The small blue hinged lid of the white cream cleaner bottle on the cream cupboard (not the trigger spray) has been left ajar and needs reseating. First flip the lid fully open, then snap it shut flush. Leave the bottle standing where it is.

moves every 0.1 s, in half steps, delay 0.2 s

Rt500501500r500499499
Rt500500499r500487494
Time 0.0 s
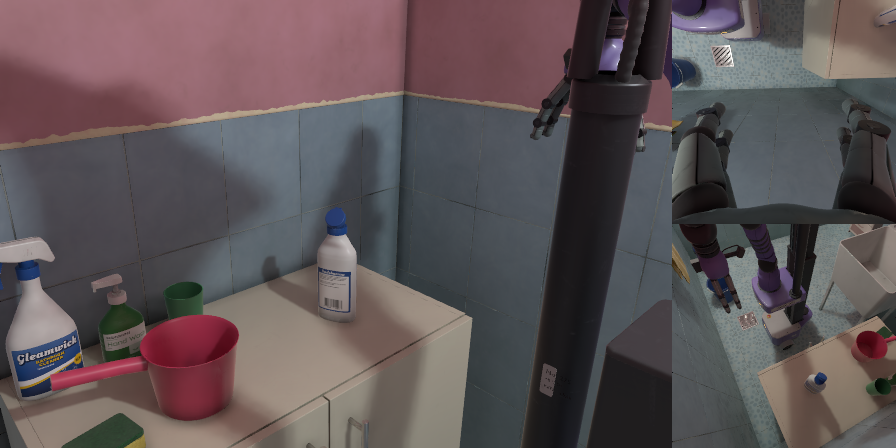C521 R599546466500600500433500574126t518426647i518574647m482574647r482426647e602524394

Rt500514504r500486493
Rt500523507r500486493
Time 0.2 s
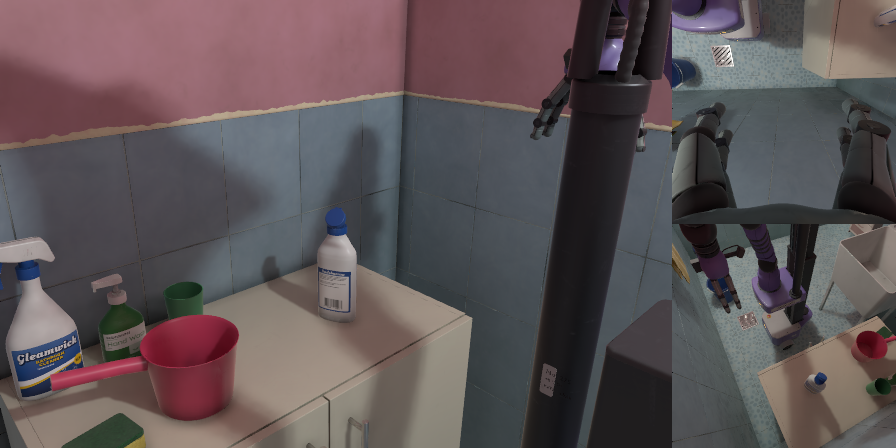C521 R599546466500600500433500574126t518427647i518574647m482574647r482426646e602524394

Rt500523506r500487492
Rt500523504r500488492
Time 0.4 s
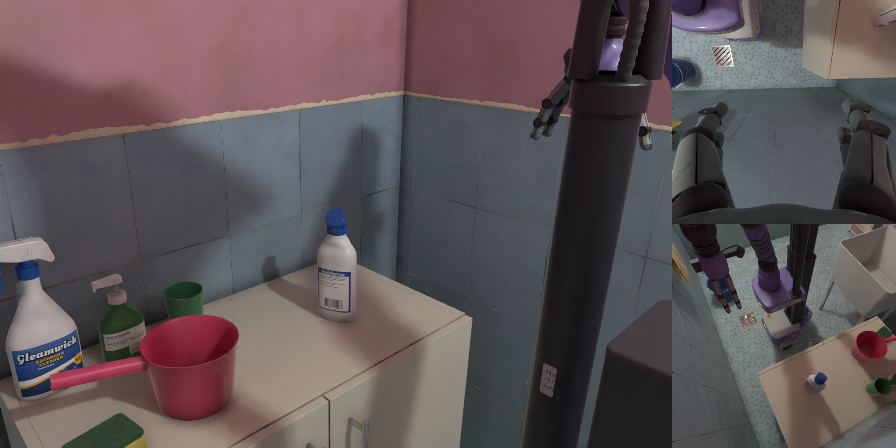C521 R599546466500600500433500574124t518434649i518574647m482574647r482415641e602524394

Rt500524502
Rt500521500r500495496
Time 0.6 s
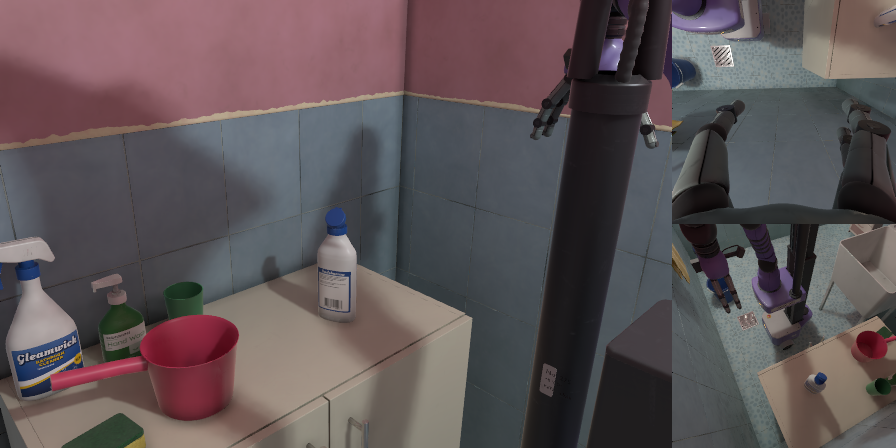C521 R599546466500600500433500574108t518450653i518574647m482574647r482408637e602524394

Rt500514499
Rt500508499
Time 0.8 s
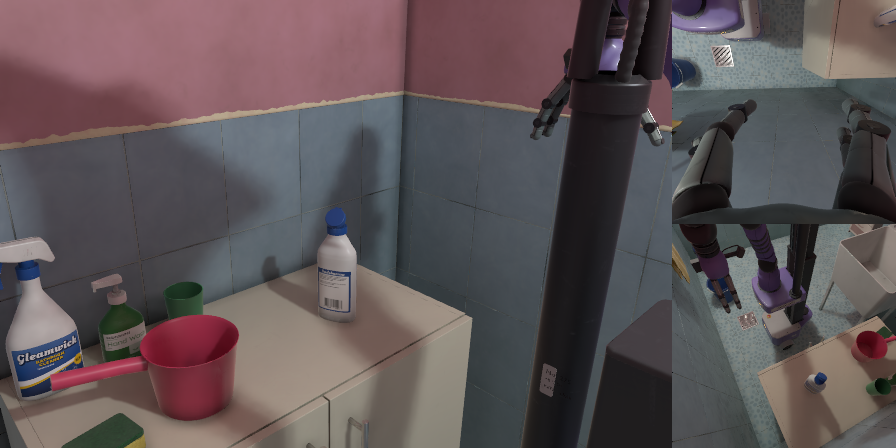C521 R599546466500600500433500574093t518465655i518574647m482574647r482403633e602524394

Rt500506499
Rt500505498
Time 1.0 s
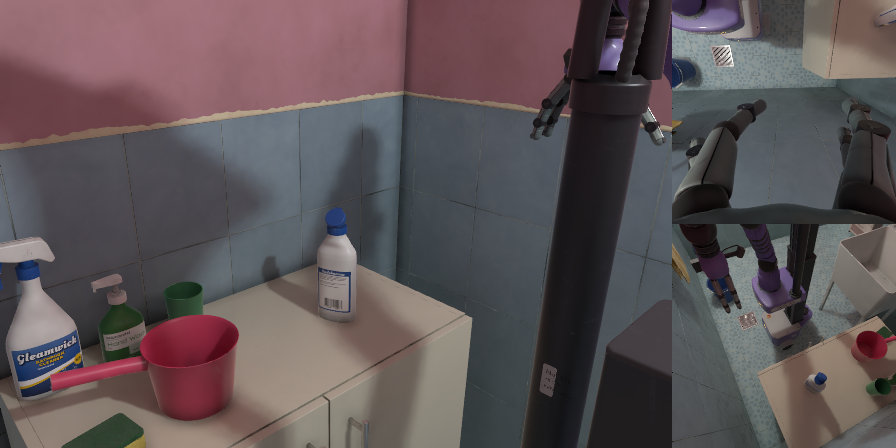C521 R599546466500600500433500574084t518473654i518574647m482574647r482401632e602524394

Rt500504498
Rt500504498
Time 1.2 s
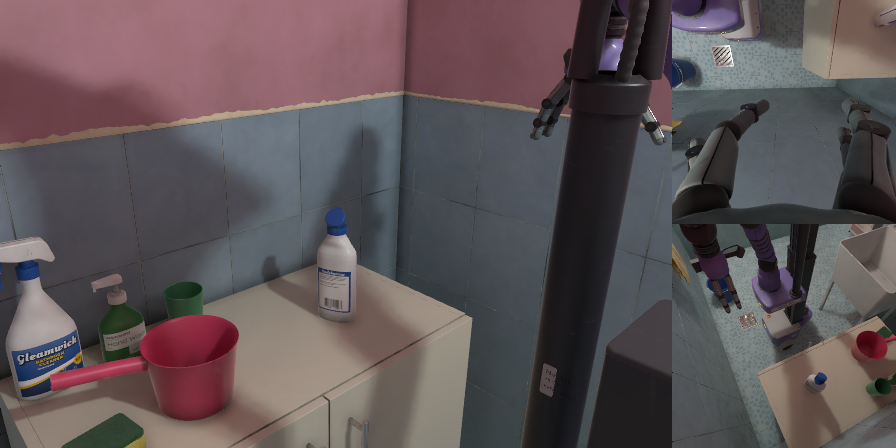C521 R599546466500600500433500574081t518477653i518574647m482574647r482401632e602524394

R486502507504498503500t500505498
R464508518505494506500t500505498
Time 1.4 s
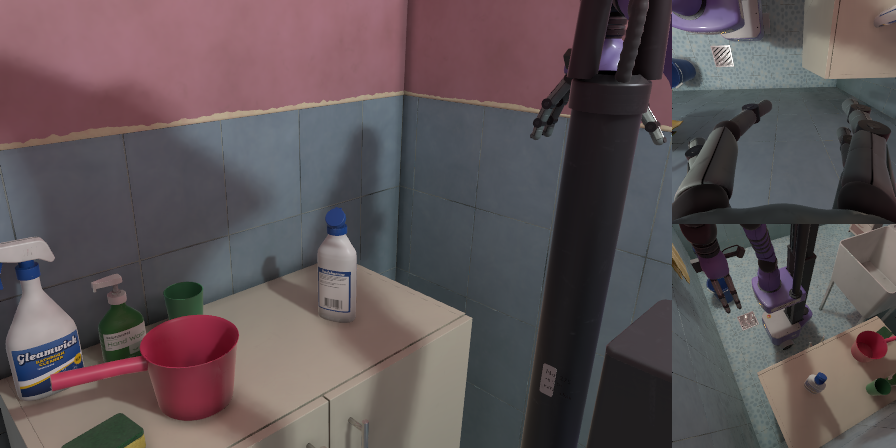C521 R599546466500600500433500574078t518480652i518574647m482574647r482401632e602524394

R439514531510490511500t500505498
R422518541513488513500t500504498
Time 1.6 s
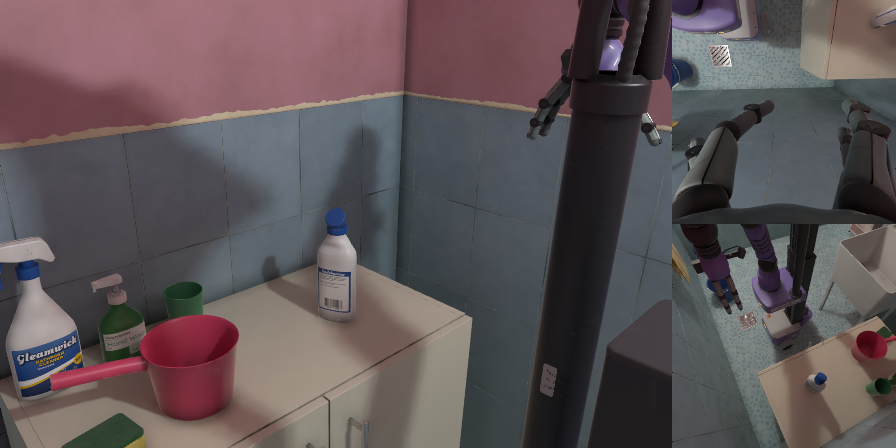C521 R596546467498600502432498573075t518483650i518574647m482574647r482401632e602524394

R415518545517486516500t500504498
R412520547517486516500t500503497
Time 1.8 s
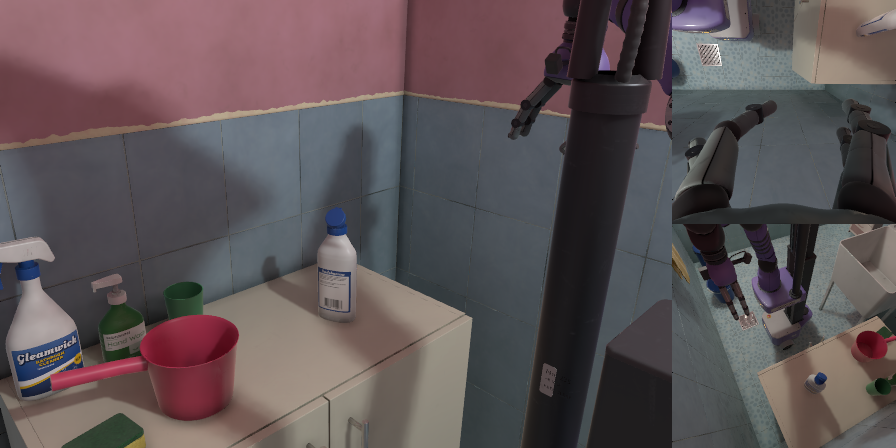C521 R589548471494600505429492570072t518486649i518574647m482574647r482401632e601524394

R413520546517486516500t500503497
R413522546517484516500t500503497
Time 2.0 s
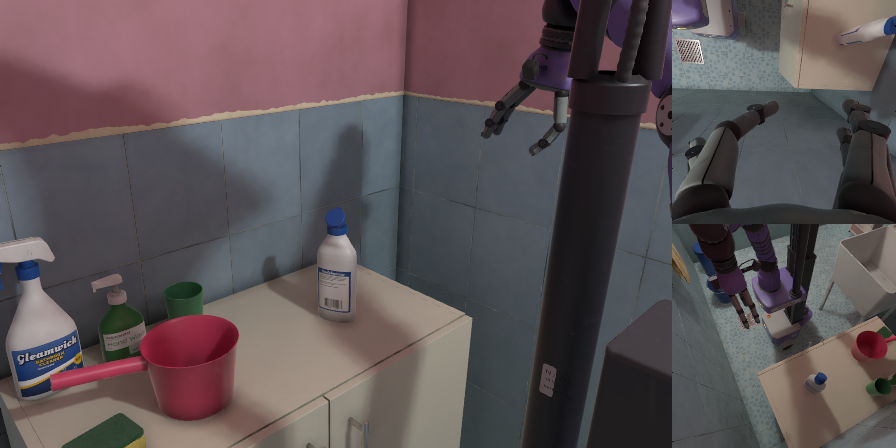C521 R579550477488599511426483565070t518488648i518574647m482574647r482401632e599525396

R413522546517484516500t500503498
R413522546517486516500
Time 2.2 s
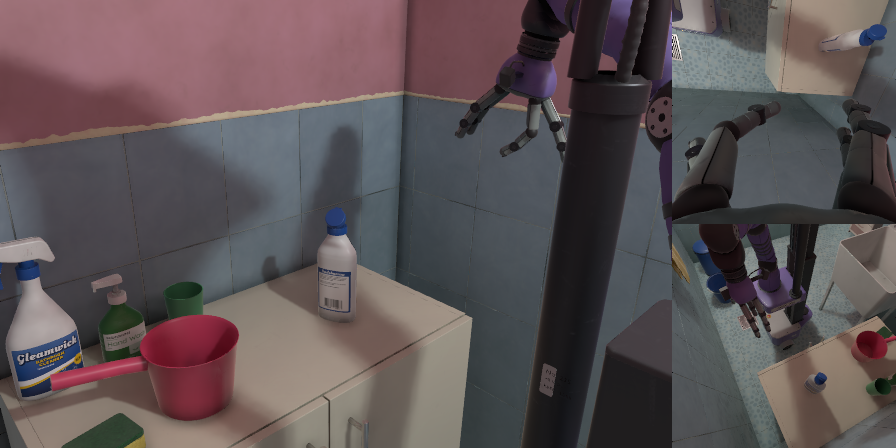C521 R569553482481597516424475560068t518490646i518574647m482574647r482401632e597526397

R413524546518486518500
R413524546518486518500
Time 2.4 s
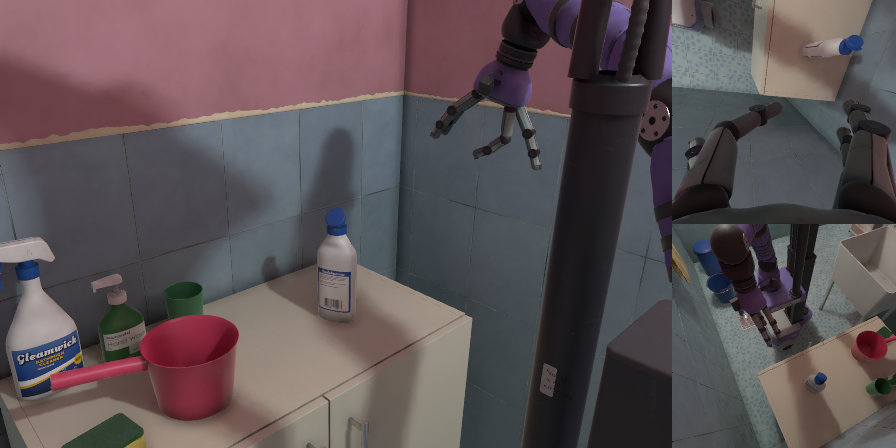C521 R559555487475595521422467553066t518492644i518574647m482574647r482401632e596527399

R413524546517486516500
R413526546517486516500
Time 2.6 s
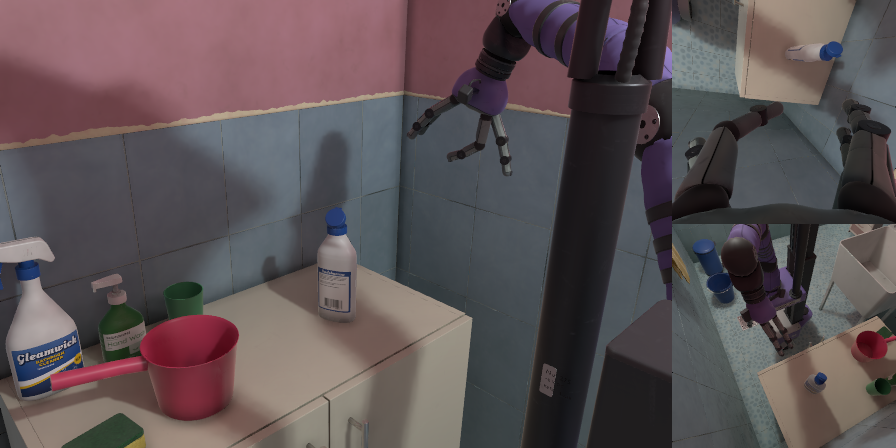C521 R549558492467591525422459547065t518492644i518574647m482574647r482401632e594529402

R416528547518486518500
R416530547518486518500
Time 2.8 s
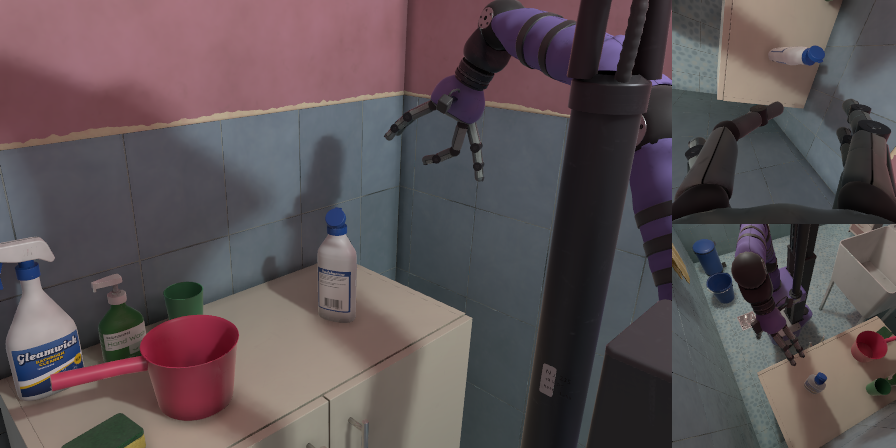C521 R539561497461588528422452540065t518492644i518574647m482574647r482401632e592531405

R416532547517484516500
R416534547517484516500
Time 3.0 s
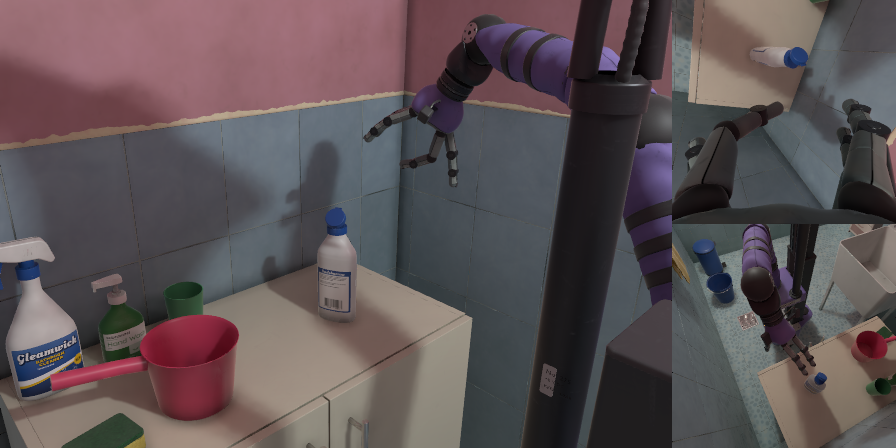C521 R530564503454583531423445532065t518492644i518574647m482574647r482401632e590534408

R421536544514488515500
R431538537513490513500
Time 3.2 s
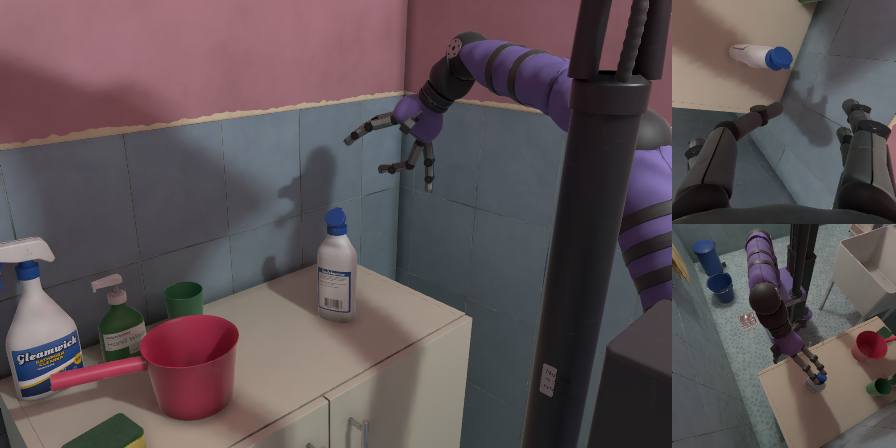C521 R520567508447578533425439524065t518492644i518574647m482574647r482401632e587538412

R446534530510492511500
R462528522507496505500
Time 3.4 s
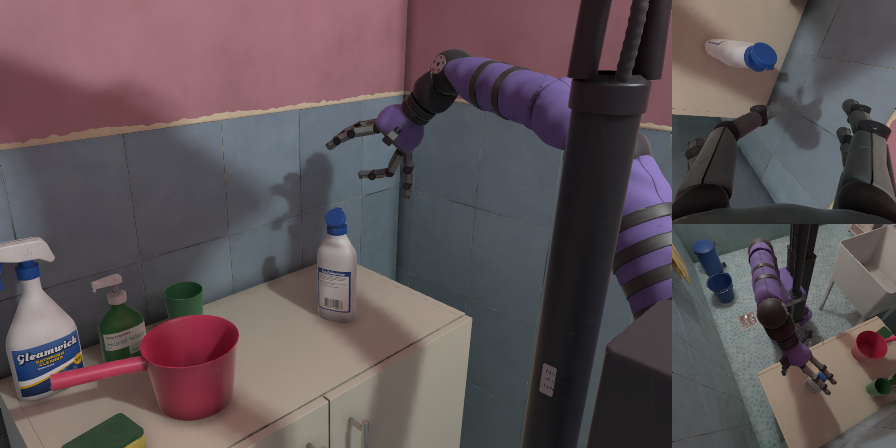C521 R512572512442574534427434518065t518492644i518574647m482574647r482401632e585543417

R477518512504498503500
R493506504
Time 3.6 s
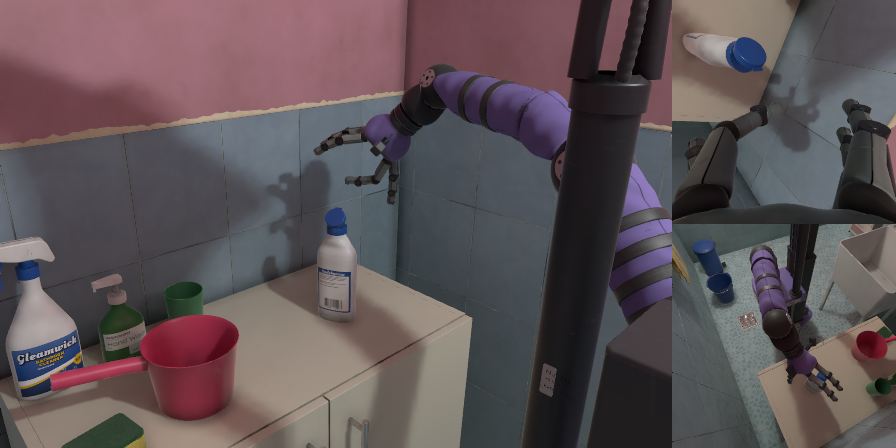C521 R506575515438570535429431514065t518492644i518574647m482574647r482401632e582547420

hold
hold
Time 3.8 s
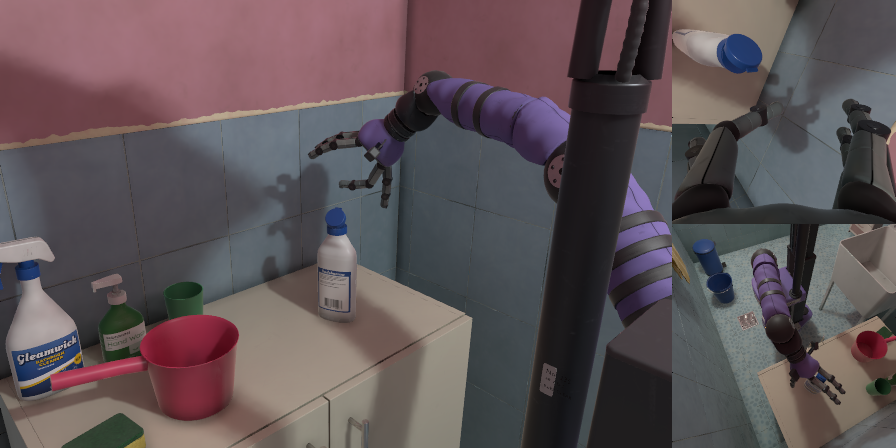C521 R504577517438570535429430512065t518492644i518574647m482574647r482401632e581549422

R499500498
R497500499
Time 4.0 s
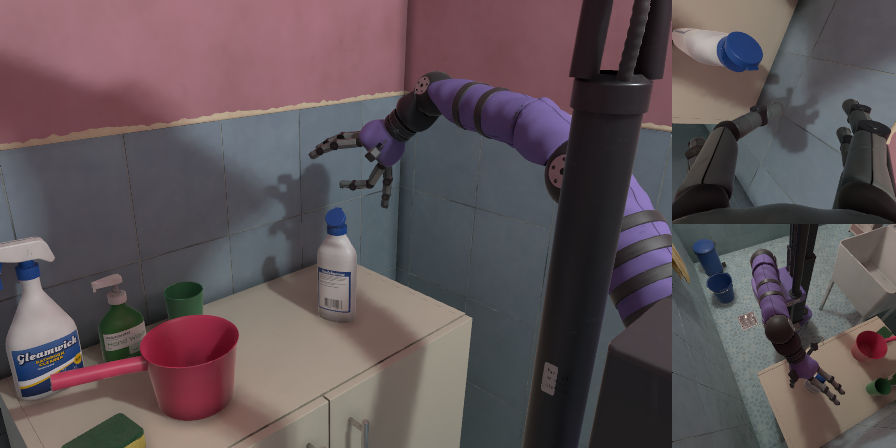C521 R505577517438570535429430513065t518492644i518574647m482574647r482401632e581549422

R496502497
R496512497
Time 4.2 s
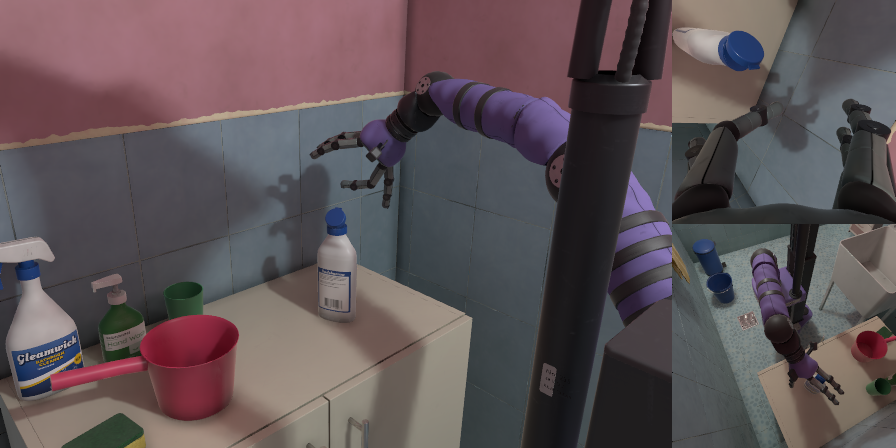C521 R505577517438570536429430513065t518492644i518574647m482574647r482401632e581549422

R496522497
R503534501
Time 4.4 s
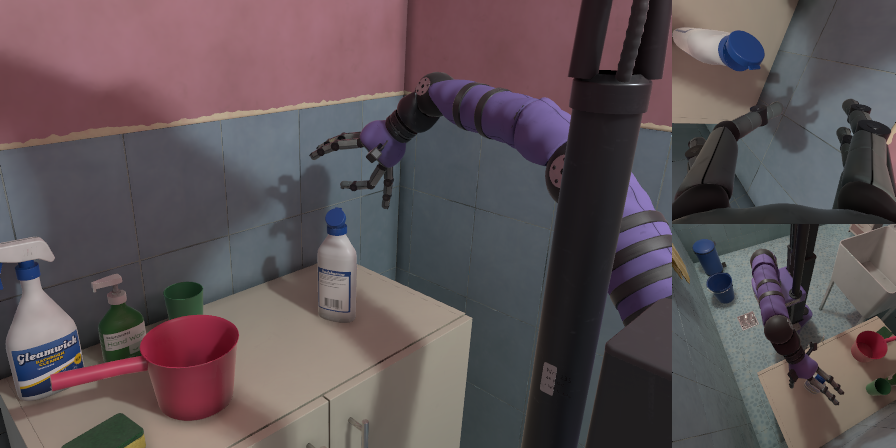C521 R504578517437570535429430512065t518492644i518574647m482574647r482401632e581549422

R508540503500502500500
R505540497e504488491
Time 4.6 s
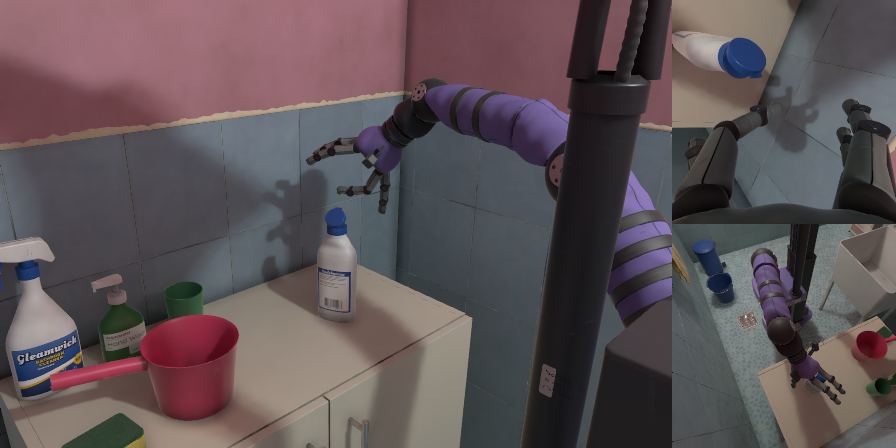C521 R503581516437570535429430512065t518492644i518574647m482574647r482401632e581548421

R500538491e503486487
R496528484e504486487
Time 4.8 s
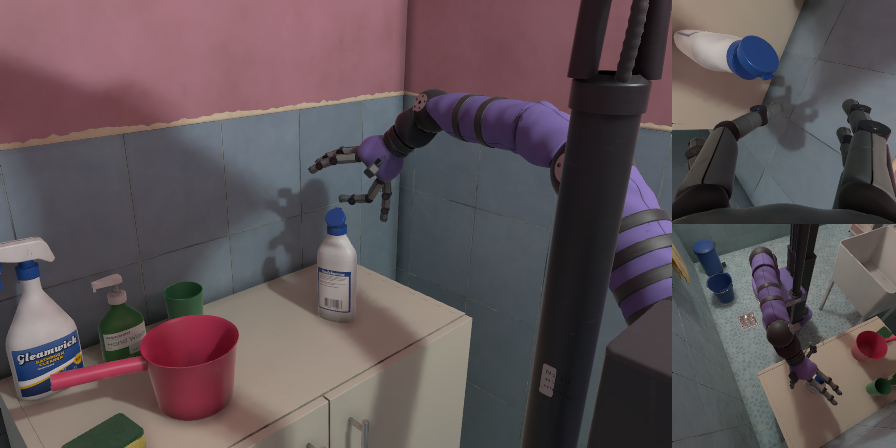C521 R504585516438570536429430513065t518492644i518574647m482574647r482401632e583548421

R494516479e506484486
R491506473
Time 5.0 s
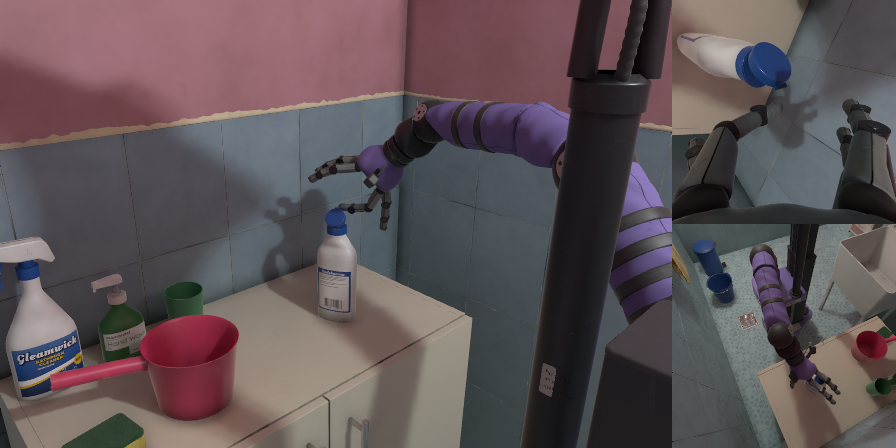C521 R504589515438570536429430513065t518492644i518574647m482574647r482401632e583546420

R490498471
R489486474
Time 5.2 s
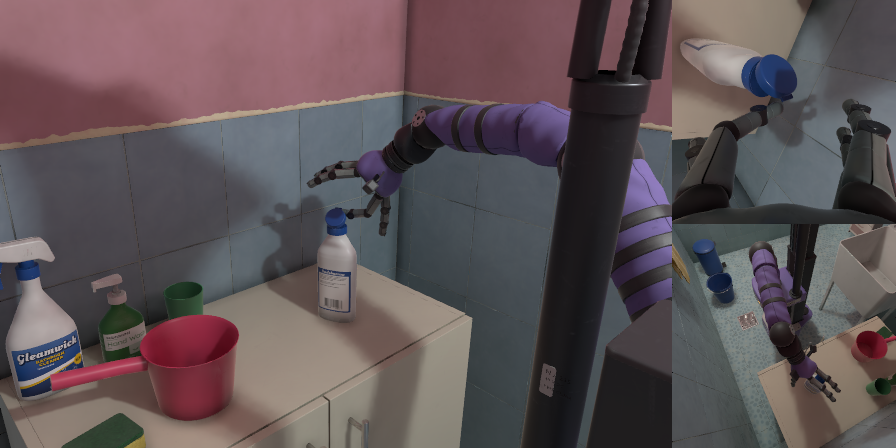C521 R503591513438570536429430513065t518492644i518574647m482574647r482401632e583544418

R490474476
R491474473t500499500
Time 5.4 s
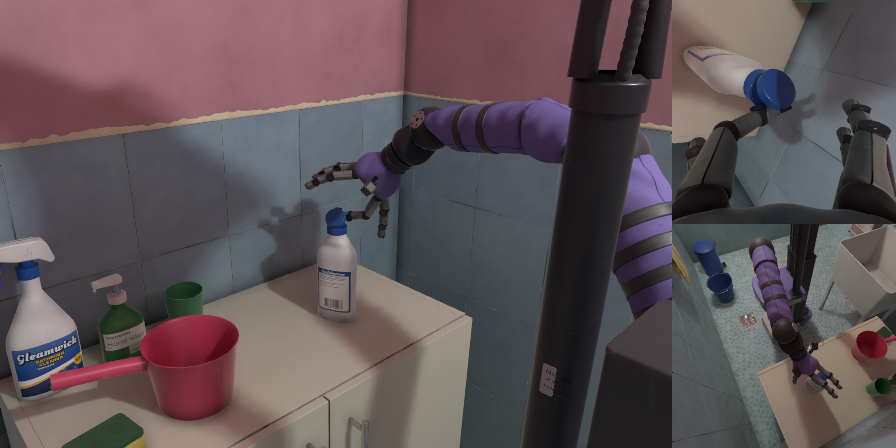C521 R502590510438570536429430513065t518492644i518574647m482574647r482401632e584542416

R489482470
R486490467
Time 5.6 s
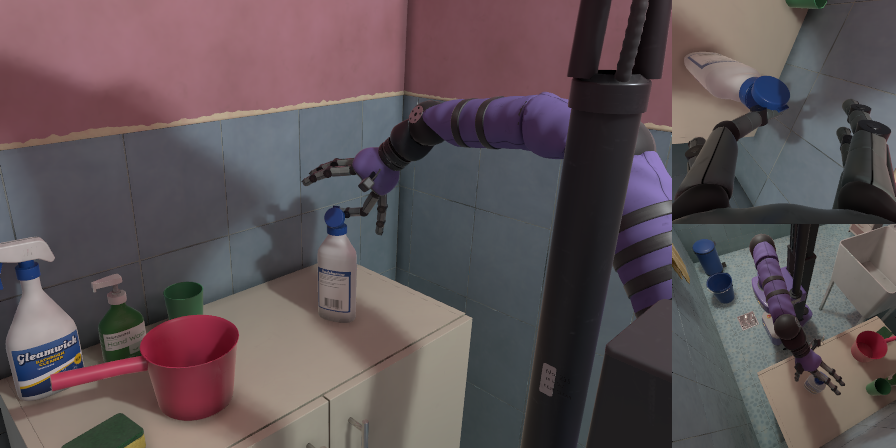C521 R501587507438570536429430513065t518492644i518574647m482574647r482401632e584540414

R487496466t500501500
R487504466
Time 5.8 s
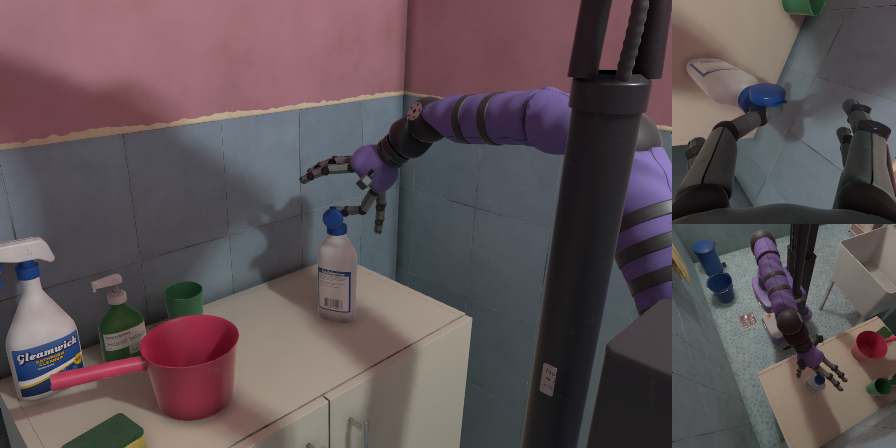C521 R500586504438570536429430513066t518491644i518574647m482574647r482401632e584538412

R488508468500502500500
R491512478
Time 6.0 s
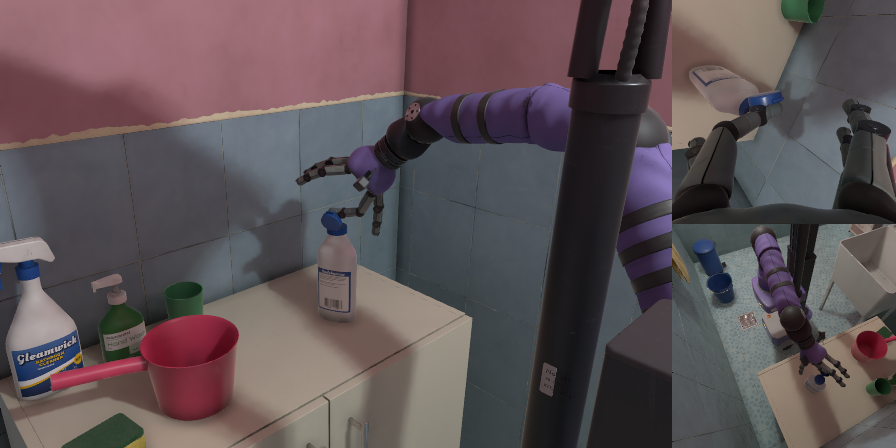C521 R499586500438570536429430513066t518492644i518574647m482574647r482401632e584536409

R495508487t500499500
R498504492
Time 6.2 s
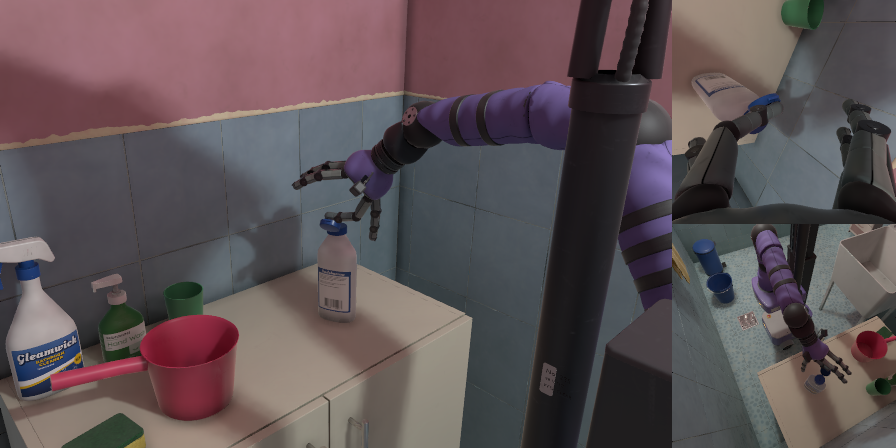C521 R497587497438569536430430513065t518492644i518574647m482574647r482401632e584534407

R497496490
R495492485
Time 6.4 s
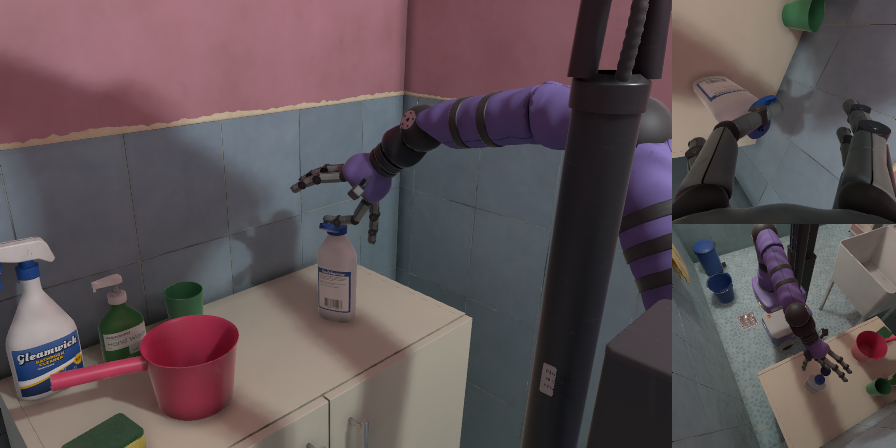C521 R497588496438570536430430513065t518492644i518574647m482574647r482401632e584534406

R492492479
R492498475
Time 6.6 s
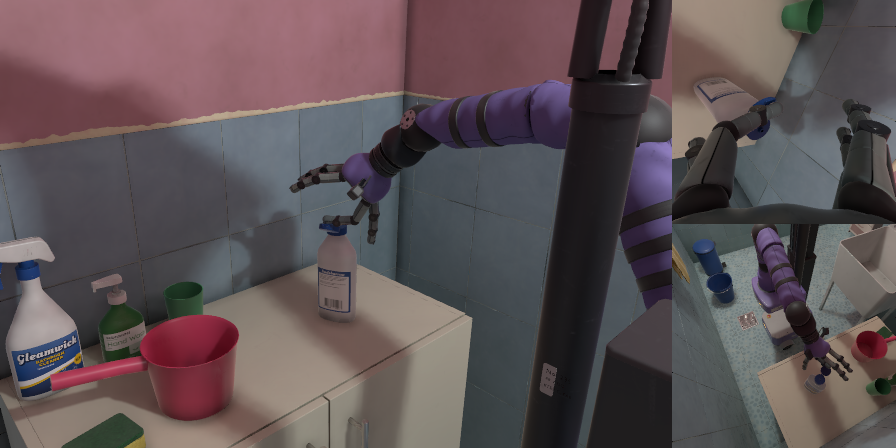C521 R497587494438570536430430513066t518492644i518574647m482574647r482401632e584533405

R491506473t500501500
R491518478
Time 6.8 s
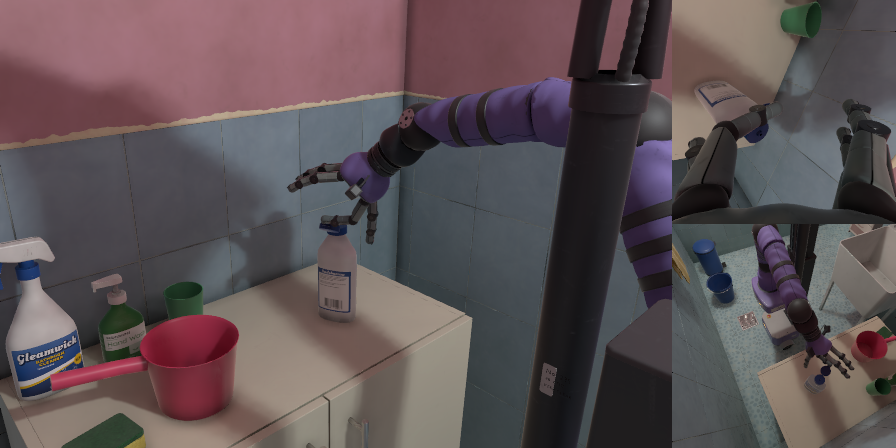C521 R496586492438570536430430513066t518492644i518574647m482574647r482401632e584532404

R495526485
R496518493
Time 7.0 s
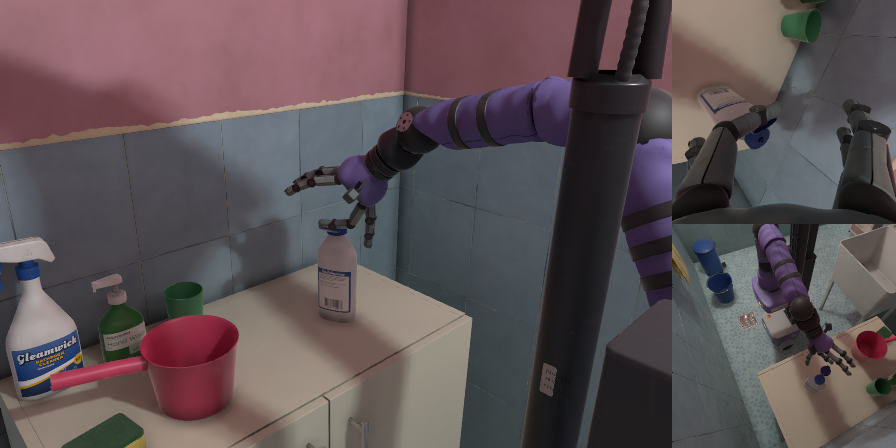C521 R495588489438570536430430513066t518492644i518574647m482574647r482401632e584531402

hold
Rt500499500
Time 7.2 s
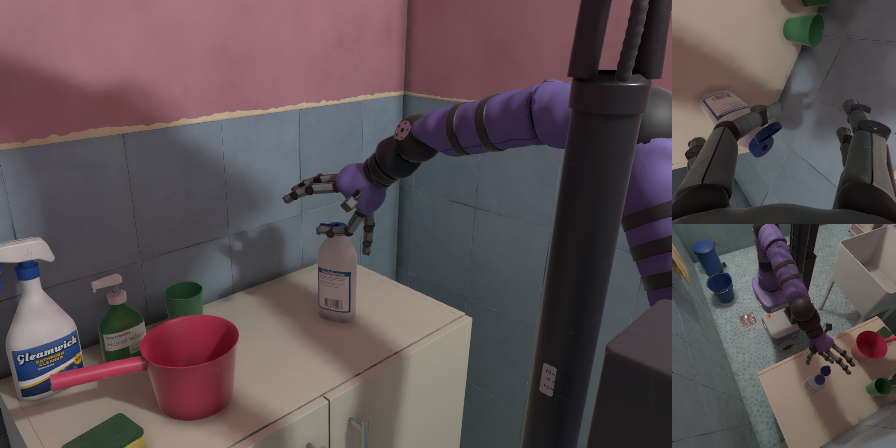C521 R494591488438570536430430513065t518492644i518574647m482574647r482401632e584531401

hold
R503504501
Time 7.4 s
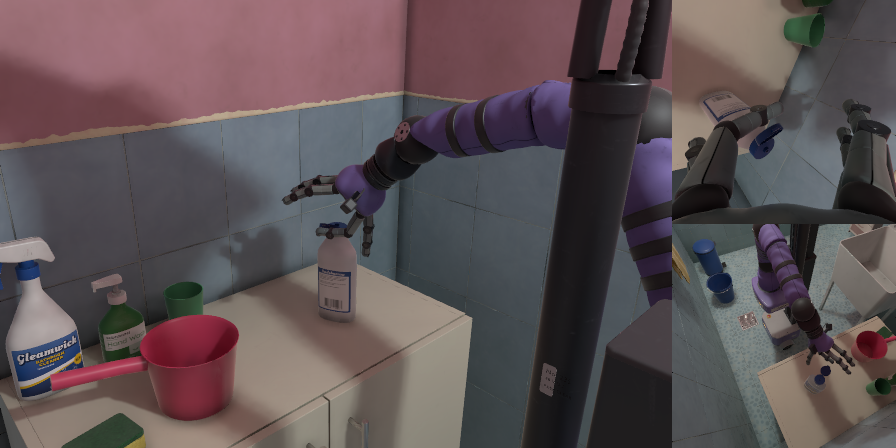C521 R494591488438570536430430513065t518492644i518574647m482574647r482401632e584531401

R505516506
R509526513t500501500
R510518520
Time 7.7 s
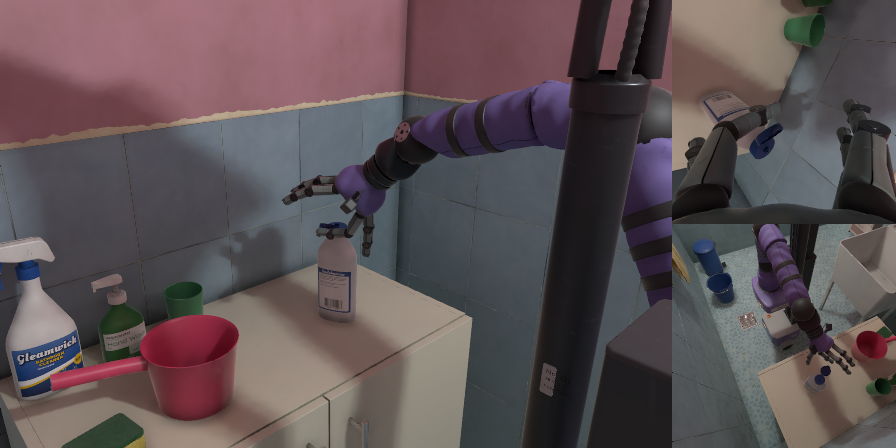C521 R494591488438570536429430513066t518492644i518574647m482574647r482401632e584531401

R509502522
R507490519
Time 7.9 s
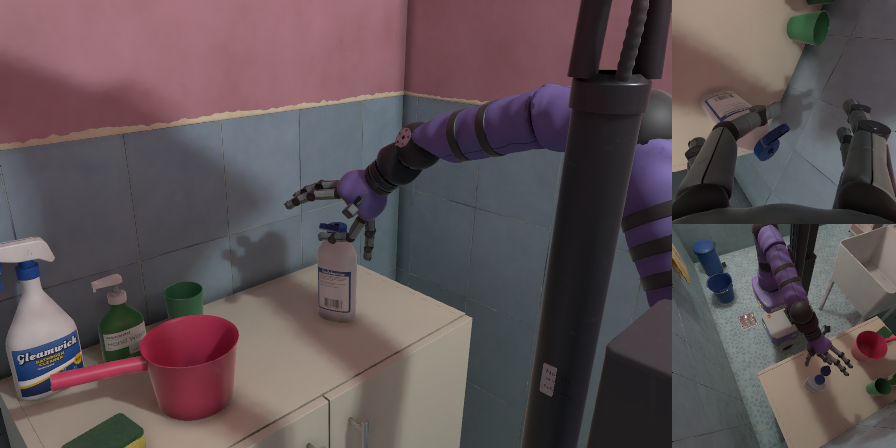C521 R495594489438570536430430513066t518492644i518574647m482574647r482401632e585532403

R505482515t500499500
R505472513
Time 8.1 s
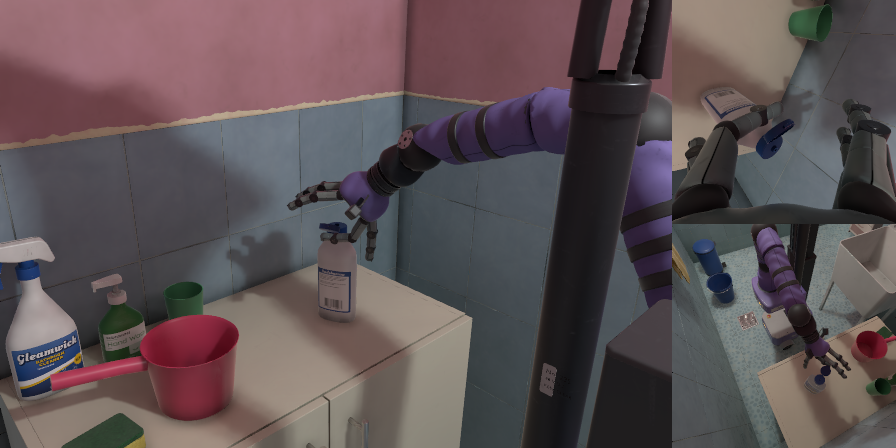C521 R496594492438570536430430513065t518492644i518574647m482574647r482401632e585533405

R505470515
R507472519
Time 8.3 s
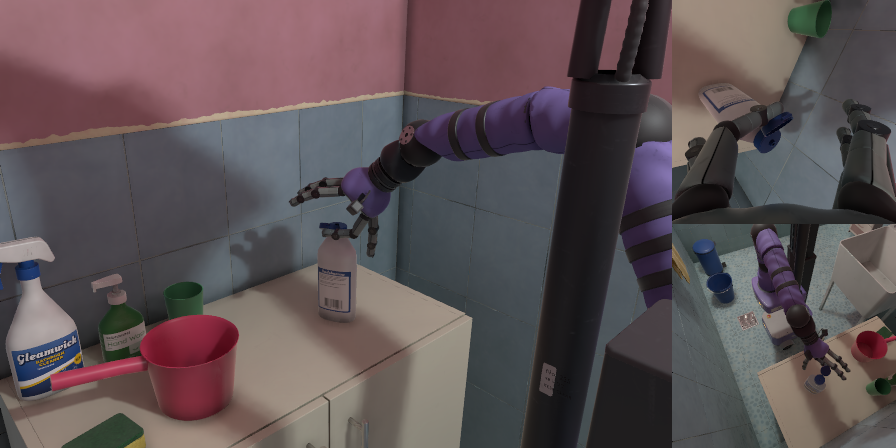C521 R497593493438570536429430513065t518492644i518574647m482574647r482401632e585533405

R510476524t500501500
R510482529
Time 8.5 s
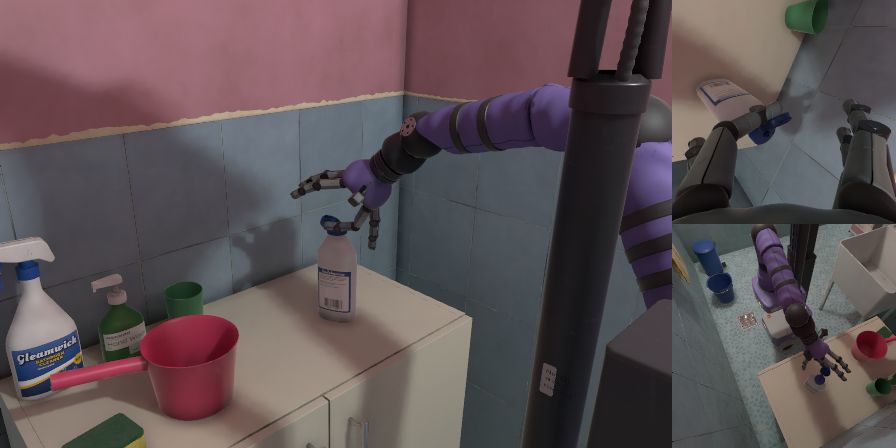C521 R497589495438570536429430513066t518492644i518574647m482574647r482401632e585533406

R512488532
R512496532
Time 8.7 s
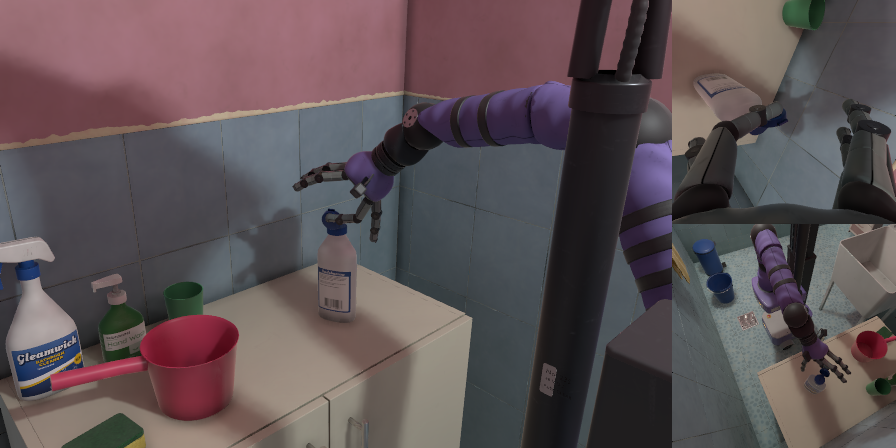C521 R498587498438570536430430513066t518492644i518574647m482574647r482401632e585534407

R512504532
R514510531t500499500
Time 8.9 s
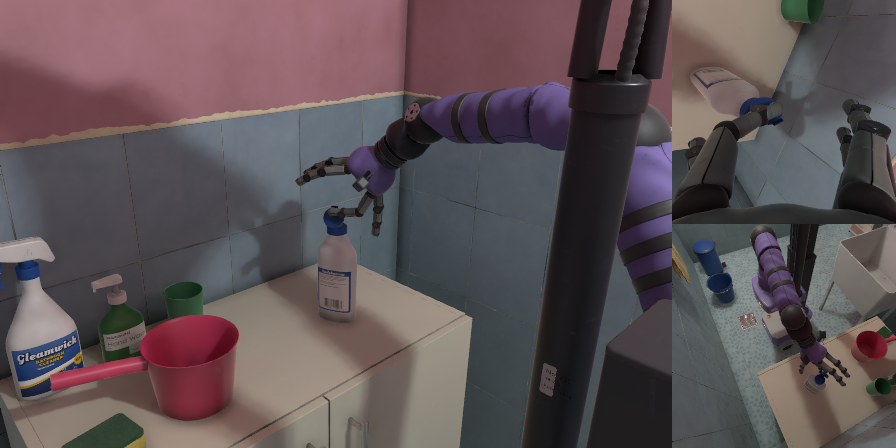C521 R499585501438570536429430513065t518492644i518574647m482574647r482401632e584536409

R512516528
R507518519
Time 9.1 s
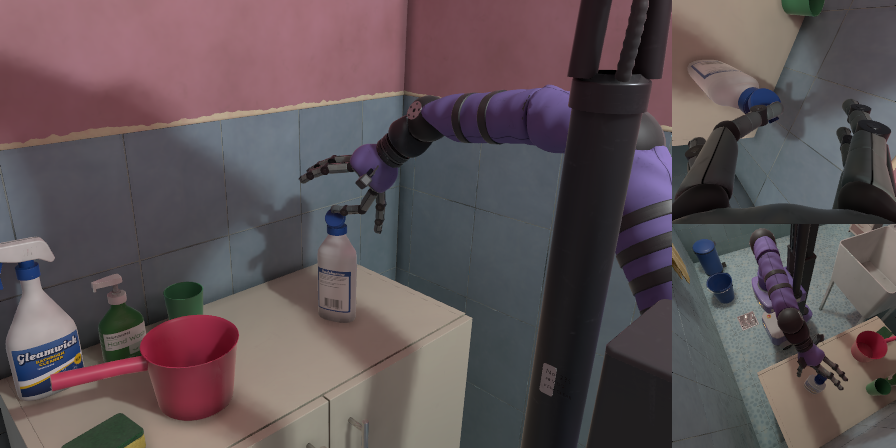C521 R501586505438570536429430513065t518492644i518574647m482574647r482401632e584538412

R502518508
R502516504t500501500
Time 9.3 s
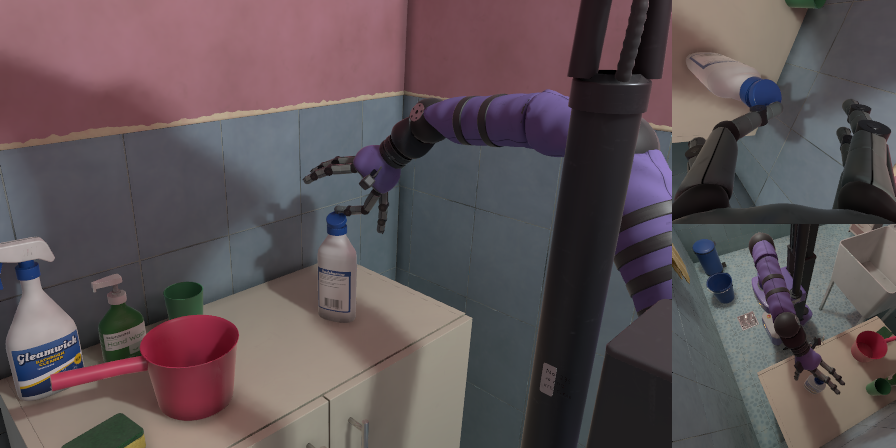C521 R502587508438570536429430513066t518492644i518574647m482574647r482401632e585540414

R501516502
hold
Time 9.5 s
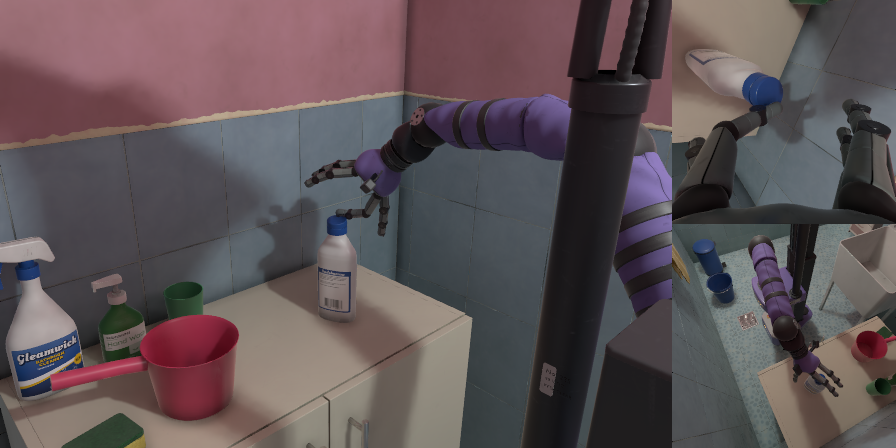C521 R503589509438570536429430513066t518492644i518574647m482574647r482401632e585541415

R499500498t500499500
R497484499t500499500
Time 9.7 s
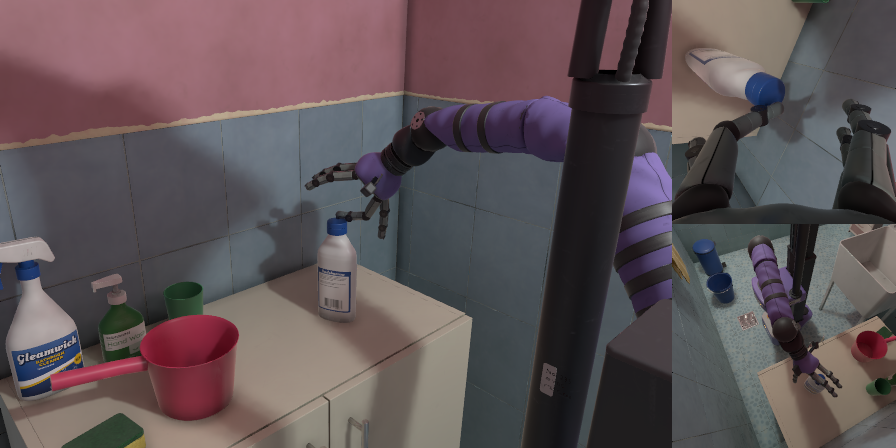C521 R503591509438569536430430513063t518494643i518574647m482574647r482401632e585541416

R498464501
R503448510t500499500
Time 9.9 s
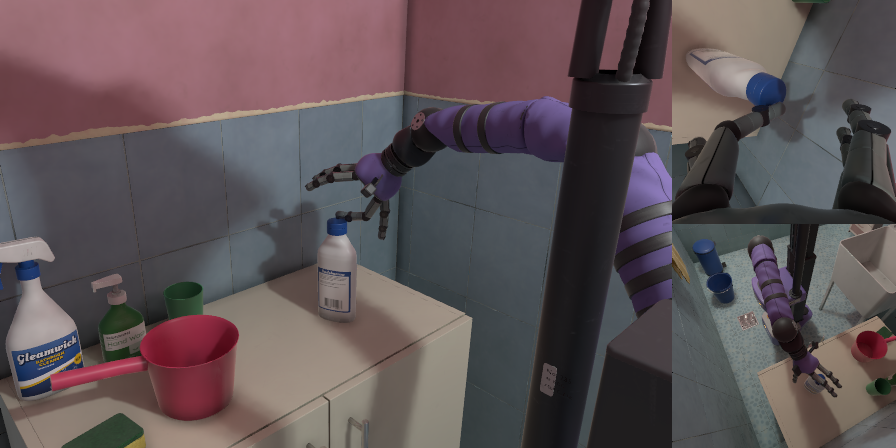C521 R503591509438570536430430513063t518495643i518574647m482574647r482401632e585541416

R506448517
R505470513
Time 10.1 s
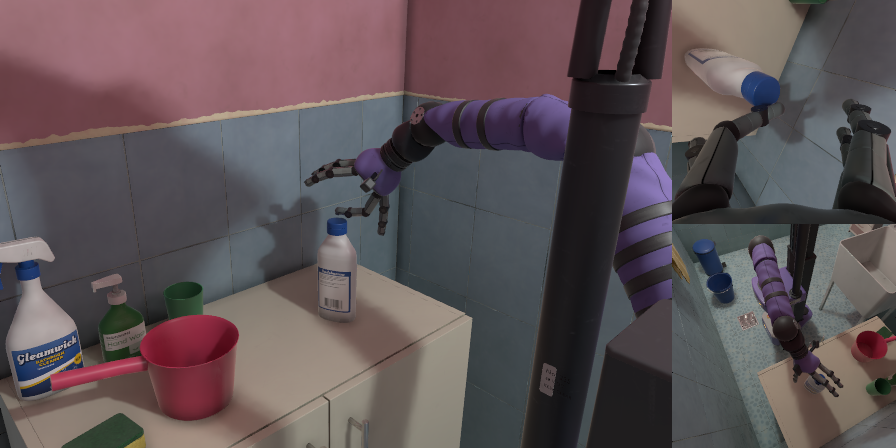C521 R503587509438570536430430513064t518494643i518574647m482574647r482401632e584541416

R502490504
Rt500501500
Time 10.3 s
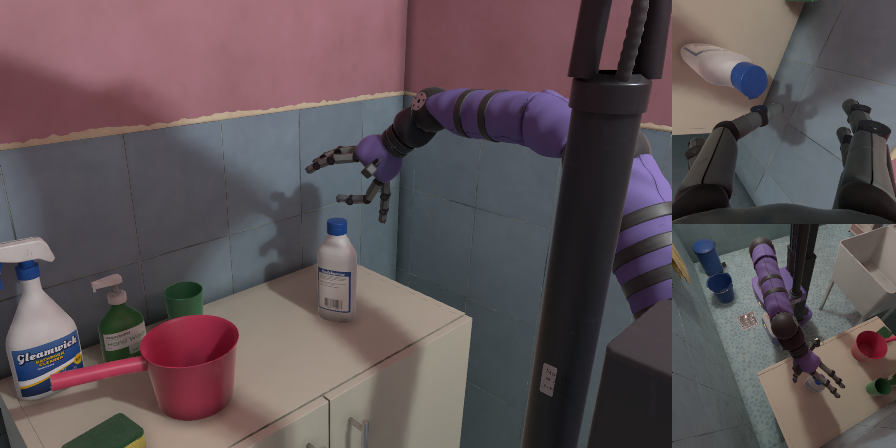C521 R503581511438570536429430513065t518493643i518574647m482574647r482401632e583542417

hold
R501494497t500479504i500478502m500478502r500529514
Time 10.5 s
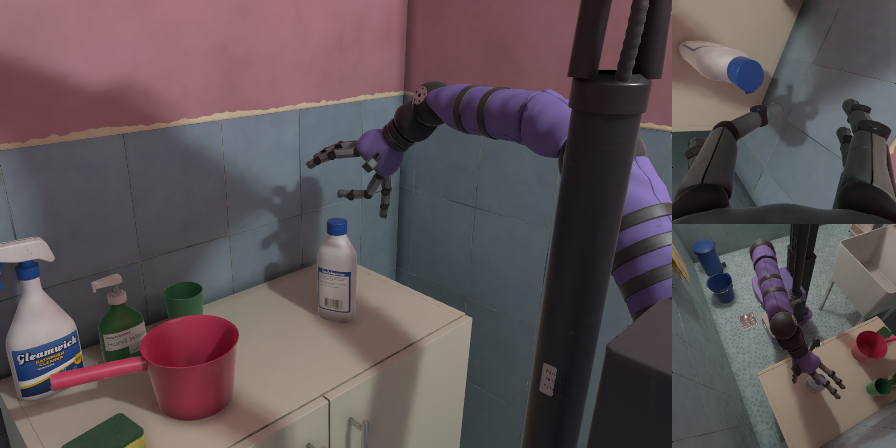C521 R503580512438570536429430513065t518493643i518574647m482574647r482401632e583543417

R506478490t500459503i500477500m500477500r500545515
R512460478t500458503i500487499m500487499r500535511
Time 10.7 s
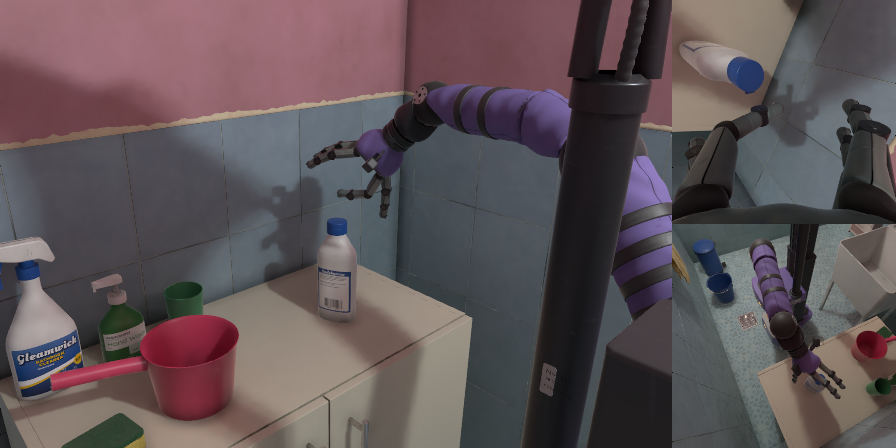C521 R503580512438570536429430513064t518493643i518573647m482573647r482401632e583543417

R519448461t500464500i500505498m500505498r500514503
R528446448t500477499i500515499m500515499r500494500
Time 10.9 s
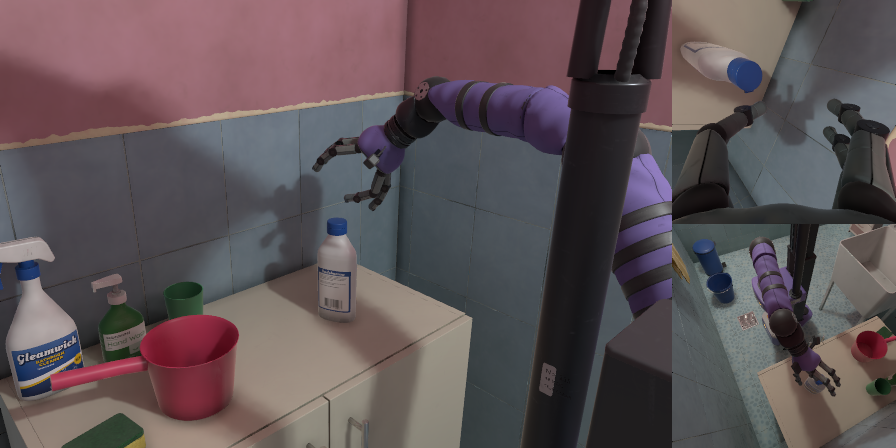C521 R504577510438570536430430513073t518465647i518554648m482554648r482433646e584542416

R534448438t500479499i500517500m500517500r500487500
R534458438i500513500m500513500r500489500
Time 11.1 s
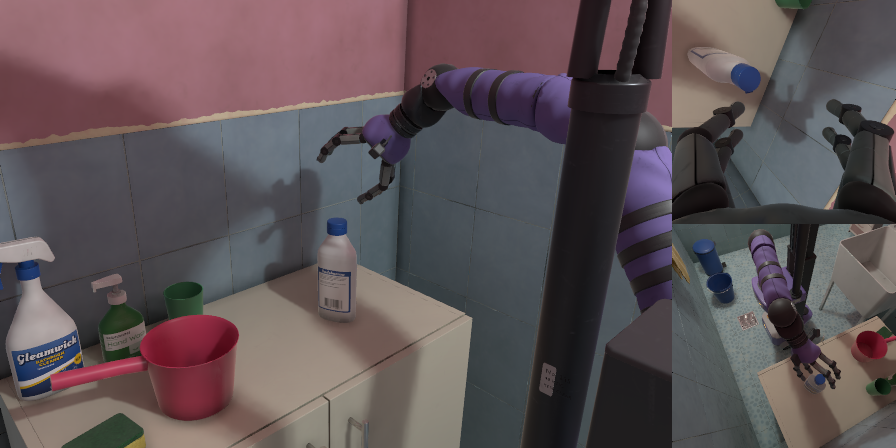C521 R507571505438569536430430513099t518444648i518558647m482558647r482439647e586538412

R527472446499498498500t500492500
R520484463t500496500e509476460
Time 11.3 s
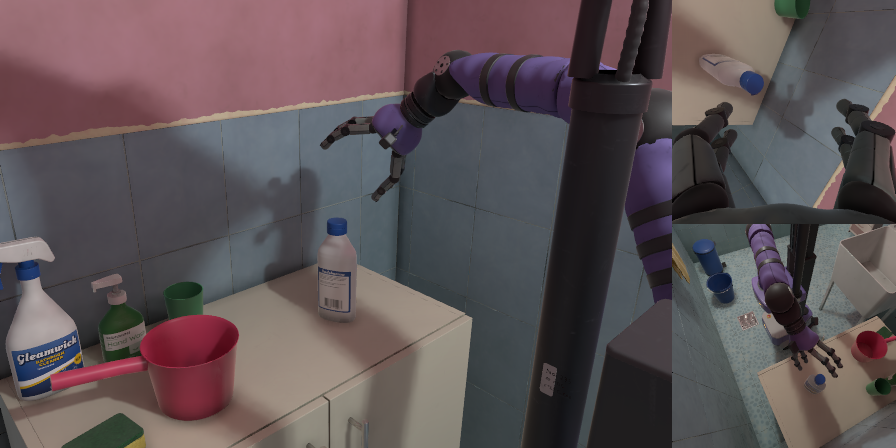C521 R510566499438569537430430513123t518431647i518570647m482570647r482430647e589532405

R509492482t500499500e503488479
R502498495e501498493
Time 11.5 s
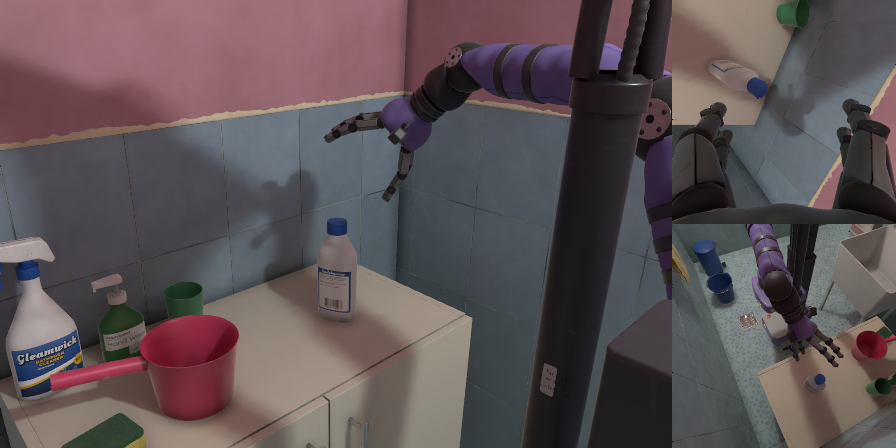C521 R513563493438570536429430513126t518427647i518574647m482574647r482426647e592528399

hold
R500500500
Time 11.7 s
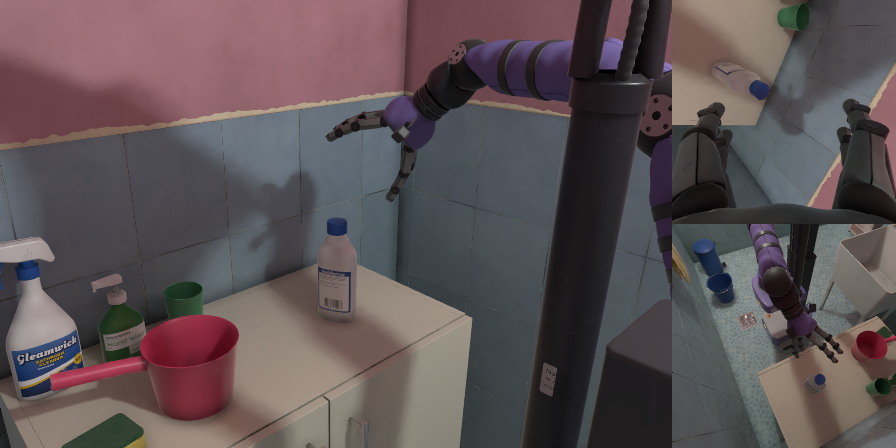C521 R514563492438570536429431513126t518426647i518574647m482574647r482426647e592526397

hold
hold
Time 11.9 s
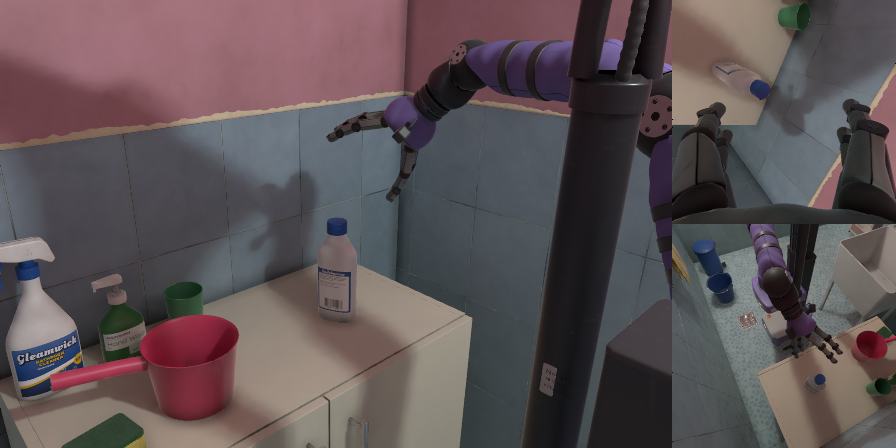C521 R514563492438570536429431513126t518426647i518574647m482574647r482426647e592526397

hold
hold
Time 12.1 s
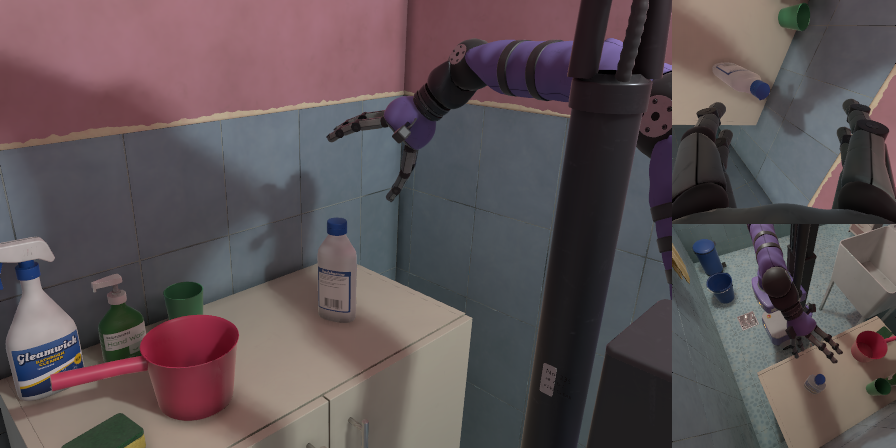C521 R514563492438570536429431513126t518426647i518574647m482574647r482426647e592526397

hold
hold
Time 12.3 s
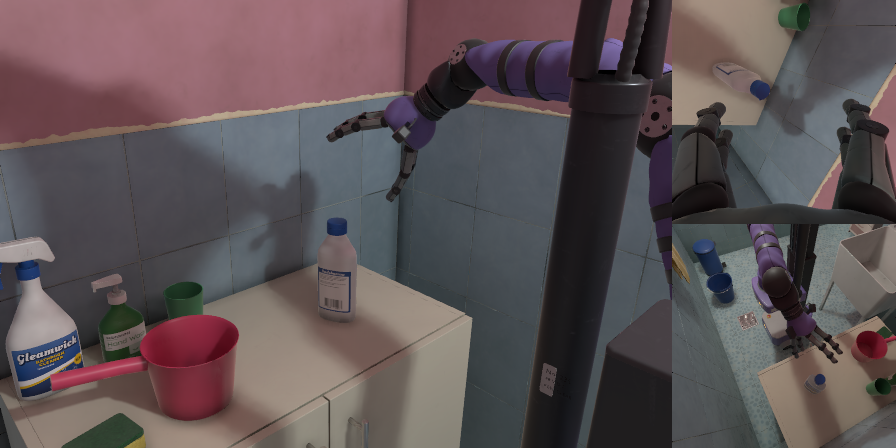C521 R514563492438570536429431513126t518426647i518574647m482574647r482426647e592526397

hold
hold
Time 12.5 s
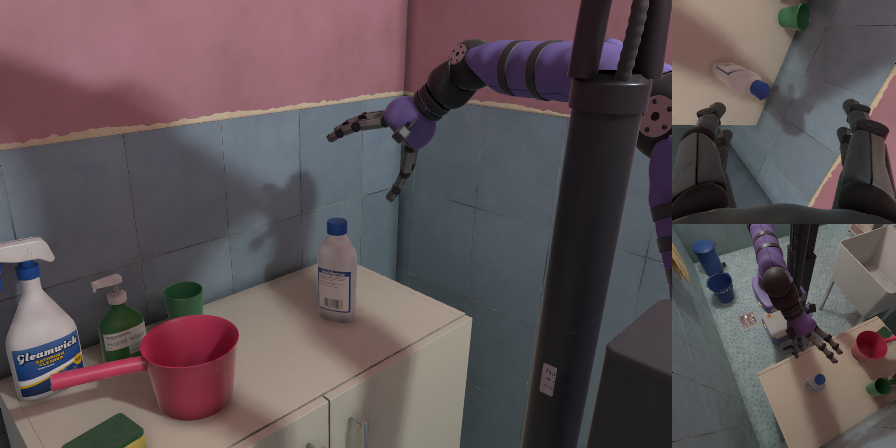C521 R514563492438570536429431513126t518426647i518574647m482574647r482426647e592526397

done
